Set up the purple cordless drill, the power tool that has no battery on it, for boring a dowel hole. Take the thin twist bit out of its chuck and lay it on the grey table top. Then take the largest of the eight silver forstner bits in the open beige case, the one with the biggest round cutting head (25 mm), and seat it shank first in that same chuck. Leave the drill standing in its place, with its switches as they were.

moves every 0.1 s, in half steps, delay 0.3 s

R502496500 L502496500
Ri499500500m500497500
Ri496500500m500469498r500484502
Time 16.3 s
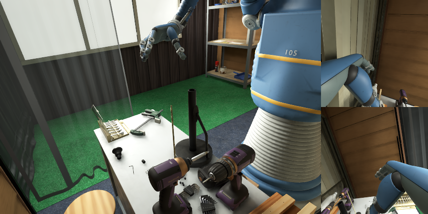C527 R505544474507563423407476472154t526483696i537667699m507668700r478668694e588431511 L594522320434573516546523586154t526517696i537333699m507332700r478331694e667418419

Ri493500499m501431477r500434490 L502498502
R502498502i492500499m503417440r502408454
Ri494501499m503443435r504426417
Rm502478457r504469430
Rm501495484
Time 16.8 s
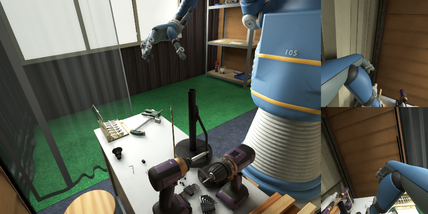C527 R505544474507564423407476472129t526483696i531666698m508609684r478616689e588431511 L594522320434573516546523586154t526517696i537333699m507332700r478331694e667418419

Rm501498490r500500491
Rm500500493
Rt500502501i500490503 Lt500498501i500502501m500502500r500503500
R512498492499498506500t500510502i500481503 L497506505500496502500t500490502i500510501m500511500r500511500
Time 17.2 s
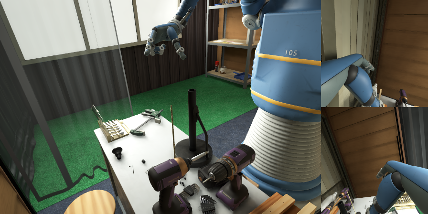C527 R505544474507564423407476472111t527482696i527668697m510570626r482565608e588431511 L594522320434573516546523586154t526517696i537333699m507332700r478331694e667418419

R523498481499498512500t500511502i500483502 L491516514501490506500t500490501i500511501m500512500r500512500
R541502464499496522500t500512500i500490499 L478536526500482510500t500486501i500512500m500512500r500512500
R556504453502496529500t500511499i500491499 L469552536501474515500t500489500i500511500m500512500r500512500e443530534
R571506440500494537500t500510500i500489500 L459568546500468516500t500489500i500511500m500512500r500512500e422546552
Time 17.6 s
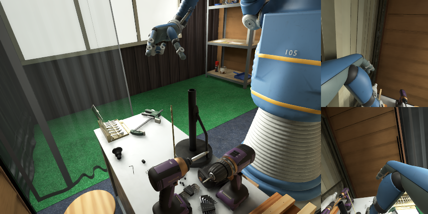C527 R505544473507563423408475471096t527489698i527651701m510570620r482564607e588431511 L593522320433573515545523586144t527510698i537341700m507340700r478340694e666419420

R579506432501492541500t500513500i500487500e516508465 L455578553502462517500t500489500i500511500m500512500r500512500
R582508430501492541500t500513500i500488500e501502494 L455580555502462517500t500489500i500511500m500512500r500512500e409568567
R576506435499492539500t500511500i500488500e490500510 L455576553502464517500t500490500i500511500m500512500r500512500e436552539
R573506441500490537500t500511500i501488492e485510503 L455572551502468517500t500491500i500510500m500510500r500505500e461534508
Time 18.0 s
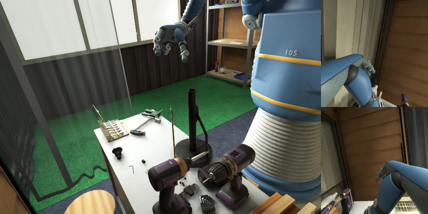C527 R514545465496564423414458469075t527504698i527638700m510570620r482564607e594432503 L587531326426567504529526592114t527495698i537356700m507356699r478355694e654426429

R574504439498490536500t500511500i502489487e477516501 L456570547505468515500t500492500i500505500m500505500r500505500e469526491
R574506437500490537500t500510497i501496491e476524488 L457570545505470513500t500498500i500503500m500503500r500504500e471526481
R577508433499488539500t501509492i500499496e468528489 L455568545508468508500t500498500e476520478
R580510430499488541500t502507491e457532492 L455566545510470502500i500502500e480516479
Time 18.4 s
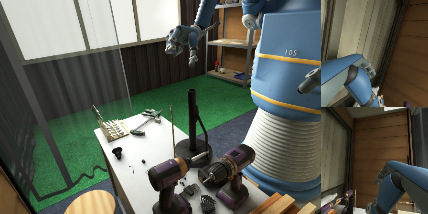C527 R526547454483563424428440467049t527520698i528619694m510570620r482564607e594432502 L579543333420558487505528596086t527482698i537370700m507370700r478367694e645434437

R580508430499488541500t499501503i500495498m500500498r500500498e444536504 L456560541516470493500i500501500e493504484
R574508435497490538500t499498504i500500499m501500500r500500499e438538510 L459552538520474484500t500498500i500502500m500501500e503496488
R563504447497490530500t500502493i500501500r500500501e449538501 L461544534524476477500t500499500i501500500e510490490
R549502458497490524500t500507493i500498500m500500499r500500499e457534500 L462540532527478473500i500499500e509490490
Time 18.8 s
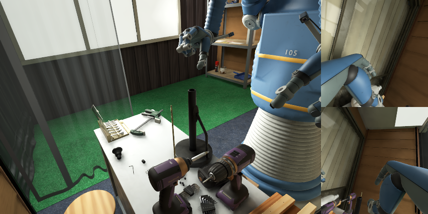C527 R538548443472558424446425463036t529531690i528616687m510570620r482564607e590436501 L571555340421555472484525596082t527479698i537372700m507372700r478371694e641438437

R531500474497492514500t500501496i500501501m499500500r500500501e469524501 L462536530527480473500i500499500e504496484
Rt500499497e476516505 L460536530526482475500m500499500e496500464
R505498495m500500501r500500501 L460536530524482475500e492504428
Rt500500498i500501500 L460538530525480473500e489510389
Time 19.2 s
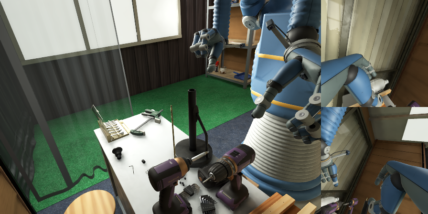C527 R547549434464552423462416461032t528534688i529614687m511570619r482564606e584440500 L565564345434568468470515594080t527478698i537372700m507373700r478371694e643436438

R502496498500498500500 L461542528527480471500e484522357
L461546526527480471500e476542345
L464544523527480473500e467558359
L467542519526480475500
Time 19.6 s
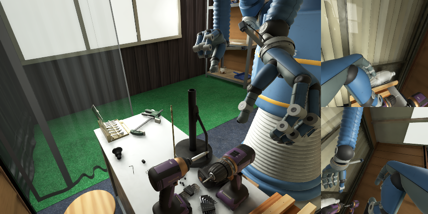C527 R548549433464551422463415462035t528533685i529617687m510570620r482564607e583441501 L559571350450581470459508591081t527478698i537372700m507372700r478371694e642437424

L472534516521484480500
L479528512518488486500
L488518509512492491500
hold
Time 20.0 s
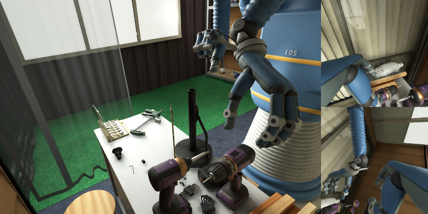C527 R548549433464551422464415461035t528533685i529617687m510570620r482564607e583441501 L553579355468592477447503585081t527478698i537372700m507372700r478371694e636446405

hold
hold
hold
hold
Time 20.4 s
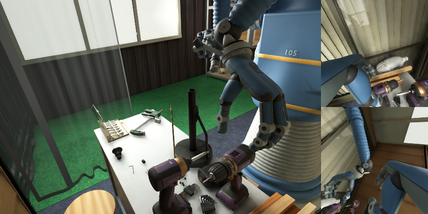C527 R548549433464551422464415461035t528533685i529617687m510570620r482564607e583441501 L551583357476595482443501582081t527478698i537372700m507372700r478371694e633450401

hold
R502496500 L504496501
R504494501
hold
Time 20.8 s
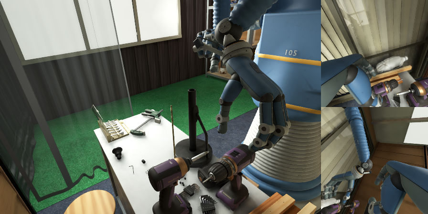C527 R548549433464551422464415461035t528533685i529617687m510570620r482564607e583441501 L551583357475595483444500583081t527478698i537372700m507372700r478371694e634450401

L504496501
hold
R502498500
hold
L502500498t500496500i500504500m500504500r500504500
L501516496t500495500i500505500m500505500r500505500
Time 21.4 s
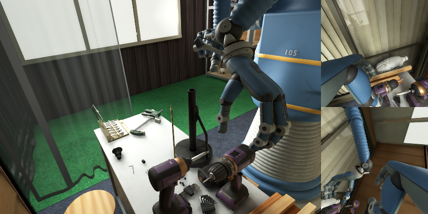C527 R548549433464551422464415461035t528533685i529617687m510570620r482564607e583440501 L551583357475595483444500583081t527478698i537372700m507372700r478371694e634450401

L497536493t500499500i500501500m500501500
L494560490t500495499i500503499m500501499
L492574488t499498500i500501500m500502500
L491576488t500497500i500503500m500502500e458566496
L491568488498498502500t500501500i500500501
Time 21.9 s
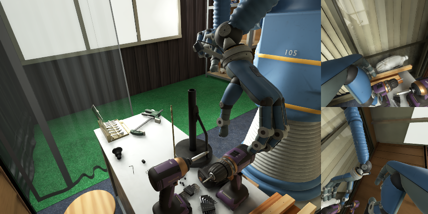C527 R548549433464551422464415461035t528533685i529617687m510570620r482564607e583440501 L551588356475595483443500582073t527474698i537376700m507375699r478376694e632453400

L492552492t500501500
L495534495i500499500
L498518498
L500506498
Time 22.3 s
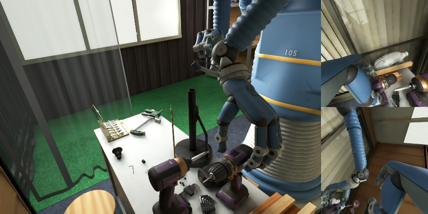C527 R548549433464551422464415461035t528533685i529617687m510570620r482564607e583440501 L549600354475595482443501582070t527473698i537377700m507377699r478376694e626462400

hold
hold
Lt500496500i500505500m500504500r500504500
Lt500495500m500505500r500505500
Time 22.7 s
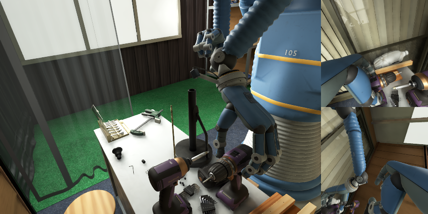C527 R548549433464551422464415461035t528533685i529617687m510570620r482564607e583440501 L548603353475595482443501582070t527473698i537377700m507377699r478376694e625464400

Lt500495500i500506500m500505500r500505500
Lt500496500i500506500m500505500r500505500
Lt500496500i500506500m500504500r500505500
Lt500496500i500506500m500504500r500505500
Lt500496500i500501500m500505500r500505500
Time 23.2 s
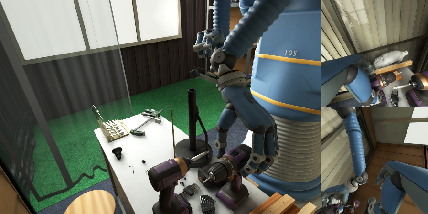C527 R548549433464551422464415461035t528533685i529617687m510570620r482564607e583440501 L548603353475595482443501582058t527468698i537385700m507383699r478382694e625464400

Lt500496500m499500500r500505500
Lt499496500m500499500r500505500
Lt500496499i500505499m500502499r500501500
Lt501488497i500510498m500505499r500503499
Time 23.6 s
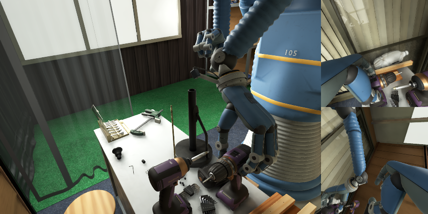C527 R548549433464551422464415461035t528533685i529617687m510570620r482564607e583440501 L548603353475595482443501582051t527463698i537387700m507387700r478388694e625464400

Lt501479495i500515497m500507498r500504499
Lt501477494i500515496m500507498
Lt501477494i499515496m500507498
Lr500504499
hold
Li500515497
hold
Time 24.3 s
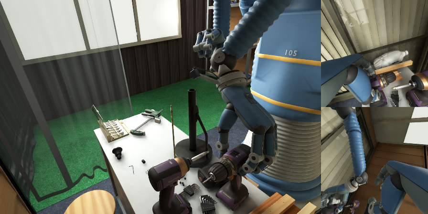C527 R548549433464551422464415461035t528533685i529617687m510570620r482564607e583440501 L548603353475595482443501582047t527461697i536389699m507388699r478390694e624465400

hold
L502486502
L503472503
L505446503
L509418504502500502500
L514394509502504502500
L523380516502510500500e550428497
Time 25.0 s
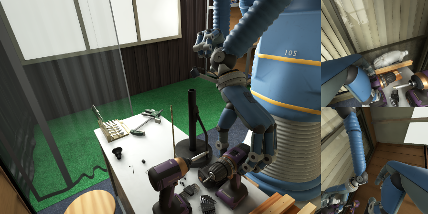C527 R548549433464551422464415461035t528533685i529617687m510570620r482564607e584440501 L548601354475595482443501582047t527461697i537389700m507388699r478390694e625463400

L532384522502520498500e559420501
L539396525502528498500
L547414529502538498500
L550426532500542500500
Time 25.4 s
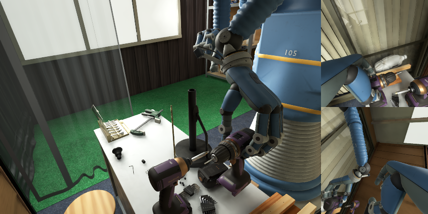C527 R548549433465551422464415461035t528533685i529617687m510570620r482564607e583440501 L551584356473595483447500585047t527461697i537389700m507388699r478390694e635449401

L552432532500546498500
L554434535500546498500
L554436535501546496500
L553438537501546496500e588446485
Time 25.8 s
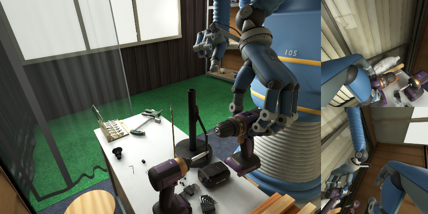C527 R548549433465551422464415461035t528533685i529617687m510570620r482564607e583440501 L558572361469595491469499595047t527461697i537389700m507388699r478390694e649434401

L552444534501546496500
R504498499 L548452534502546498500
R517498489 L544462531502546498500
R532498475 L543472528502548498500
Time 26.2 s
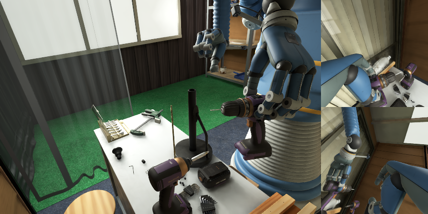C527 R548549433465551422464415461035t528533685i529617687m510570620r482564607e583440501 L568562368469595500501500600047t527461697i537389700m507388699r478390694e666423400

R548498460 L541478526500548498500
R558498452e505504489 L540482523500548498500
R563498447e492506500 L539482525502546500500e565498447
R563496447e493508496 L537482527502546500500e566502445
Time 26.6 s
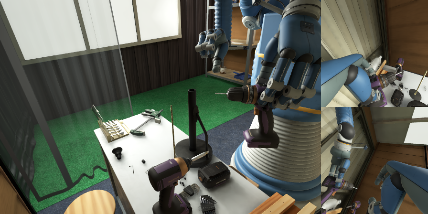C527 R552549429465551422464415461035t528533685i529617687m510570620r482564607e585441499 L574559373471595508526499597047t527461697i537389700m507388699r478390694e681418394

R565496447e504508482 L536482529502548500500e566508445
R565498447e517510471 L537484527500548498500e562510446
R565498447 L537484525500546498500e560512454
R563498449e503516478 L534486522500540500500e547508466
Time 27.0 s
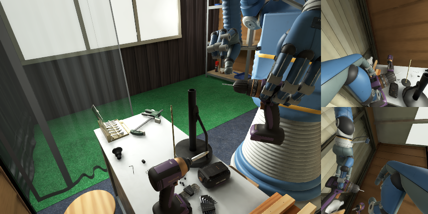C527 R562549420463551422463415461035t528533685i529617687m510570620r482564607e585441498 L580558377474595517552499586047t527461697i537389700m507388699r478390694e693417385

R558498454e481520494 L526484520502532500500e534506479
R550498460e479520495 L519486517502524500500e521504490
R532498475 L511490513500516500500e506502499
L507490506500508500500e497502505
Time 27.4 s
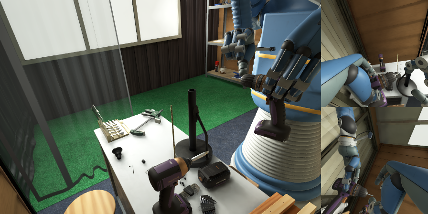C527 R573549411463551422464415461035t528533685i529617687m510570620r482564607e587443493 L585557381479595522572499570047t527461697i537389700m507388699r478390694e704419377

Le491498510
Le486498509
R501496504 Le486498509
Le486500507
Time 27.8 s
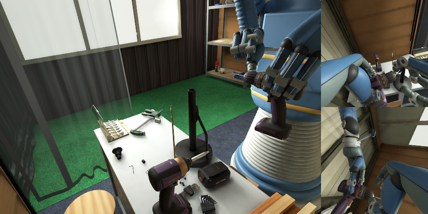C527 R577549407464551422464415461035t528533685i529617687m510570620r482564607e586445493 L587556382481595524576499564047t527461697i537389700m507388699r478390694e707419376

Le486500507
L503492505e488500509
R501496504 L503492507e486502507
Le484500507
L501492504e484500507
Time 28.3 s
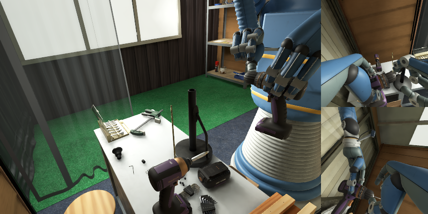C527 R577549407464551422464415461035t528533685i529617687m510570620r482564607e586445493 L587556382481595524576499565047t527461697i537389700m507388699r478390694e707419376

Le486500507
Le486500507
R501498504 Le488502508
Le488500509
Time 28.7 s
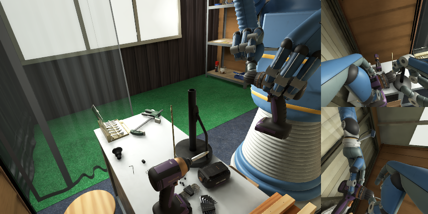C527 R577549407464551422464415461035t528533685i529617687m510570620r482564607e586444493 L587556382481595524576499565047t527461697i537389700m507388699r478390694e706419376

Le488500509
Le488500509
R499502494502504500500t500502497i500499500 Le486500507
R494514480503508503500t500504499i500496499m500500498r500500498 Le486500507
R488526464505510505500t500501498i501497495m500499500r500501500 Le486500507
R482534453505510505500t500501501i500499500m500499500r500501500e490544463 Le488502508
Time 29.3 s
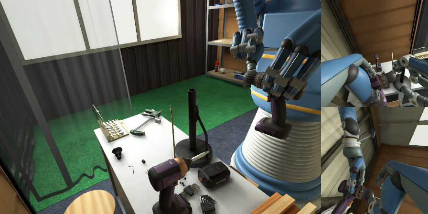C527 R577550407464552422463416461033t528535684i529616687m510570620r482564607e586445493 L587556382481595524576499565047t527461697i537389700m507388699r478390694e706419376

R480532454503510505500t501505499i501496500m500500497r500500497e473548475 Le486500507
R483526465t501500500i500500499m500501500r500499500e463546492 Lt500477495r501504499e486500507
R488514479t500502499i500497497m500500498r500500498e465534500 Le486498509
Rt500504499i501495497m500500495r500500495e479518503 Le484498509
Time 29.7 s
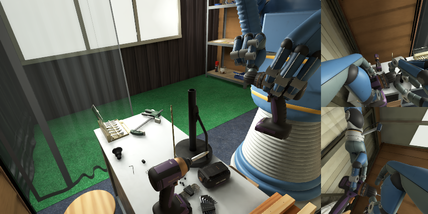C527 R574555400458553426463416461028t528537684i529613686m511570618r482565605e585450487 L587556382481595524576499565047t527461697i537389700m507388699r478390694e706419376

Rt500498496i500502498m500500502r500500502 Le486500507
Rt500498499i500503500m500500503r500500503 Le488502508
Rt500496499i499505500m500500504r500500504 Le488502508
Rt500498499 Le484500509
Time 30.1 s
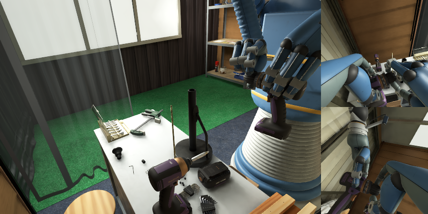C527 R572557397457552427463415461024t529540681i530609682m511570615r482565602e581454487 L587556382481595524576499565047t526462698i537390700m507388699r478390694e706419376

Rm500500501 Le486500509
Le486500507
Rt500504497i501496496 Le486500507
Rt500506496i501495496 Le484500507
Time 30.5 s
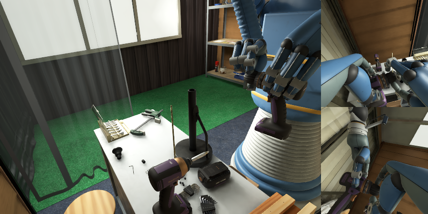C527 R572557397457552426463415461030t529536680i529614682m511570619r482565606e581454487 L587556382481595525576499565047t526462698i537390700m507388699r478390694e707419376

Le484500507
Ri501495500 Le484500507
Ri501495500 Le484500507
Rt501502500i501495500 Le488500509
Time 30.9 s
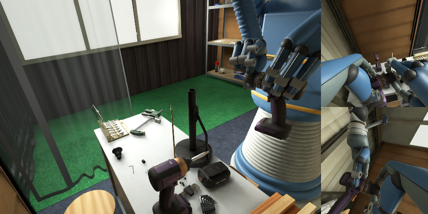C527 R572557397457552426463415461023t529541676i530610678m511570619r482565606e581454487 L587556382481595524576499565047t526462698i537390700m507388699r478390694e706419376

Ri500499499 Le488500509
Rt501508499i501495498m500500498r500500498 Le486500507
Rt501513497i501489496m500499495r500500495 Le484500507
Rt501517495i502485494m500499495 Le485500505
Rm500500495r500500495 Le484500507
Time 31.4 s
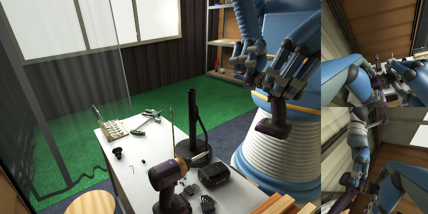C527 R572557397457552426463415461020t529542676i531606678m511570619r482565606e581454487 L587556382481595524576499565047t526462698i537390700m507388699r478390694e706419376

Ri503485494m500500495r500500495 Lt502476495m501506499e488502508
Rm500500495r500501495 Le487500511
Rm500500495r500501496 Le486500509
Rm501500495r500501496 Le486500509
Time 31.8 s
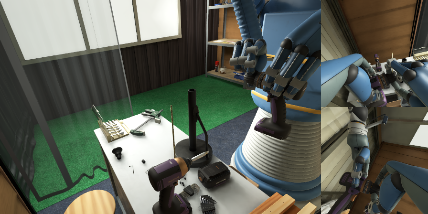C527 R572557397457552426463415461017t529545675i531605678m511569613r482565600e581454487 L587556382481595525576499565047t526462698i537390700m507388699r478390694e706419376

Rm501500495r500501496 Le486500507
Le484500509
Rm500501497r500502498 Le486500509
Le486500509
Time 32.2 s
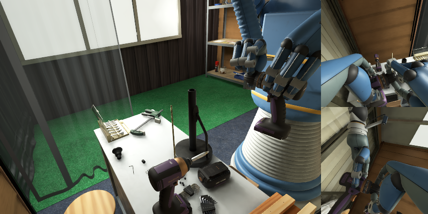C527 R572557397457552426463415461017t529545676i532606678m511569605r481566593e581454487 L587556382481595525576499565047t526462698i537390700m507389700r478390694e707419376

R502496502505500497500m500502498r500502498 Le486500509
R500496502511500488500 Le486500509
R498494502519500478500 Le486500509
R498494502526498469500 Le486500509
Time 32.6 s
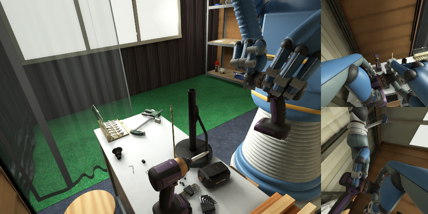C527 R572557397457553427463416461017t529545676i532606678m511571602r481568591e581454488 L587556382481595525576499565047t526462698i537390700m507389700r478390694e707419376

R500492502528498465500 Le486500507
R502492502529498464500 Le488502506
R502492502529498462500 Le489502504
R500492502529498462500 Le490502506
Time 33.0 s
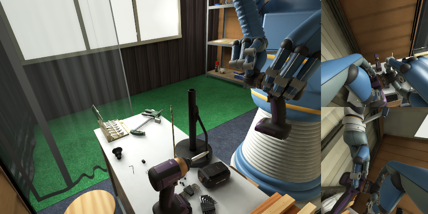C527 R572558397466567434451428451018t529545676i532605678m511572601r481569590e581444499 L587557382481595525576498565047t527461698i537389700m507388700r478390694e706419376

R500492502529498462500 Le489502504
R499492504527500461500 Le489502504
R499492504527500461500 Le489502504
R500494502527500461500 L502490502e489502504
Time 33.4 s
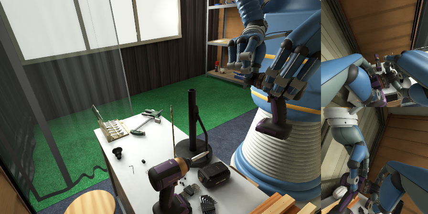C527 R572559397483583447437449441018t529545676i532605678m511572601r481569590e583433514 L587557382481595525576498565047t527461698i537389700m507388700r478390694e706419376

R500494502527500461500 Le490502506
R500494502527502463500 Le490502506
R500494502526502465500 Le489502504
R500494500528502467500 Le487502501
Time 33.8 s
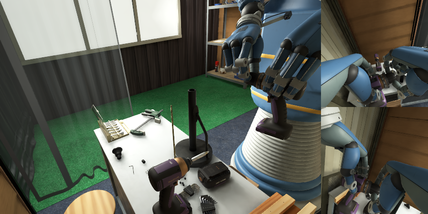C527 R573559398504592462428476435018t529545676i532605678m511572601r481569590e589426520 L587557383481595524576498565047t527461698i537389700m507388700r478390694e706419376

R500492498528502467500 Le490504500
R498492498529504470500e652508375 Le488504499
R498492498531504470500e616530381 Le490504500
R498494500535504471500t502515495i502486496e569542395 Le487502501
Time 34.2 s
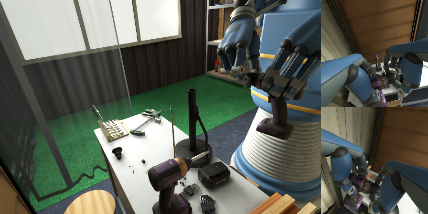C527 R574559398525594477425504433018t529545676i532605678m511572601r481569590e610420510 L587557383481595524576498565047t526462698i537390700m507389700r478390694e706418377

R498498502537502472500 Le487502503
R498500502537500472500e489554424 Le485502501
R498500502535500471500e457558437 Lt503476494e485502501
R498500502535500471500e430560449 Le488504499
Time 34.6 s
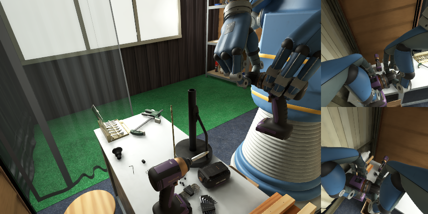C527 R575558399545589496428534439018t529545676i531605678m511572601r481569590e624425494 L587556382481595525576499565047t526462698i537390700m507389700r478390694e706419377

R498502502535500471500e414568454 Le485504501
R498502500534498469500e401576459 Le487504503
R498502500534498469500e392586461 Le485502505
R498504502532498466500e387596464 Le485502505
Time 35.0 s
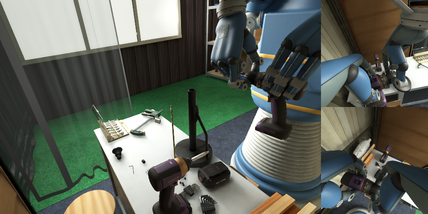C527 R575558399558580512435555448018t529545676i531606678m511572601r481569590e617433485 L587556382481595525576499565047t526462698i537390700m507389700r478390694e707419376

R500504502532500466500e385608465 L501492504498500500500e482500506
R500504502531500464500e385622465 Le484502507
R500504502530500466500e390630469 Le484502507
R499506504528500467500e400634471 Lt505475494i500513497m500506498e484502507
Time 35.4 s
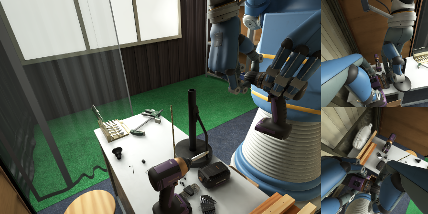C527 R575557400572565526447575461018t529545676i531606678m511572601r481569590e601446480 L587556382481595525576499564047t526462698i537390700m507389700r478390694e707419376

R501504504520500474500 Le480500508
R501504504512500484500 L502494502e482502508
Le482502508
Le481500510
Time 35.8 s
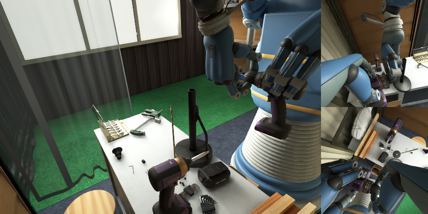C527 R576557400582546535461588475018t529545676i531606678m511572601r481569590e586463476 L587556383481595524577499564047t526462698i537390700m507389700r478390694e707419376

Le478500507
R503500505 Le478500505
Le481502504
Le481502504
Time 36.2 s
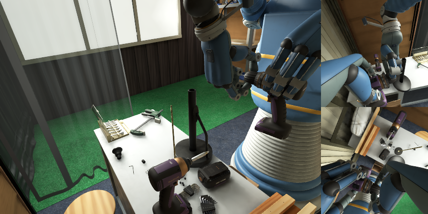C527 R576557400583543536464590476018t529545676i531606678m511572601r481569590e584466475 L587556383481595525577499564047t527462698i537390700m507389700r478390694e707419376

Le481502504
Le481502504
Le485504505
Rt501512496i502489497 Le485504505
Rt500504499i500496499 Le484502507
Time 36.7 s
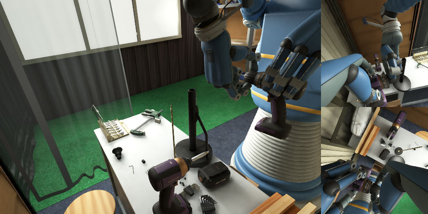C527 R576557400583543536464590476018t529545676i531606678m511572601r481569590e584466475 L587556383481595525577499564047t527462698i537390700m507389700r478390694e707419376

Rt500499500i500501500 Le483502504
Rt500498500i500502500 Le483502504
Rt500497500i500502500 Le481502504
Rt500495501i499503500 Le483502504
Rt500495502i499505502m500498508r500497507 Le480500506
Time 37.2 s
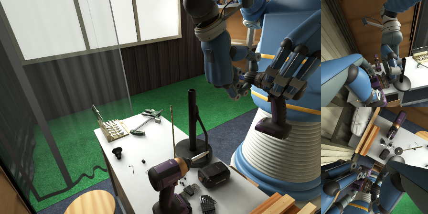C527 R576557400583543536464590476020t529544676i531608678m511572601r481569590e584466475 L587556383481595525577499564047t526462698i537390700m507389700r478390694e707419376

Ri499505502m499499509r500495510 L502492502e482500506
Rt500498501i499502501m499500510r500496511 Le483500511
Rm499500510r500499509 Le486500509
Ri500499500m500500508 Le486502507
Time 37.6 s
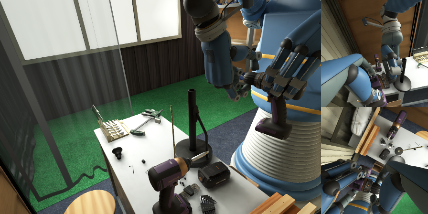C527 R576557400583542536464590476027t529538678i530613680m511570606r482567594e584466475 L587556382481595524577499564047t528462698i537390700m507389700r478391694e707419376

Rm500500505r500501503 Le487502505
R501496504r500500502 Le485502505
R493496513e479522503 Le482500506
R485494521e469520511 Le482500506
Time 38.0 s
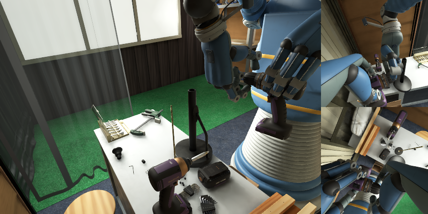C527 R576557400583542536464590476029t529537678i530613680m511570618r482564605e584466475 L587556382481595524576499565047t528462698i537390700m507389700r478391693e707419376

R474494531e460518522 Le482500506
R469492536e464516523 Le484500507
R469492536 Le486500507
R476494533 Le484500507
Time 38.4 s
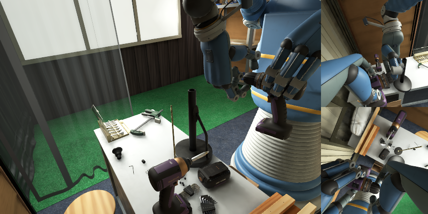C527 R574557403583543536464590476029t529537678i530613680m511570619r482564607e581466478 L587556382481595524576499565047t528462698i537390700m507389700r478391693e707419376

R484496523 Le484500507
R493496513500500500500 Le482500508
Le484502509
R501496504 Le484500509
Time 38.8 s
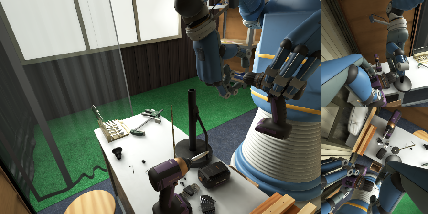C527 R569557407583542536464590476029t529537678i530613680m511570619r482564607e577464482 L587556382481595524576499564047t528462698i537390700m507389700r478391693e707419376

Le484500509
Le485498511
Le486500509
Le486500509
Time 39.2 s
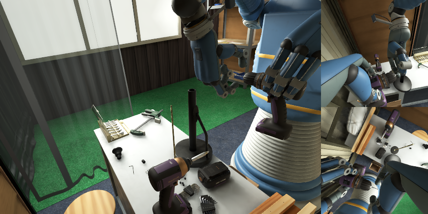C527 R569556408583542536464590476029t529537678i530613680m511570619r482564607e577464482 L587556382481595524576499564047t528462698i537390700m507389700r478391693e707419376

Le485502505
Lt502476494e485502505
R500498502t500505498i501495498 Le485502505
R496498499 Le484502507
R495498497 Le484502507
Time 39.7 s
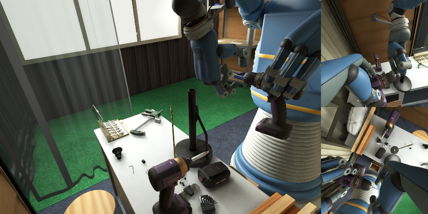C527 R569556408583542536464590476029t529537678i530613680m511570619r482564607e577464482 L587556382481595524576499565047t528462698i537390700m507389700r478391693e707419376

Ri500495500 Le484500507
Rt500508500 Le484500509
Rt500507500i500495500 Le484500509
Rt500504500i500495500 Le484502507
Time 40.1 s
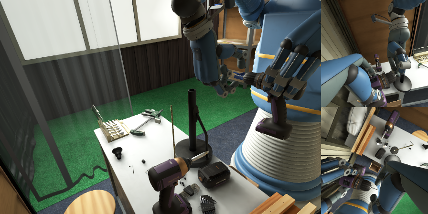C527 R568557407583543536464590476021t529542676i531607678m511570619r482564607e577466482 L587556382481595524576499565047t528462698i537390700m507389700r478391693e707419376

Rt500501500i501495500 Le484502507
Rt500501500i501495500 Le484500509
Rt500502500i501495500 Le484500507
Rt500503500i500495500 Le484500507
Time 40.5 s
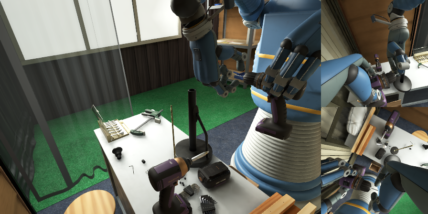C527 R568557407583542536464590476012t529548676i531602679m511570619r482564607e577466481 L587556382481595524576499565047t528462698i537390700m507389700r478391693e707419376

Rt500504500i500495500 Le484502507
Rt500504500i500494500 Le484502507
Rt500504500i501494500 Le484502507
Rt500504500i501494500 Le484500507
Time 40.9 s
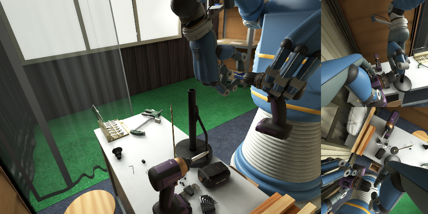C527 R568557407583542536464590476006t529551676i532596679m511570619r482564607e577466481 L587556382481595524576499565047t528462698i537390700m507389700r478391693e707419376

Rt500504499i501494499 Le484500507
Rt500504499i500495499 Lt501476494m501507498e484500509
Rt500504500i500499500 Le484502507
Rt500504500i500501500 Le482500508
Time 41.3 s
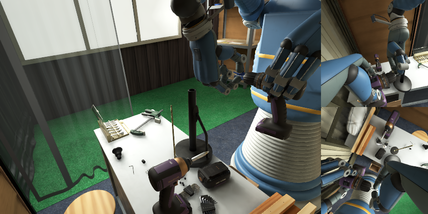C527 R568557407583542536464590476000t529556676i533589679m511570619r482564607e577466481 L587556382481595524576499565047t528462698i537390700m507389700r478391694e707419376

Rt500504500 Le484500509
Rt500505500 Le484500509
Rt500499500i500499500 Le483500511
Rt501504498i501494497m500500498r500501498 Le484500509
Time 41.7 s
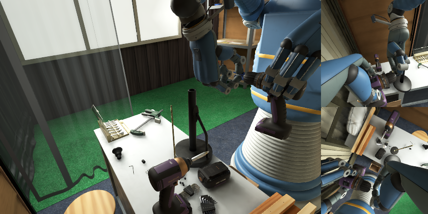C527 R568557407583542536464590476000t529561676i533588679m511570619r482564607e577466481 L587556382481595524576499564047t527462698i537390700m507389700r478391694e707419376

Rt502509495i502489494m500499495r500500495 Le484500509
Rt501508496i501492495m500499495r500500495 Le482500506
Rt501505498i501495498m500500495r500500495 Le484500509
Rt501504498m500500495r500500495 Le482500508
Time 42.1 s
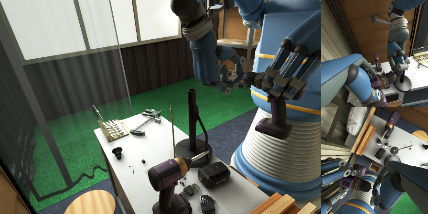C527 R568557407583542536464590476000t530564675i534585678m511570618r482565605e577466481 L587556382481595524576499564047t527462698i537390700m508389700r478390694e707419376

R501498504m500500495r500501495 Le484502509
Rt500505498m500500495r500501496 Le484502507
Rm500500495r500501496 Le484502507
Rm500500495r500501496 Le484500509
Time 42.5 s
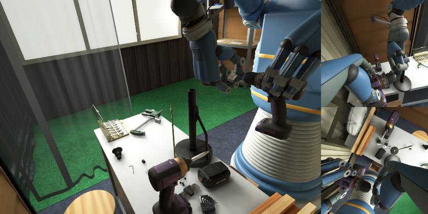C527 R568557407583542536464590476000t530565675i534584677m511570611r482565598e577466481 L587557382481595524577499564047t527462698i537390700m508389700r478390694e707419376

Rm500501496r500501496 Le484500509
Le484500509
Rm500502498r500502498 Le484500509
Le482500506
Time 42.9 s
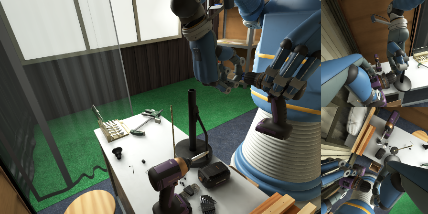C527 R568557407583542536464590476000t530565675i534584678m511570604r481566592e577466481 L587556382481595524577499564047t527462698i537390700m508389700r478390694e707419376

Le484500509
Le484502507
Le484502507
Le484502507
Le484500507
Le484500509
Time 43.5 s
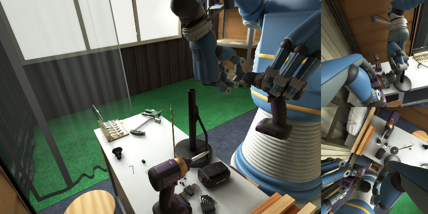C527 R568557407583542536464590477000t530565675i534584678m511572602r481569590e577466481 L587556382481595524577499564047t527462698i537390700m508389700r478390694e707419376

Le484500509
Le484502507
R501496504 Le484502507
R500494502 Le484500509
Le482500506
R499496504 Le482500506
Le484500509
Lt503476494i499513497m500507497e484502507
Le486502507
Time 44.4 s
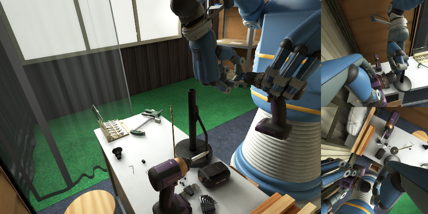C527 R567556407583542536464590477000t530565675i534584678m511572602r481569590e577466481 L587556382481595524577499564047t527462698i537390700m508389700r478390694e707419376

Le484500507
Le484502507
Rt501506497i501494497 Le484500509
Rt501507497i501492497 Le482500508
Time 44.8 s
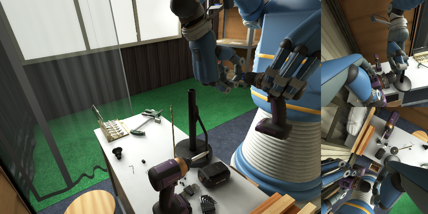C527 R567556407583542536464590476000t530565675i534584678m511572602r481569590e577467481 L587556383481595524577499564047t527462698i537390700m507389699r478390694e707419376

Rt501509496i501491495 Le484500509
Rt502510495i502490494 Le484500509
Rt501512494i502488493 Le483500511
Rt502513494 Le484500509
Ri503487493 Le484500509
Rt502514493 Le484500509
R498496508i503486492 Le484500509
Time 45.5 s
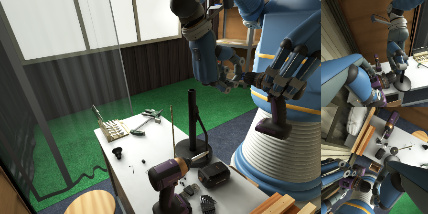C527 R567556407583542536464590477000t530565675i534583678m511572601r481569590e577467481 L587556383481595524577499564047t527462698i537390700m507389699r478390694e707419376

R498496510 Le484500509
R495496513 Le482500508
R492496517 Le482500506
R487494520 Le482500506
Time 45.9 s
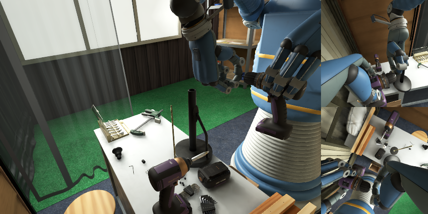C527 R567556407583542536464590477000t531565676i536584678m511572601r481569590e577466481 L587556382481595524577499564047t527462698i537390700m507389699r478390693e707419376

R485494519t501512494i500489494m500500499 Le484502507
R485494521t500508496i499493496r500501499 Le484502509
R488496518t500505497i499495497 Le484502509
Le484500509
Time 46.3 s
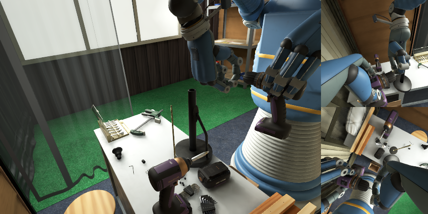C527 R565556409583542536464590477000t531565676i536583678m511572601r481569590e576466483 L587556382481595524576499564047t528462698i536390700m507389699r478391693e707419376

Le484500509
Rr500500501 Le483498511
Le484500509
Le483498511
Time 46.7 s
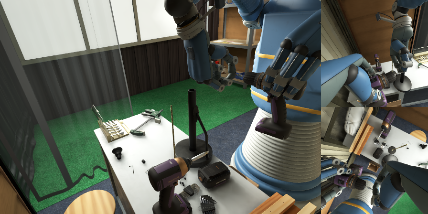C527 R563556411583542536464590476000t529565676i534583678m511572601r481570589e575465484 L587556382481595524576499565047t528462698i536390700m507389699r478391693e707419376

Le484500507
Lt501476494e484500507
Le482500506
R501496506 Le484500509
R495496513 Le484502507
R484496523 Le484502507
R472498535 Le484502507
R459502544497500503500 Le484500509
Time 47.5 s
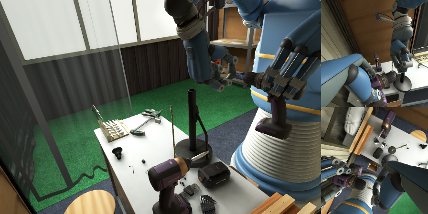C527 R563556412583542536464590476000t529565676i534583678m511572601r481570590e575465484 L587557382481595524576499564047t528462698i536390700m507389699r478391693e707419376

R445518545494500509500 Le484500509
R435536543491502514500t502506497i501494497m500500501 Le484500509
R424556536485502519500t502508496i501493496 Le484500509
R417572532482502525500t503509495i502491495 Le484502507
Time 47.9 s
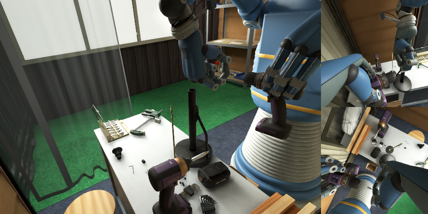C527 R557557417582544535463589475000t529565676i534583678m511572601r481570590e572464488 L587556382481595524576499564047t528462698i536390700m507389699r478391693e707419376

R413578531481502529500t503511495i502490494 Lt500476494e484500509
R408592536483504531500t503513494i502489493 Le484500509
R409612541484504523500t503514493i502488492 Le483498511
R410614535484506515500 Le488500509
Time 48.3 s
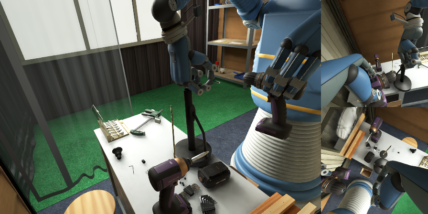C527 R541567421571564528446576464000t529565676i534582678m511570598r481570590e570459495 L588556383481595524576499565047t527462698i536390700m507389699r478391693e707419376

R407588530481504520500 L500490502500500500500e490498510
R415576530482504527500 Le491498510
R419576531481504530500 Le486498509
R415580530478504532500 L505490503e482502508
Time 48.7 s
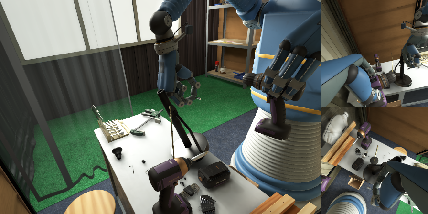C527 R526586426566572522439568459000t529565676i534583678m511572601r481570590e564462500 L586557382481595524576499564047t527462698i536390700m507389699r478391693e706419376

R411584531478504532500 Le475500509
R409586530478504532500 Le477500511
R413586531478504532500 L500494502e480498514
R415582530478504532500 Le483500511
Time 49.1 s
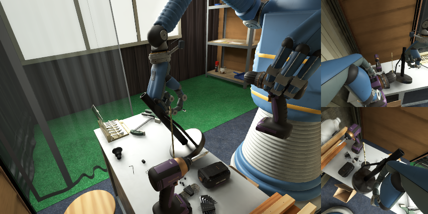C527 R511600430553584512429552453000t529565676i534583678m511572601r481570590e559465506 L587556382480595524576499565047t527462698i536390700m507389699r478391693e707419375

R417584530478502532500 Le483500511
R418584528478502532500 Le481500510
R428590527478502534500 Le481500510
R446592522477504536500 Le479498512
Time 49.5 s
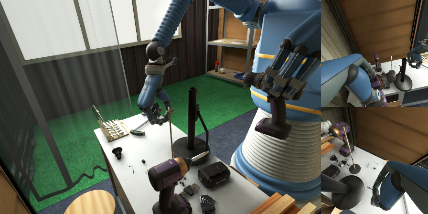C527 R495616434539592501421534449000t529565676i534583678m511572601r481570590e552472512 L587556382481595524576499565047t527462698i536390700m507389699r478391693e707419376

R470590516478504534500 Le479498512
R489584512481504530500 Le479498512
R501568506484504523500 Le481500512
R503548503491502514500 Le481500510
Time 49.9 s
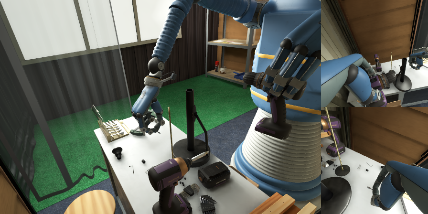C527 R484632438522597490416513447000t529565676i534583678m511572601r481570590e546482518 L587556383481595524576499565047t527462698i536390700m507389699r478391693e707419375

R504526501 Le481500510
R502508500497500503500t503511495i502491494m500500499 Le481498512
R502500500t502506497i501494497r500500499 Le481500510
Ri501495497 Le481500510
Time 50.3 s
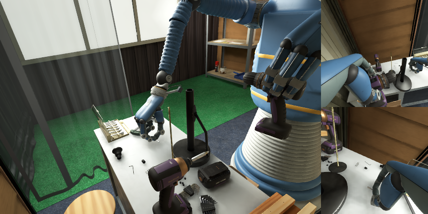C527 R483643438512598483415501448000t529565676i534583678m511572601r481570590e543489518 L587556383481595524576499565047t527462698i536390700m507389699r478391693e707419376

Le482500508
Le481500510
Rr500500501 Le481500510
Le481500510
R502494498m500500501 Le481500510
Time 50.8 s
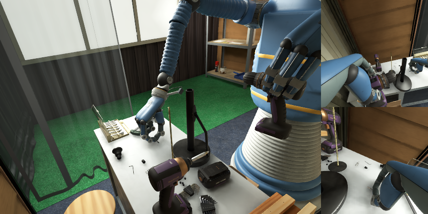C527 R483643438511598482415500448000t529565676i534583678m511572600r481570590e543490518 L587556383481595524576499565047t527462698i536390700m507389699r478391693e707419376

Le481500510
R502496498 Le482500508
Le482500508
Le482500508
Le481500510
Le481500510
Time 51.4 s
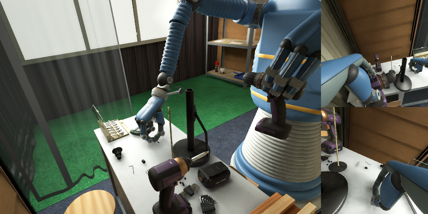C527 R483643438511598482415500448000t529565676i534583678m511572601r481570590e543490518 L587556383481595524576499565047t527462698i536390700m507389699r478391693e707419376

Lt499476494r500502500e481500510
Le481500510
R502498500 Le481500510
R502502500 Lr500504499e481500510
R502506500 Le481500510
R502508500 Le481500510
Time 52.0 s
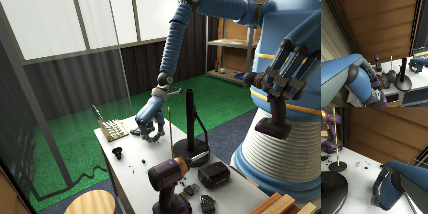C527 R483643437511598482415500448000t529565676i534583678m511572601r481570590e543490518 L587556383481595524576499565047t526462698i536390700m507389699r478390694e707419376

R502508502 Le481500510
R502508502 Le481500510
R502508502 Le481498512
R502508500 Le481498512
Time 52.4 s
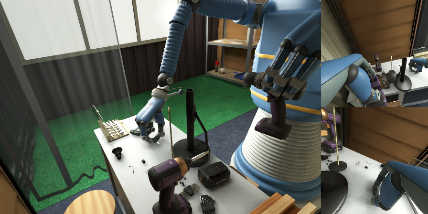C527 R483645437511598482415500448000t529565676i534583678m511572601r481570590e543491518 L587556383481595524576499565047t526462698i536390700m507389699r478390694e707419376

R502508500 Le482500508
R502496500t502508496i501493496
L502492500
hold
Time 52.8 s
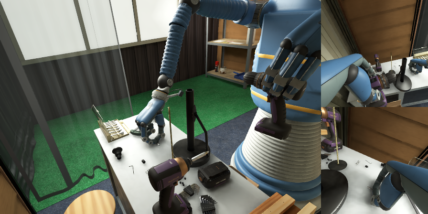C527 R483646437511598482415500448000t529565675i534583678m511572601r481570590e543493518 L587556383481595524576499565047t526462698i536390700m507389699r478390694e707419376

hold
hold
hold
Rt501505498i501496498
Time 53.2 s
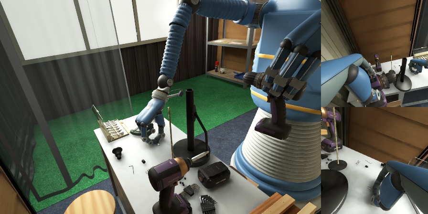C527 R483646437511598482415500448000t529565675i534583678m511572601r481570590e543492517 L587556382481595524576499565047t526462698i536390700m507389699r478390694e707419376

Rt500501500i500499500
Rt500499500i500501500 Lt501476494
Rt500497500i500503500
Rt500494500i499507500m500499503r500499502
Rt501487500i498514500m500501506r500498508
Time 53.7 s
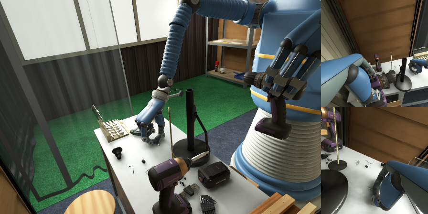C527 R483646437511598482415500448000t528564675i534584678m511572601r481570590e543492517 L587556382481595524576499565047t526462698i536390700m507389699r478390694e707419376

Rt501487500i498512500m500499510r500498508
Rt501489501i499508500m500499506r500499509
Rt501493501m500497508r500498507
Rm500499508r500498506
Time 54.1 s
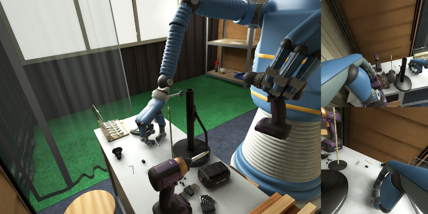C527 R483646437511598482415500448006t529552675i532597678m511572608r481567597e543492517 L587556382481595524576499565047t526462698i536390700m507389699r478390694e707419376

Rm500499505r500498504
Rm500501503
R502496502t499500501m500501502
R502490502t499501501
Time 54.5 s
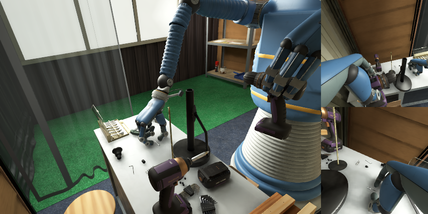C527 R483646437511598482415500448013t530546676i532600678m511569618r482565606e543492517 L587556382481595524576499565047t526462698i536390700m507389699r478390694e707419376

R497478505502500500500t499501500
R486464509503500503500t500504499i500498499m500500499r500500499
R469448518505502505500t501506498i501495498m500499495r500500495
R453438528508502508500t500502500i500500501m500500501r500500501
R434434538510502510500i500501501m500500502r500500502
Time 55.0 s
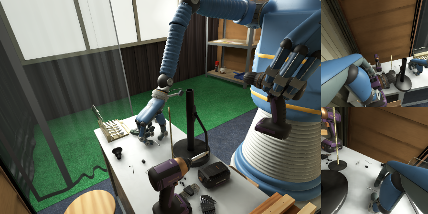C527 R483644438511598482415500448012t529547676i532600678m511570619r482564606e543490517 L587556383481595524576499565047t526462698i536390700m507389699r478390694e707419376

R417442547512502511500t499500501i499503501r500500503
R405452554510504510500
R394464562509504512500
R389470565509504512500
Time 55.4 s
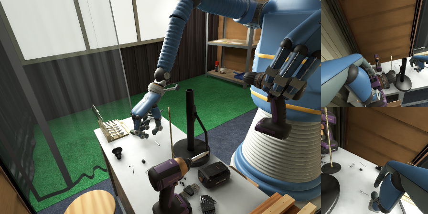C527 R472634444505599487414498449008t529550676i532599678m511570619r482564606e546483517 L587556382481595524576499565047t526462698i536390700m507389699r478390694e707419376

R386474568509502512500
R393476564508502512500
R409480555506502512500
R435484541504502511500 Lt502476494
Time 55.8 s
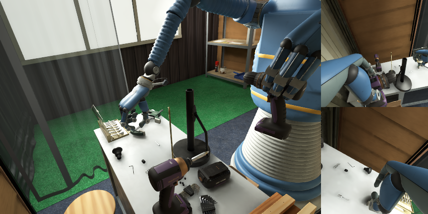C527 R456630453500600493414497450008t529551676i532600678m511570619r482564606e543486522 L587556382481595524576499565047t526462698i536390700m507389699r478390694e707419376

R464490523
hold
R498494502501502504500
hold
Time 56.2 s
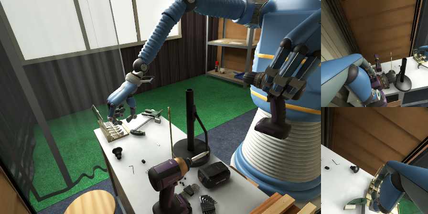C527 R440627462496600496414495450008t529551676i532600678m511570619r482564606e541490527 L587556383481595524576499565047t527462698i536390700m507389699r478390694e707419376

hold
R499514496
R495532493
R492550490500498500500
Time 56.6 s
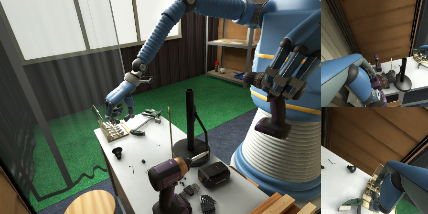C527 R439627462494600497413493451008t529551676i532600678m511570619r482564606e541490525 L587556383481595524576499565047t527462698i536390700m507389699r478390694e707419376

R492556490
R494548492
R497536495499500504500
R498522500
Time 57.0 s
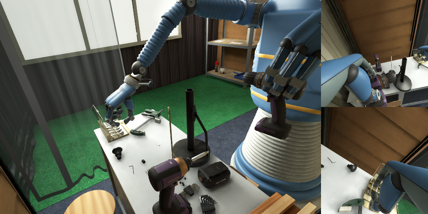C527 R438633461495600497413494450008t529551676i532600678m511570619r482564606e540498524 L587556383481595524576499565047t527462698i536390700m507389699r478390694e707419376

R500512500
R502506500
hold
hold
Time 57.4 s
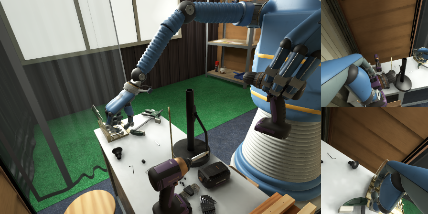C527 R437639460494600497414494450008t529551676i532600678m511570619r482564606e539503523 L587556383481595524576499565047t527462698i536390700m507389699r478390694e707419376

hold
hold
hold
hold
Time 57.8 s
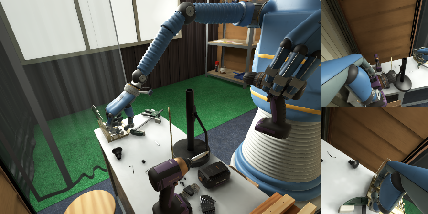C527 R437640460494600497414493450008t529551676i532600678m511570619r482564606e539503523 L587556383481595524576499565047t527462698i536390700m507389699r478390694e707419376

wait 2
Rt501506500i501495500
hold
Rt500505500i500495500
Ri500495500
Rt500502500i501495500
Rt500503500i501495500
Rt500504500i501495500
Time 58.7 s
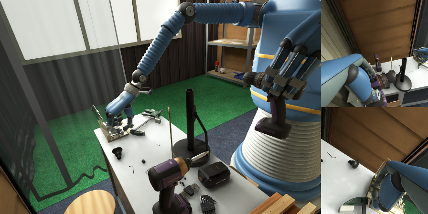C527 R437640460494600497414493450000t530557676i532594679m511570619r482564606e539503523 L587556383481595524576499565047t527462698i536390700m507389699r478390694e707419376

Rt500500499i500499499
Rt500502498i500497498m500500499r500500498
R504496501m500500496r500501496
Rt500503499m500500495r500500495
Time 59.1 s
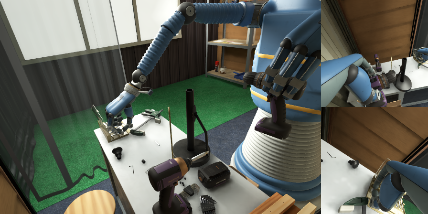C527 R437640460494600497414493450000t530559677i533589679m511570619r482564606e539503523 L587556383481595524576499565047t527462698i536390700m507389699r478390694e707419376

Ri501497499m500500495r500501496
Rt501504499i501496499m500500495r500501496
Rt501505498i501496498m500500495r500501496
Ri501495498m500500496r500501496
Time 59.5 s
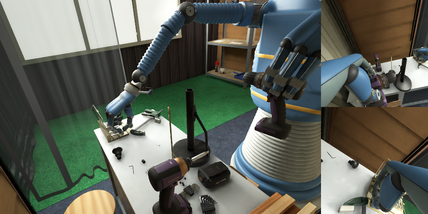C527 R437640460494600497414493450000t529559676i533589678m511570615r482565602e539503523 L587556383481595524576499565047t527462698i536390700m507389699r478390694e707419376

Rt501506498i501494498m500501496r500501496
Rt501507497i501494497m500501497r500501497
R502492500i501493497m500501497r500501497
R502488500
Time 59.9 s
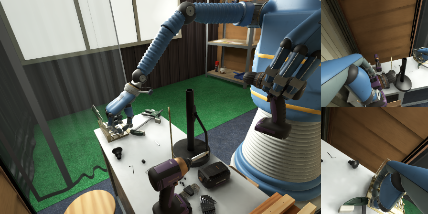C527 R437640460494600497414493450000t530559676i534589678m511570609r481566596e539503523 L587556383481595524576499565047t527462698i536390700m507389699r478390694e707419376

R502480500t501508496i501492496m500501497r500501498
R502470500500498500500
R502460500500496498500t501509497m500500497r500501498
R503454503502492498500
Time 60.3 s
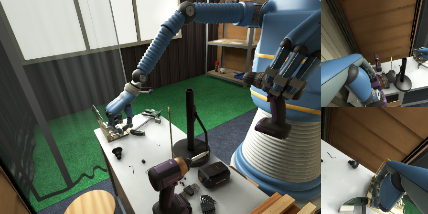C527 R437639460494600497414493450000t530559676i534588679m511571605r481568593e539502523 L587556383481595524576499565047t527462698i536390700m507389699r478390694e707419376

R508452512503486497500
R511456523503480497500
R520468546506472493500
R526480565506464493500
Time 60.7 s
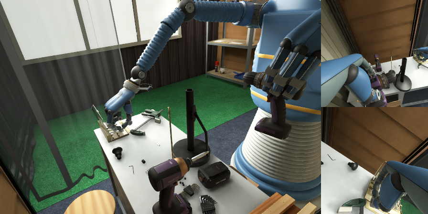C527 R437634461494600498415494448000t529559676i533589679m511572602r481569591e539498526 L587556383481595524576499565047t527462698i536390700m507389699r478390694e707419376

R530490583506460491500
R532496592504456491500
R534498594505456489500
R535498596505454489500
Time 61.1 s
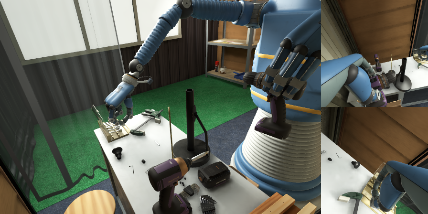C527 R440629468497600502425499434000t529559676i533589679m511572601r481569591e536497544 L587556383481595524576499564047t527462698i536390700m507389699r478390694e707419376

R534500592507456489500
R532506583507460489500
R525516563504468491500
R519528543504476491500
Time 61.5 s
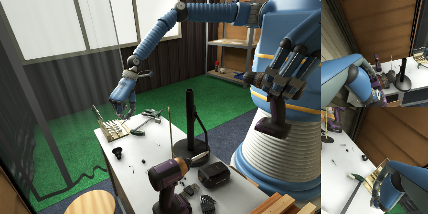C527 R446630484500600506444505417000t529559676i533589679m511572601r481569591e535504564 L587556383481595524576499564047t527462698i536390700m507389699r478390694e707419375

R511536523503486495500
R508538510503492497500
R505530503
R504520501
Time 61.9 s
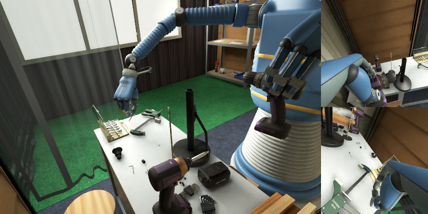C527 R449633494503600509461510408000t529559676i533589679m511572601r481569591e535511569 L587556383481595524576499565047t527462698i536390700m507389699r478390694e707419375

hold
hold
hold
hold
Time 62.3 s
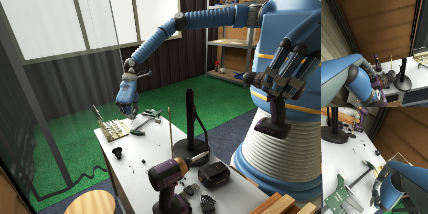C527 R450639495504599510464511408000t529559676i533589679m511572601r481569591e535515568 L586556383481595524576499565047t527462698i536390700m507389699r478390694e707419376

R502498500
R502502500
R504504499
R504506499
R504504499t503509496r500500499
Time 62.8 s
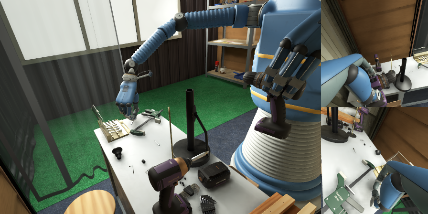C527 R449640495504599510463511408000t529559676i533589679m511572601r481569591e535516568 L587556383481595524576499565047t527462698i536390700m507389699r478390694e707419376

R504494501 L504492499
hold
hold
hold
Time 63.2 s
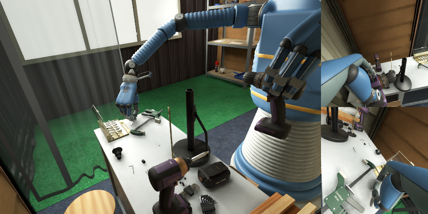C527 R450641495504599510463511408000t529559676i533589679m511572601r481569590e535516568 L587556383481595524576499565047t527462698i536390700m507389699r478390694e707419376

hold
hold
Rt502507497i501493497
Rt501503499i500497499
Rt500499500i500501500
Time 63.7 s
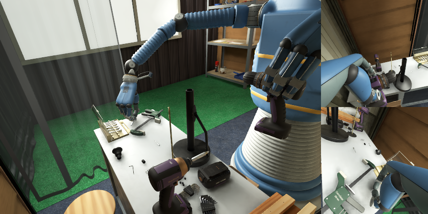C527 R450641495504599510463511408000t529559676i533589679m511572601r481569590e535516568 L587556383481595524576499565047t527462698i536390700m507389699r478390694e707419376

Rt500498500i500502500
Rt500496500i500504500
Rt500492500i499509500m500499505r500498505
Rm500498511r500498508
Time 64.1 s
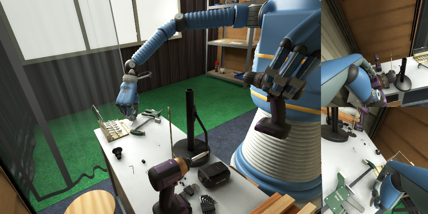C527 R450641495504599510463511408000t529559676i533589679m511572601r481569590e535516568 L587556383481595524576499565047t527462698i536390700m507389699r478390694e707419376

Rt500497500m500498512r500498508
Rm499500510r500499509
Rm499501507r500498508
Rr500499506
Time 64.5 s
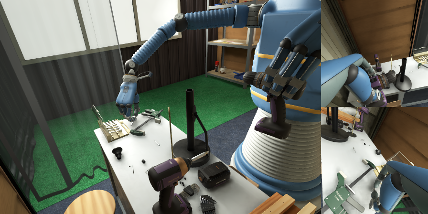C527 R450641495504599510463511408007t529551676i532598679m511569612r482566597e535516568 L587556383481595524576499565047t527462698i536390700m507389699r478390694e707419376

hold
Rm500500501
hold
hold
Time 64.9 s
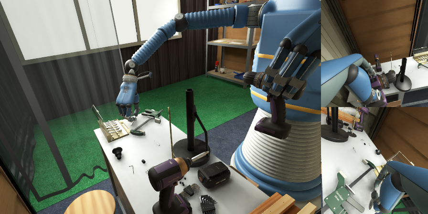C527 R450641495504599510463511408007t529552676i532599679m510570619r482565606e535516568 L587556383481595524576499565047t527462698i536390700m507389699r478390694e707419376

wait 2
R502490498r500500501
R502484498
R502476498500502500500
R502472498498508500500
R503474497496516499500
R503480495496526501500
R503486495494534501500
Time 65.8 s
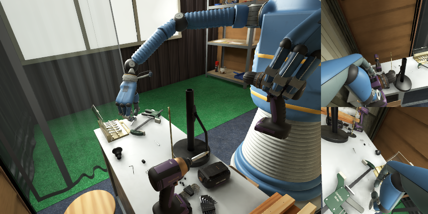C527 R450639495504599510463511408007t529552676i532599679m510570619r482565607e535514568 L587556383481595524576499565047t527462698i536390700m507389699r478390694e707419376

R505492495494540501500
R507494495494544501500
R508494494493544503500
R507494495493544503500
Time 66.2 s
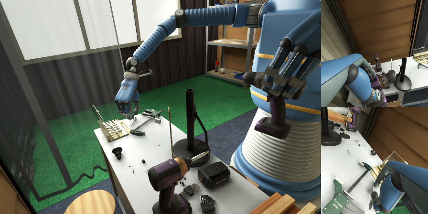C527 R450636494505600506449508415007t529552676i532599679m510570619r482565607e536508570 L587556383481595524576499565047t527462698i536390700m507389699r478390694e707419376

R507494497493544503500
R507494497494544501500
R505494497496544501500
R505494495496544499500
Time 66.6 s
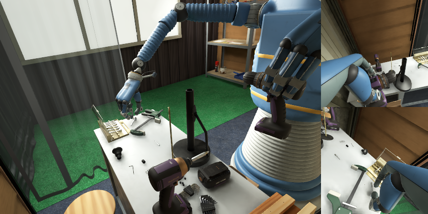C527 R450636493505600500428504431007t529552676i532599679m510570619r482565607e537498566 L587556383481595524576499565047t527462698i536390700m507389699r478390694e707419376

R505494495496544499500
R505494495496544501500
R507496495496544501500
R505496495498544502500
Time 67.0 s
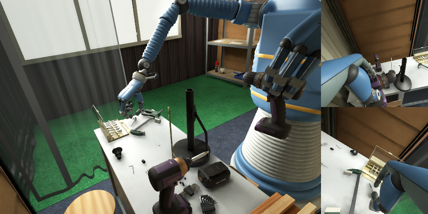C527 R451636492504600493412501452007t529552676i532599679m510570619r482565607e538488553 L587556383481595524576499565047t527462698i536390700m507389699r478390694e707419376

R505496495498544500500
R505496495498544500500
R508496494496544501500
R508498494496544501500
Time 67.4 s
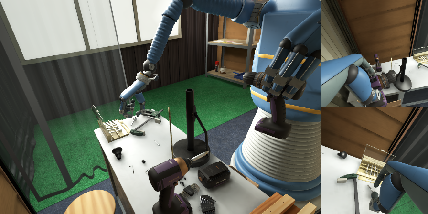C527 R451636491502599487403499477007t529552676i532599679m510570619r482565607e541482536 L587556383481595524576499565047t527462698i536390700m507389699r478390694e707419376

R508498494498544502500
R508498494498542500500
R508498492498542500500
R508498492498536500500
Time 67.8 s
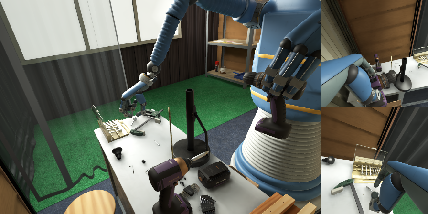C527 R451636490497598483400498504007t529552676i532599679m510570619r482565607e546481518 L587556383481595524576499565047t527462698i536390700m507389699r478390694e707419376

R508500492498530502500
R508498494500520502500
hold
hold
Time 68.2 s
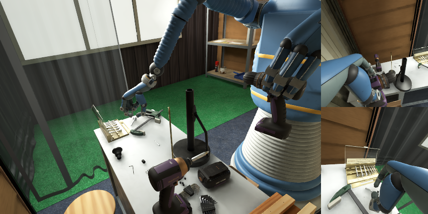C527 R452636489493598481404499527007t529552676i532599679m510570619r482565607e553483501 L587556383481595524576499565047t527462698i536390700m507389699r478390694e707419376

hold
hold
R502498500
hold
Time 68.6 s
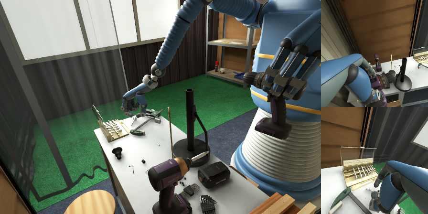C527 R452636489491598481406498534007t529552676i532599679m510570619r482565607e556484495 L587556382481595524576499565047t527462698i536390700m507389699r478390694e707419376

hold
R502498502
hold
R502498502
hold
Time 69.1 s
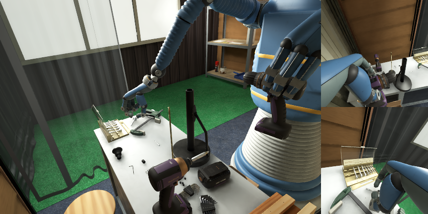C527 R452636489492598482406498534007t529552676i532599679m510570619r482565607e556485495 L587556383481595524576499565047t527462698i536390700m507389699r478390694e707419376

hold
R495506503
R489514504
R482524506500502498500
R482528506
R488528506
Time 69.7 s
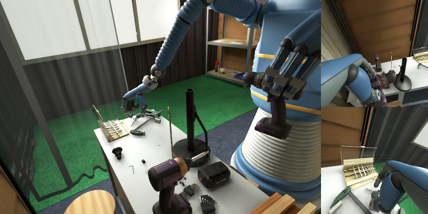C527 R451637489492598482406498534007t529552676i532599679m510570619r482565607e555486495 L587556382481595524576499565047t527462698i536390700m507389699r478390694e707419376

R495522505
R499518504
R500514502
hold
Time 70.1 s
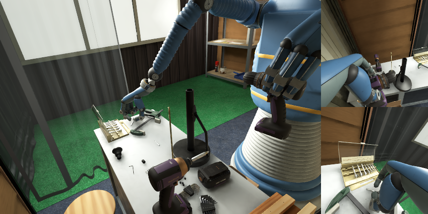C527 R449643490493598482406500534007t529552676i532599679m510570619r482565607e554492495 L587556383481595524576499565047t527462698i536390700m507389699r478390694e707419376

hold
R502498502
hold
hold
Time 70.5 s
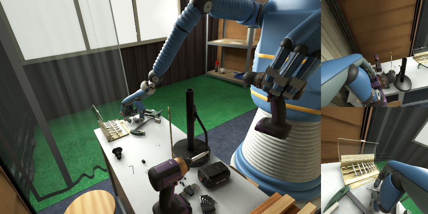C527 R449645490493598482406499534007t529552676i532599679m510570619r482565607e553494495 L587556383481595524576499565047t527462698i536390700m507389699r478390694e707419376

Rt500505500i500494500
hold
Rt501505499i501494499 Li501513497m500507498r500505499
Ri501494499
Rt500503500i500494500
Ri500495500
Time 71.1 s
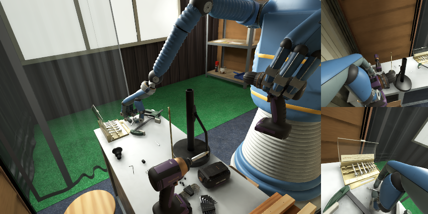C527 R449645490492598482406499534000t529556676i532594679m511570619r482565607e553494495 L587556383481595524576499565047t527462698i536390700m507389699r478390694e707419376

Rt500503500i501495500
Rt500504500
Rt500502499i500497499r500500499
Rt500503498i500497498m500500498r500500497
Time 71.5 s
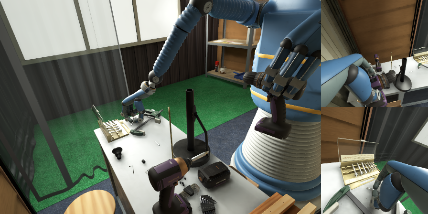C527 R449645490492598482406499534000t529559676i533588679m511570619r482565607e553494495 L587556383481595524576499565047t527462698i537390700m507389699r478391694e707419376

Rt501504498i501495498m500500496r500500496
Rm500500496
Rr500500498
hold
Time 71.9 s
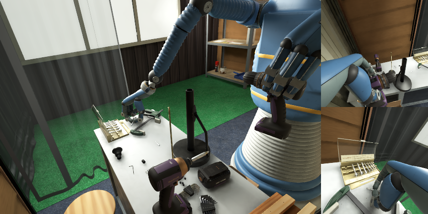C527 R449645490492598482406499534000t529560676i533586679m511570618r482565605e553494495 L587556383481595524576499565047t527462698i537390700m507389699r478391694e707419376

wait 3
R504496501
R504494501
R502492500
R502488502
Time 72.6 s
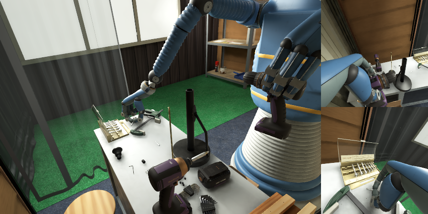C527 R449645490492598482406499534000t530560676i534585679m511570615r482565602e553494495 L587556383481595524576499565047t527462698i537390700m507389699r478391694e707419376

R502484502t501505498i500497498m500500498r500501498
R502472502498500498500
R502460502499496496500t501506498i501495498m500500497r500501497
R500440500500492490500i501495497m500500496r500501496
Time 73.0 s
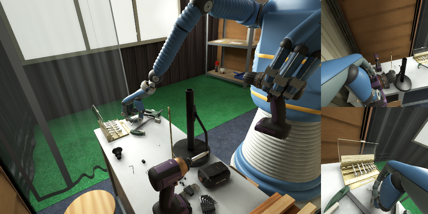C527 R449644490492598482406499534000t530560676i534585679m511570614r482565601e553493495 L587556383481595524576499565047t527462698i537390700m507389699r478391694e707419376

R505422497502486484500t501507497i501494497m500500495r500501496
R522410486503484478500m500500496r500501496
R540402476503482476500t501508496i501493496m500501497
R561400465504480474500r500500499
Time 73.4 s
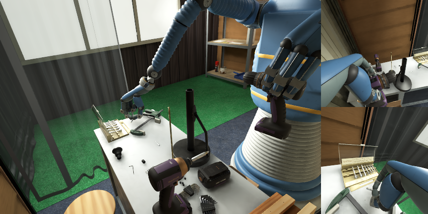C527 R449636489497598482405503531000t530561676i534585679m511570609r481567597e553486499 L587556383481595524576499565047t527462698i537390700m507389699r478391694e707419376

R575400458504480474500t501509496i501492496
R582402455504480474500
R587404452504480474500t502510495i502491495
R587404452504480474500t502511495
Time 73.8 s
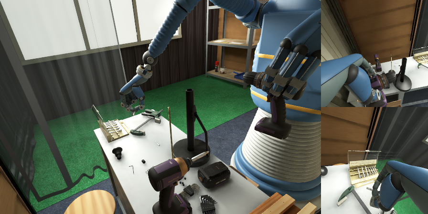C527 R458620484512598484403515521000t529561676i533585679m511571606r481567594e558471501 L587556383481595524576499565047t527462698i537390700m507389699r478391694e707419376

R587404450504480474500
R587404450504480472500t502512495i502489494
R589404451502480472500
R589404453502480472500t502513494i502488493m500500499r500500499
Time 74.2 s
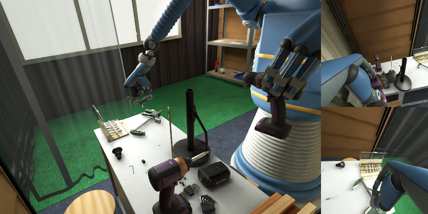C527 R473605477526596489404527511000t530561676i534585679m511571606r481567594e567458500 L587556383481595524576499564047t527462698i537390700m507389699r478391694e707419376

R589404451502480472500
R587406450502480472500i502487493m500500498r500501498
R587406450502480472500t503514493i503487492
R587406450502480472500
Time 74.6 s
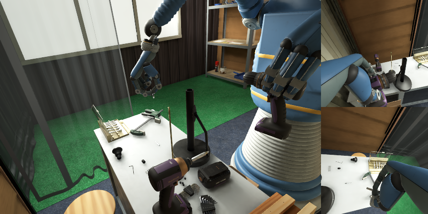C527 R488589469540591494408540502000t530561676i533585679m511571606r481567594e576448500 L587556382481595524576499564047t527462698i537390700m507389699r478391694e707419376

R589406451502480472500t503515493i503486492m500501498r500500499
R589406451502480472500
R589408451504480474500t502516492i502485491m500501498r500501498
R590414447504480474500
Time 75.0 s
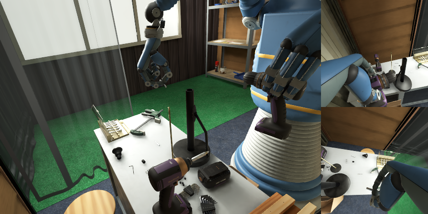C527 R503574461553585501415552493000t530561676i535585679m511571604r481568592e583442500 L587556382481595524576499565047t527462698i537390700m507389699r478391694e707419376

R592422439502482474500
R596438430502482472500
R596452421502482474500
R600466414502482474500
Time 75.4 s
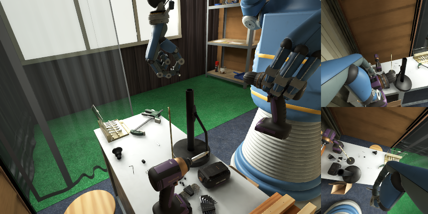C527 R519559452562578509424563485000t530561676i533585679m511572602r481569590e589438499 L587556382481595524576499565047t527462698i537390700m507389699r478391694e707419376

R601472408501482476500e486538464
R601474408501484476500e479540468
R601478408501484476500e475544468
R596490413501486478500e465550474
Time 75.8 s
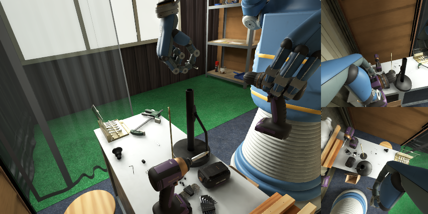C527 R535552439570569518434573479000t530561676i533585679m511572602r481569590e591440494 L587556382481595524576499565047t527462698i537390700m507389699r478391694e707419376

R589504416501488480500e464556469
R577520423500492484500e458558476
R565530433499494487500e463556473
R551530448e471548475
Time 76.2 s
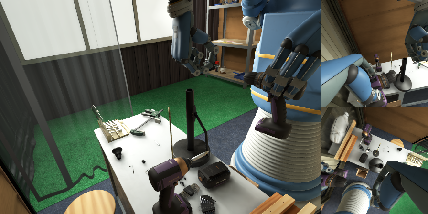C527 R552550424576560526445580475000t530561676i533585679m511572602r481569590e589445489 L587556382481595524576499565047t527462698i537390700m507389699r478391694e707419376

R537522463
R521512480
hold
hold
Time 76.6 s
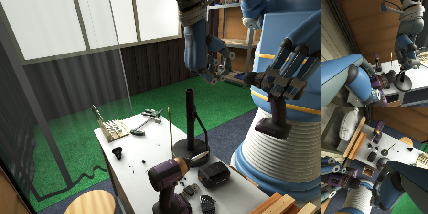C527 R561555413578556529450583474000t530561676i533585679m511572602r481569590e587451486 L587556382481595524576499565047t527462698i537390700m507389699r478391694e707419376

Rt502512494i502489494m500500499r500500499
Rt502508496i502492496m500500498
Rt501507496i501493496m500500499
hold
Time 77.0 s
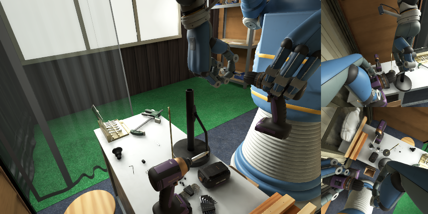C527 R562555412578556528450583474000t530561676i533585679m511572602r481569590e586451485 L587556382481595524576499565047t527462698i537390700m507389699r478391694e707419376

hold
R501496506
hold
Lt500476494r501505498
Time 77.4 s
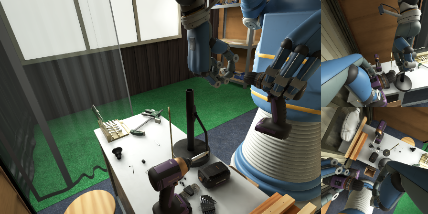C527 R562555412578556528450583474000t530561676i533585679m511572600r481569589e586451485 L587556382481595524576499565047t527462698i537390700m507389699r478391694e707419376

hold
hold
R502496498500496500500 Lr500504499
R506498493500492498500
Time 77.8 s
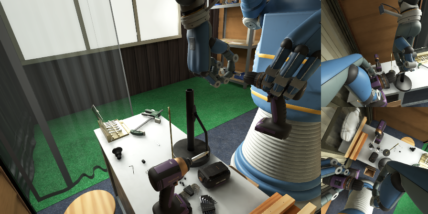C527 R562555413578556528450583474000t530561676i533585679m511572600r481569589e586450486 L587556382481595524576499565047t527462698i537390700m507389699r478391693e707419376

R507500489500488498500
R507502489500488498500e477542484
Rt502509496i502492496m500500501r500500501
hold
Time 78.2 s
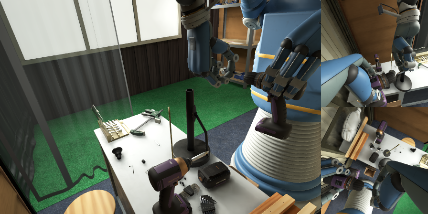C527 R562556411577555531452583472000t530561676i533585679m511572600r481569589e586452484 L587556382481595524576499565047t527462698i537390700m507389699r478391693e707419376

Rt502510495i502491495
R503496503498500500500t501508496i500493496
hold
R502496502
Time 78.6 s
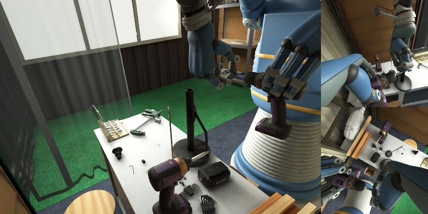C527 R562556411577555533453583471000t530561676i534585679m511572601r481569590e584454484 L587556382481595524576499565047t527462698i537390700m507389699r478391693e707419376

hold
hold
R503498503
R506498499498500500500
R509498498
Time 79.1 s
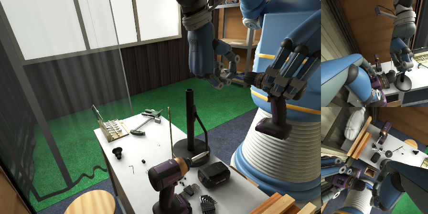C527 R563556410577555533453583470000t530561676i533585679m511572601r481569590e584454484 L587556382481595524576499565047t527462698i537390700m507389699r478391693e707419376

R507498497
hold
R504498501
hold
R503496503
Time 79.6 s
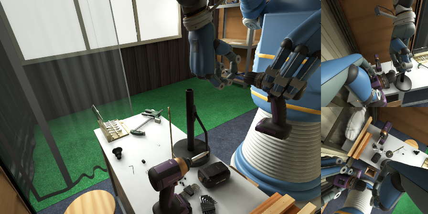C527 R564556409577555533453583470000t530561676i533585679m511572601r481569590e585454484 L587556382481595524576499565047t527462698i537390700m507389699r478391693e707419376

R503496503
hold
R502496502
hold
R500496502
hold
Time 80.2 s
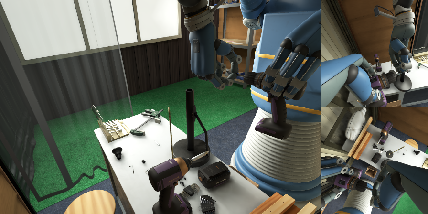C527 R564556409577555533453583470000t530561676i533585679m511572601r481569590e585454484 L587556382481595524576499565047t527462698i537390700m507389699r478391693e707419376

R502498502
hold
hold
R503498505
hold
R503496503
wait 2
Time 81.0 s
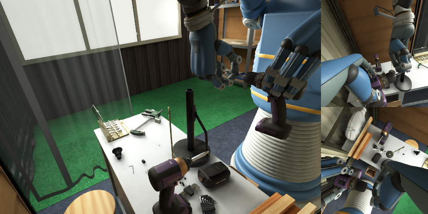C527 R564556409577555533453583470000t530561676i533585679m511572601r481569590e585454483 L587556382481595524576499565047t527462698i537390700m507389699r478391693e707419376

R502496502
R502496502
hold
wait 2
R504496501
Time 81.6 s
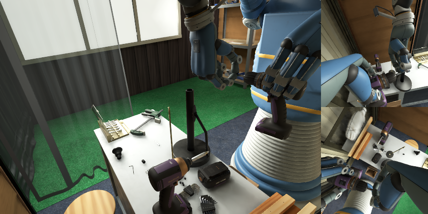C527 R564556409577555533453583470000t530561676i533585679m511572601r481569590e585454483 L587556382481595524576499565047t527462698i537390700m507389699r478391693e707419376

R506496499
R507498497
R509498496
R509498496e485522493
R510498494e481524496
R509498496e478524499
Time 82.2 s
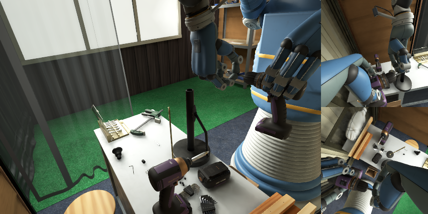C527 R565556408577555533453583470000t530561676i533585679m511572601r481569590e585455483 L587556382481595524576499565047t527462698i537390700m507389699r478391693e707419376

R507496495t502509496i501492496e480524497
R507496497t502511495i502491495e485522493
R507496497498502498500t502510495r500500499
Rt502508496i501494496m500500499
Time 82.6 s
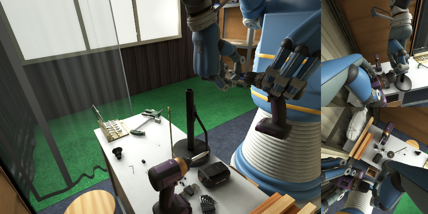C527 R566556406577555533453583470000t530561676i533585679m511572601r481569590e584456484 L587556382481595524576499565047t527462698i537390700m507389699r478391693e707419376

Ri501493496
Rt502510495i502491495
Rt502511495i502490495m500500501r500500501
Rt502513494i502488494
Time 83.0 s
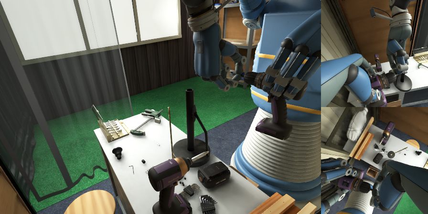C527 R567556406577555532454583470000t530561676i533585679m511572601r481569589e583456484 L587556382481595524576499565047t527462698i537390700m507389699r478391693e707419376

Rt502510495i502490495
Rt501503498i501497498m500500499r500500499
Rt500499500i500501500
Rt500498500i500502500
Rt500496500i499504500
Rt500495500i499505500
Rt500489501i498513500m500498508r500498507
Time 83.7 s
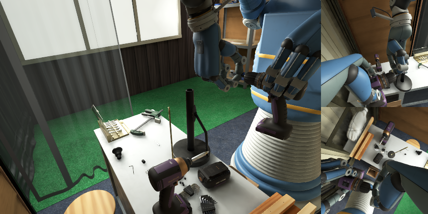C527 R567556406578554532454583470000t529561676i534586679m511572600r481569589e583456484 L587556382481595524576499565047t527462698i537390700m507389699r478391693e707419376

Rt500483501i498519499m500499509r500495510 L502490502
Rt499482504i497521503m500500509r500496511
Rt500488502m500500510r500499509
Rm500500509r500500506
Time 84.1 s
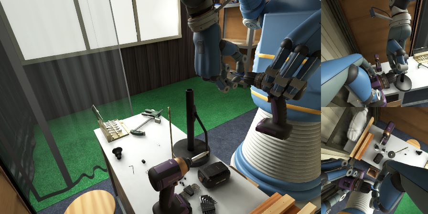C527 R567556405578554532454583470007t529551677i532597679m511571605r482567594e583456484 L587556382481595524576499565047t527462698i537390700m507389699r478391693e707419376

Rt500498500m500499506r500500504
Rm500499503
Rt500501499
Rt500501500
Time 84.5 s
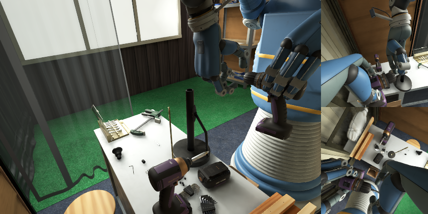C527 R567556405578554532454583470031t529536679i530614682m511571617r482564605e583456484 L587556382481595524576499565047t527462698i537390700m507389699r478391693e707419376

Rt500500501
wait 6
R503496503
R509498498502498498500
R516500493505498495500
R524502487507498489500
R528502484509498486500
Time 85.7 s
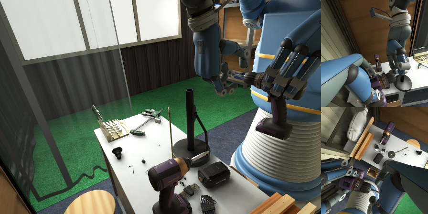C527 R568556405578554533454584470030t529536680i530614682m511570619r482564606e583456484 L587556382481595524576499565047t527462698i537390700m507389699r478391693e707419376

R531504482510498484500
R533504481510498484500e480582463
R531502482507498485500e477580468
R526502485507498487500e477578476
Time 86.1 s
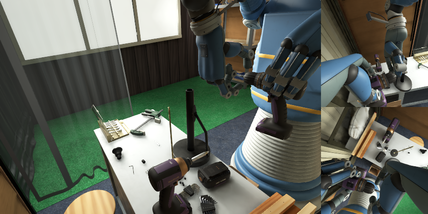C527 R571557402580548536460588474030t529536680i530614682m511570619r482564606e582463479 L587556382481595524576499565047t527462698i537390700m507389699r478391693e707419376

R516500493 Lt502476494i499513497r501503499
hold
hold
hold
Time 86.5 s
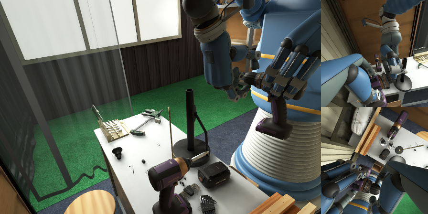C527 R576557399583540539466591477030t529536680i530614682m511570619r482564606e580471475 L587556382481595524576499565047t527462698i537390700m507389699r478390693e707419377

hold
R501498506498502498500t500506496i501495496
R500500508498504498500
R500500508498504498500t500504497i501496498
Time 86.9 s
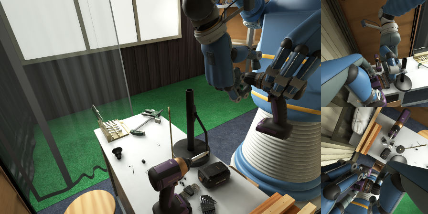C527 R576557399583539539467592478030t529536680i530614682m511570619r482564606e579472475 L587556382481595524576499565047t527462698i537390700m507389699r479390693e707419377

Ri500495500
hold
Rt500504500i500501500
Rt500507500
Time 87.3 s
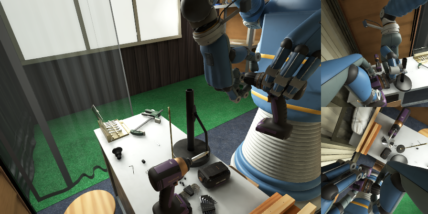C527 R576557400585538537468592478021t529541676i531607679m511570619r482564606e578472476 L587556382481595524576499564047t527462698i537390700m507389699r479390693e707419377

Rt501503500i501496499
Rt501506498i502488497m500500496r500501497
Rt502511496i503483494m500499495r500500495
Rt502514495i503483493m500499495r500500495
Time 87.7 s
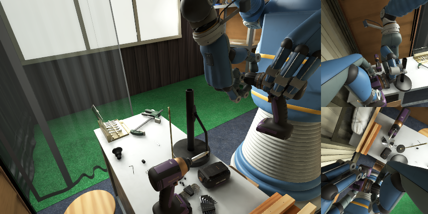C527 R576557400585539537468592478018t529545676i531609679m511570619r482564606e578472476 L587556382481595524576499565047t527461698i537390700m507389699r479390693e707419377

Rt501515495m500500495r500500495
R503494503495500505500i502484494m500500495r500501495
R503494505489500512500m500500495r500501496
R503490505481498522500m500500495r500501496
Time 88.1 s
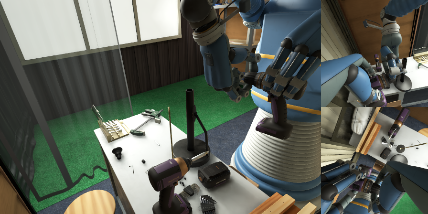C527 R576558400585539537468592478017t530545676i531605678m511569613r482565600e578472476 L587556382481595524576499565047t527461698i537390700m507389699r479390693e707419377

R503490505473498529500m500500495r500501496
R503488505470498534500m500500495r500501496
R501490506467500538500
R501490506467500538500t501513496m500502498r500502498
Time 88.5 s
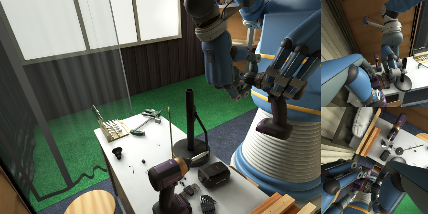C527 R576558400580549534460587470016t529546675i531606679m511569606r481566594e581461481 L587556382481595524576499564047t527462698i537390700m507389699r479390693e707419376

R503490507465500537500
R503490505465502535500m500502499r500502499
R503490505465502535500
R503492507466502533500
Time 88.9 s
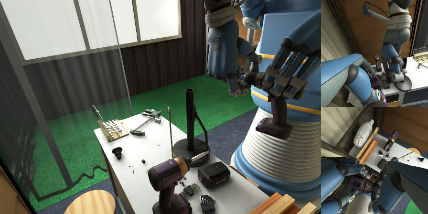C527 R575558399568569523444570455017t530546675i531606679m511571602r481568591e589443491 L587556382480595524576499565047t527462698i537390700m507389699r479390693e707419376

R503492507464500533500
R505492507464500533500 Lm501507497r500502500
R505492507464500533500
R505492507466500533500
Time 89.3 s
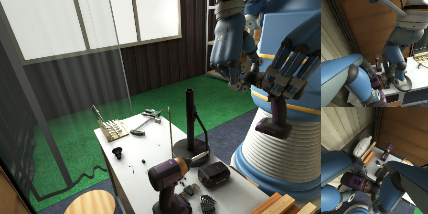C527 R575559399553584507433548443018t530546675i531606679m511572602r481569590e598431501 L587556382480595524576499565047t527461698i537390700m507389699r479390693e707419376

R505494505466500533500
R505494505468500534500
R505494505468498532500
R503494505470498532500
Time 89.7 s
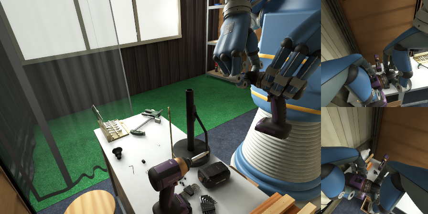C527 R574559398536593489426521436018t530546675i531606679m511572602r481569590e607423508 L587556382480595524576499565047t527462698i537390700m507389699r479390694e707419376

R503494505470498534500
R505496505472498535500
R505496505471498536500e540508460
R505496505473498537500e524514458
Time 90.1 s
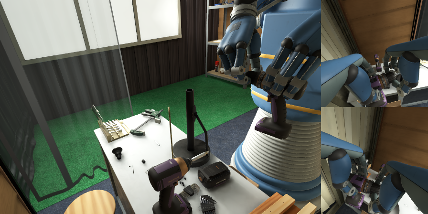C527 R574559398517594472425494434018t530545675i531606679m511572602r481569590e616419508 L587556382480595524576499564047t527462698i537390700m507389699r479390694e707419376

R505496505473498537500e508522455
R503496505475498537500e492528453
R503498505475500535500e477536450
R505500505474500535500e461544446
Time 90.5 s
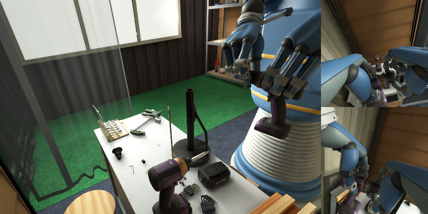C527 R573558397497590456430466437018t530545675i531606679m511572602r481569590e624420501 L587556382480595524576499564047t527462698i537390700m507389699r478390694e707419376

R503498505474500535500e446554440
R505500505471500536500e435564436
R503500505471500536500e425576434
R503500505471498536500e419588432
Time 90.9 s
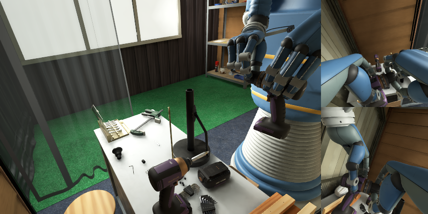C527 R573558397477579444440443444018t529545675i531606679m511572602r481569590e622427492 L587556382480595524577499564047t527462698i537390700m507389699r478390694e707419376

R503500505470498534500e417596432 Lr500504499
R503500505470498532500e416602438
R503500505472498531500e418602446
R503500505478498524500e433584462
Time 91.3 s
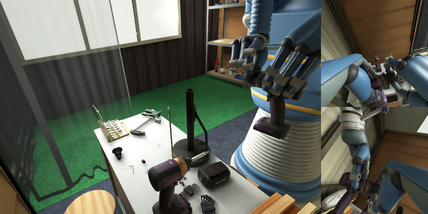C527 R572557397462563432455423454018t529545675i531606679m511572602r481569590e611439481 L587556382480595524577500564047t526462698i537390700m507389699r478390694e707419376

hold
Rt501513497i503483492
hold
hold
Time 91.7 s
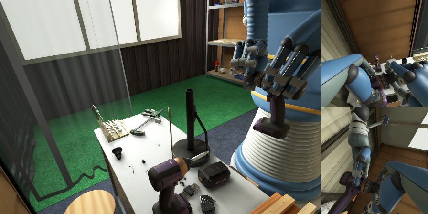C527 R572557396454548425467413464017t530546675i531606680m511572602r481569590e600452474 L587556382480595524577500564047t526462698i537390700m507389699r478390694e707419375

hold
R502496502498500502500t500509498i502486494
Rt500503499i501495498
Rt500499500i500501500 Lt504475494m500507498
R501496504t500498500i500502500
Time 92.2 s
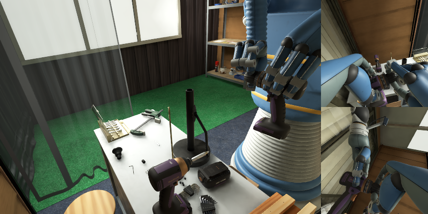C527 R572557396454547425467412465017t530546675i531606680m511572602r481569590e599453474 L587556382480595524577500564047t526462698i537390700m507389699r478390694e707420375

Rt500497500i499503499
Rt500497501i499504500
Rt500495503i500505499m500498508r500497507
Rt500495503i500503499m500497511r500496510
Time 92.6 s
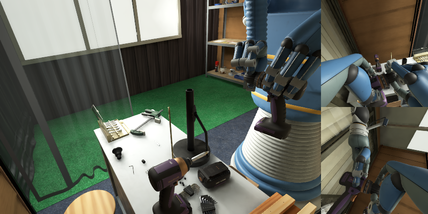C527 R572557396454546425468412466022t529543675i531608680m511572602r481569590e599454474 L587556382480595524577499564047t527462698i537390700m507389699r478391694e707419376

Rt500498500i500501499m500498512r500496511
Rm500501509r500499508
Ri500499500m500501506r500500505
Rr500500503
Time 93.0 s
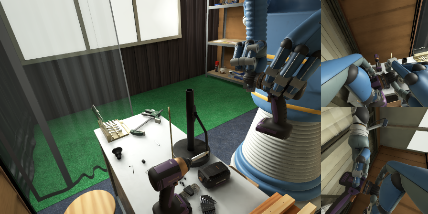C527 R572557396454546424468412466028t529537678i530613678m511569613r482565601e599454474 L587556382481595524576499565047t528462698i537390700m507389699r478391693e706419377

Rm500500502
hold
R499496506
R488494518e465504519
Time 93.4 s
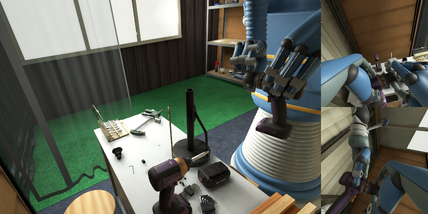C527 R572557396454546424468412466028t529537676i530612678m511570619r482565606e599454474 L587556382481595524576499565047t528462698i537390700m507389699r478391693e706419377

R474492533e436504539 Lt501475494
R460492548e404506562
R452492559e392510578
R452492559e395510581
R457492552e423506567
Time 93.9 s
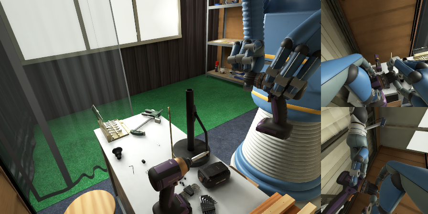C527 R568556400453546425468412466028t529537676i530612678m511570620r482565606e592454479 L587556382481595524576499565047t527462698i537390700m507389699r478391693e706419376

R474494535
hold
hold
hold
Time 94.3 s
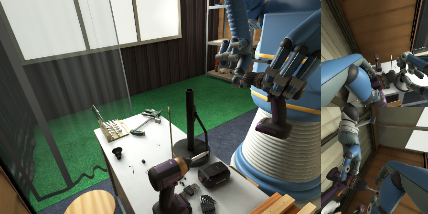C527 R561556409454546424468412466028t529537676i530612678m511570620r482565606e578454490 L587556382481595524576499565047t527462698i537390700m507389699r478391693e707419376

hold
hold
hold
R498502502t500504500i500496500
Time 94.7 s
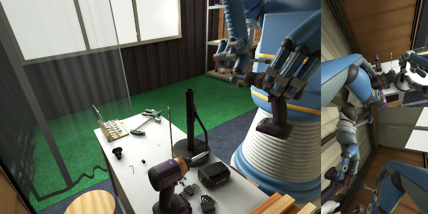C527 R561556409454546424468412466028t529537676i530612678m511570620r482565606e578454490 L587556382481595524576499565047t527462698i537390700m507389699r478391693e707419376

R498506502t500505500i501495500
R498506502i501495500
Rt500504500i501495500
Rt500506500i500495500
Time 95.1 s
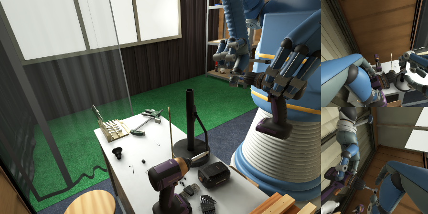C527 R560556409454546424468412466022t530541676i531608678m511570620r482565606e577455490 L587556382481595524576499565047t527462698i537390700m507389699r478391693e706419376

Ri500495500
Ri501495500
Rt500502500i501495500
Rt500502500i501495500
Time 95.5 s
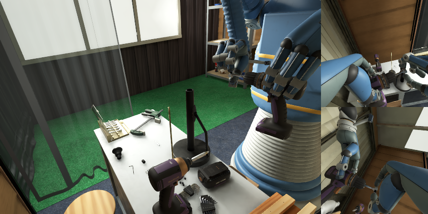C527 R560557409454546424468412466014t530547676i531602679m511570620r482565606e577456490 L587556382481595524576499565047t527462698i537390700m507389699r478391693e706419376

Rt500503500i500495500
Rt500500499i499500500
Rt500503498i500496498m500500498r500500499
Rt501508496i502491495m500499495r500500495
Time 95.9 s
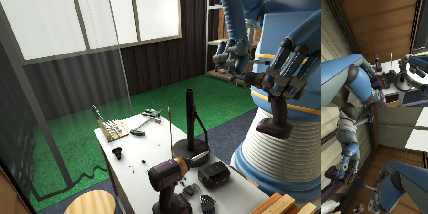C527 R560557409454546424468412466008t530549677i532597679m511570620r482565606e577456490 L587556382481595524576499565047t527462698i537390700m507389699r478391693e706419376

Rt501512496i502487494m500499495
Rm500500495r500500495
Rt501513496i502487495m500500495r500500495
R499496504m500500495r500501495
R497496505m500500495r500501496
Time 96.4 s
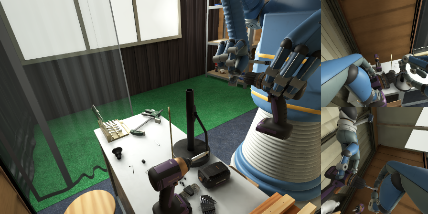C527 R560557409454546424468412466006t530550675i532595678m511569615r482565601e577456490 L587556382481595524576499564047t527462698i537390700m507389699r478391693e706419376

R496496507m500500495r500501496
R496498509m500500495r500501496
R493498511
R493496513m500501497r500502497
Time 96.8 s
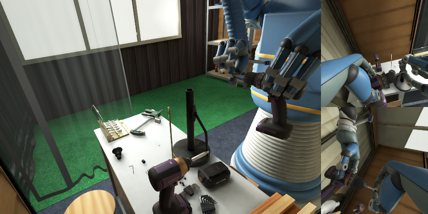C527 R560557409454546424468412466006t530551676i532595678m511569608r482566595e577456490 L587556382481595524576499564047t527462698i537390700m507389699r478391693e706419376

R493496513
R502496502m500502498r500502499 L502490502
hold
Lt499475494
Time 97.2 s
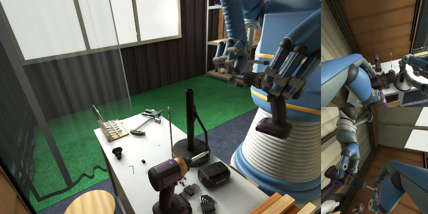C527 R559557410454546424468412466006t530551676i532595678m511570603r481568591e577455491 L586556383481595524577499564047t528462698i537390700m507389699r478391693e706419376

hold
hold
hold
R504498501
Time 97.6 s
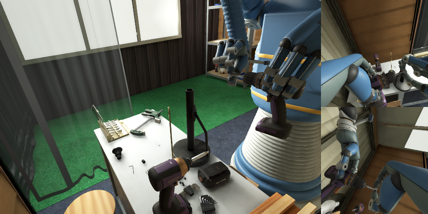C527 R560557409453546424468412466007t530551676i532595678m511572601r481569590e577456490 L586556383481595524576499565047t527462698i537390700m507389699r478391693e706419377

R506498499
R507498497
hold
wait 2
Rt501510497i502490496
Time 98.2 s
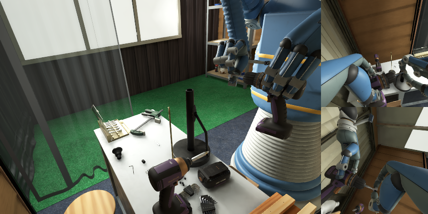C527 R560557409453546424468412466007t530551676i532595678m511572601r481569590e577456490 L587556383481595524576499565047t526462698i536390700m507389699r478391693e706418377

Rt500503499i500497499
Rt500499500i500501500
Rt500498500i500502500
Rt501497500i500503500
Rt500496500i499504499
Rt500488501i498514499m500499508r500497507
Rt500492501i499512500m500497511r500498508
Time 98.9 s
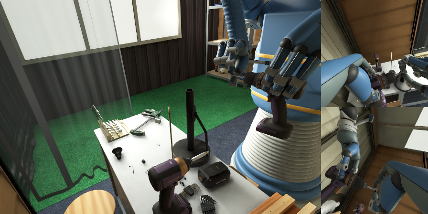C527 R560557409454546424468412466011t530548676i532598679m511572601r481569590e577456490 L586556383481595524576499565047t526462698i536390700m507389699r478391693e706418377

Rt500496500i499507500m500498512r500499509
Rm499500509r500499508
Rm499501506r500498507
hold
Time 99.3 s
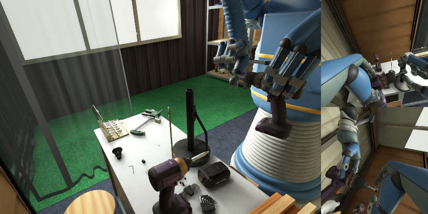C527 R560557409454546424468412466025t530539677i531611678m511569613r482567599e577456490 L586556383481595524576499565047t526462698i536390700m507389699r478391694e706419377

Rm500501502r500499502
hold
R501496504
R497494512
R493492521
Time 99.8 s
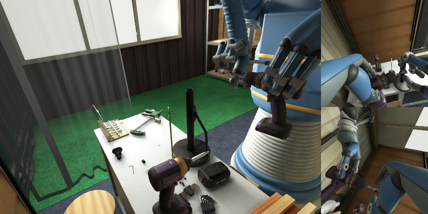C527 R560557409454546424468412466026t529539676i530611678m510570619r482564606e577456490 L586556383481595524576499565047t526462698i536390700m507389699r478391694e706419377

R488488536
R483486549 L502492502
R475484564 L498492500500494500500
R467482574 L493494494500486500500
R456482586 L486496491500476500500t502475494r500503499
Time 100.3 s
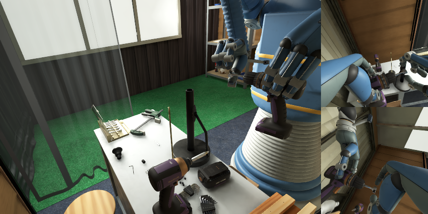C527 R559556412454546424468412466026t529539676i530611678m510570619r482564606e576454492 L586556383481595524576499565047t526462698i536390700m507389699r478391694e706419377

R450482593 L481498485498468500500
R448482593 L475498482498462500500e438504521
R450484585 L472500479498456500500e427502531
R460486569 L470500479498454500500e419502539
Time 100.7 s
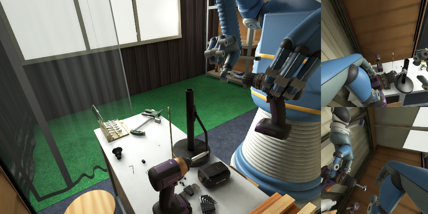C527 R553553425454546424468412465026t529539676i530611678m510570619r482564606e573450500 L585556381478595523570499571047t527462698i536390700m507389699r478391693e702418378

R470490553 L468500478498454502500e417502551
R482492533 L470500479500454502500e416506555
L468498478500454502500
R499496506 L468500478500454500500
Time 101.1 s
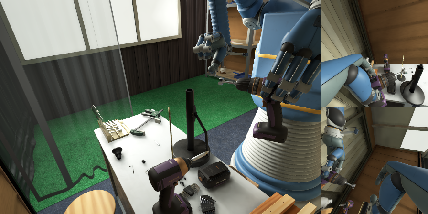C527 R545551438454546424468412465026t529539676i530611678m510570619r482564606e571448508 L579558377474595516550499587047t527462698i536390700m507389699r478391693e691418385

L467500476498454500500
L465506475498454500500
L461510473498454502500
L458518470498454502500
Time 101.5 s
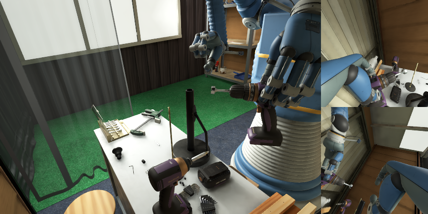C527 R543551441454546424468412466026t529539676i530611678m510570619r482564606e571447509 L573559373470595508524499597047t527462698i536390700m507389699r478391693e678419393

L455524465497454503500
L451530464497454503500
L449532462497454503500
L449532462497454503500
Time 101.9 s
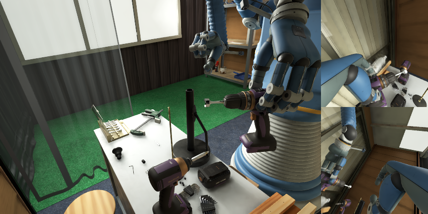C527 R543551441454546424468412466026t529539676i530611678m510570619r482564606e571447509 L566563367469595499496500600047t527462698i536390700m507389699r478391693e664425398

L449534462497456503500
L453538465499458504500
L458544468499462504500
L467556474499470504500
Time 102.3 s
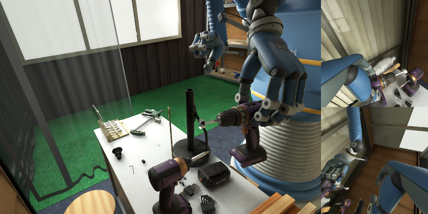C527 R543551441453546425468412466026t529539676i530611678m510570619r482564606e571447509 L557570360471595489468501595047t527462698i536390700m507389699r478391693e647436399

L476568480497480503500
L488580489497488505500e440576501
L497582495e448570504
L502574500e458558505
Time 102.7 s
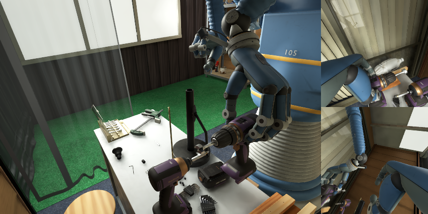C527 R543551441453546425468412466026t529539676i530611678m510570619r482564606e571447509 L550580354474595483448500585047t527462698i536390700m507389699r478391693e635450398

L504560501e466552498
L504542501e474542496
L504526501e481534494
L504508501e487524495
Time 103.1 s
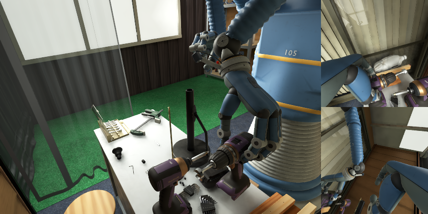C527 R543551441454546424468412466026t529539676i530611678m510570619r482564606e571447509 L548595353473594481444501583047t527462698i536390700m507389699r478391693e628459399

Le491516494
hold
hold
hold
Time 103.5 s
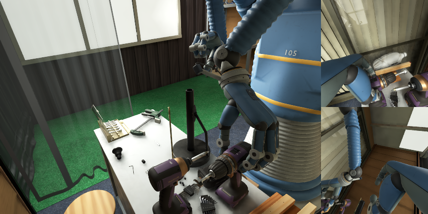C527 R543551441454546424468412466026t529539676i530611678m510570619r482564606e571447509 L548601353472594481445501583047t527462698i536390700m507389699r478391693e626462399

hold
hold
R504498499
L504488499
R505498497
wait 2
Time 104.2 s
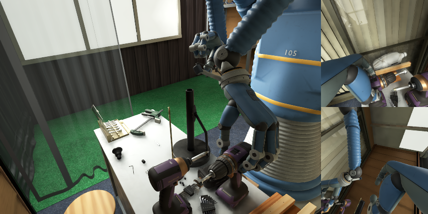C527 R543551441454546424468412466026t529539676i530611678m510570619r482564606e571447509 L548601353472594481445501583047t527462698i536390700m507389699r478391693e626461399

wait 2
L504492501
L504496501
L504500501
L504502501
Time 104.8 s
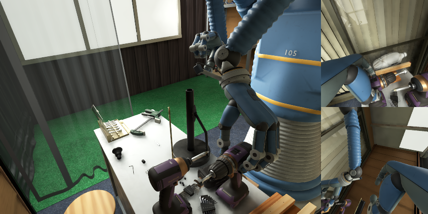C527 R543551440454546424468412466026t529539676i530611678m510570619r482564606e571447509 L548600353472594481445501583047t527462698i536390700m507389699r478391693e627461399

L502502500
L502502500
L504500501
L504500501
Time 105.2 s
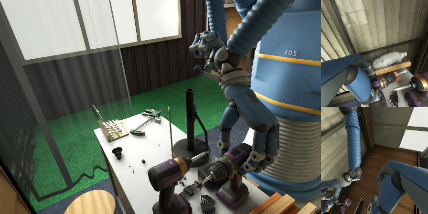C527 R543551440454546424468412466026t529539676i530611678m510570619r482564606e571447509 L548602353472594481445501583047t527462698i536390700m507389699r478391693e626462399

L504502501r500502500
L504490501
hold
hold
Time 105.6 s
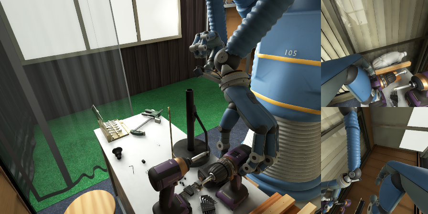C527 R543551441454546424468412466026t529539676i530611678m510570619r482564606e571447509 L548603353472594481445501583047t527462698i537390700m507389699r478391693e626463399

hold
hold
hold
Lt501477494i500513497m501506498
L502498500t500489498i500506499m500503499r500501500
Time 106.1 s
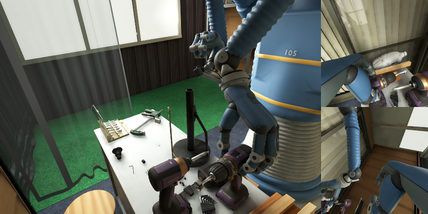C527 R543551440454546424468412466026t529539676i530611678m510570619r482564606e571447509 L548603353472594481445501583047t527462698i537390700m507389699r478390694e626463399

Lt500501500i500499500m499500500r500499500
Lt500501500i500498500m500498500r500498500
Lt500502500i500497500m500497500r500497500
Lt501502500i500496500m500496500r500496500
Lt501507500i500491500m500492500r500491500
Lt500517499i500485499m500484500r500485500
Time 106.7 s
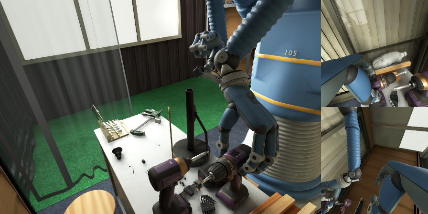C527 R543551441454546424468412466026t529539676i530611678m510570619r482564606e571447509 L548603353472594481445501583052t526465698i537388700m507387699r478388694e626463399

Li500486499r500485500
Lt500508500i500492500
hold
hold
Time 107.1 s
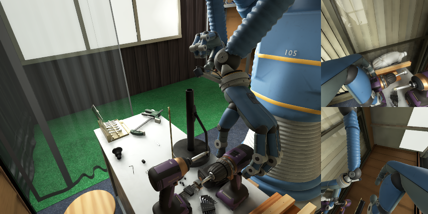C527 R543551441454546424468412466026t529539676i530611678m510570619r482564606e571447509 L548603353472594481445501583082t526480698i537372699m507371699r478373694e626463399

Lt500499500
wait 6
L504490501
L507480504
L511466507
L516452510
L522436513
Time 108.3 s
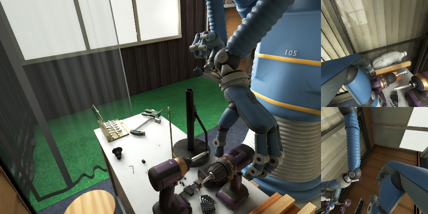C527 R543551440454546424468412466026t529539676i530611678m510570619r482564606e571447509 L548603353472594481445501583085t527481698i537370700m507370699r478369694e626462399

L527420518
L532406522e540442505
L537396525e547436509
L537394525e552436508
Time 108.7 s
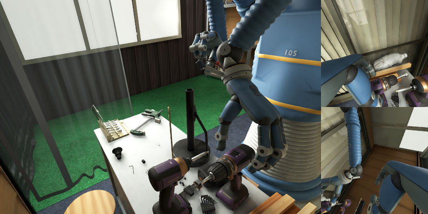C527 R543551440454546424468412466026t529539676i530611678m510570619r482564606e571447509 L551595354472594481445500583085t527481698i537370700m507370699r478369694e631455400

L537398525e550442505
L532412520e542456504
L525430516e533468501
L518454510e517484498
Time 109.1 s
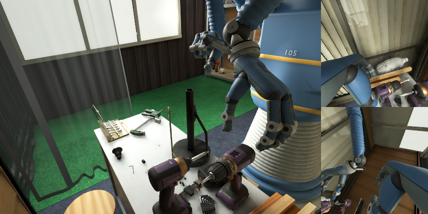C527 R543551441454546424468412466026t529539676i530611678m510570619r482564606e571447509 L557578358471594481445500584085t527481698i537370700m507370699r478369694e641442402

Le505498495
hold
hold
L502496500
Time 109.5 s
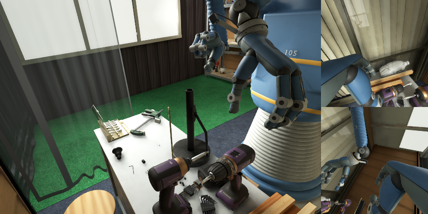C527 R543551441454546424468412466026t529539676i530611678m510570619r482564606e571447509 L561567361472594481445500583085t527481698i537370700m507370699r478369694e646436403

hold
hold
hold
hold
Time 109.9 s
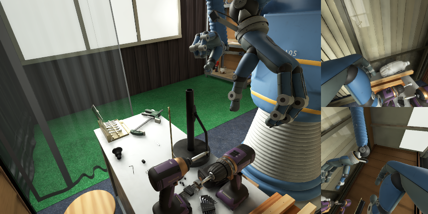C527 R543551440454546424468412466026t529539676i530611678m510570619r482564606e571447509 L561567361472594481445501583085t527481698i537370700m507370699r478369694e647436403

hold
hold
hold
hold
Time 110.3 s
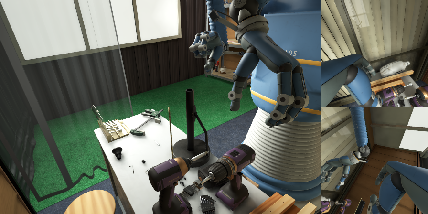C527 R543551440454546424468412466026t529539676i530611678m510570619r482564606e571447509 L561567361472594481445501583085t527481698i537370700m507370699r478369694e647436403

hold
hold
hold
hold
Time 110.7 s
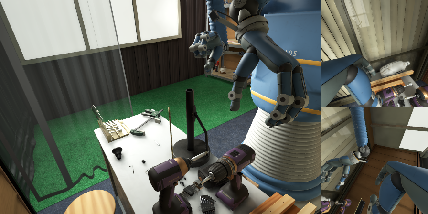C527 R543551440454546424468412466026t529539676i530611678m510570619r482564606e571447509 L561567361472594481445501583085t527481698i537370700m507370699r478369694e647436403

done
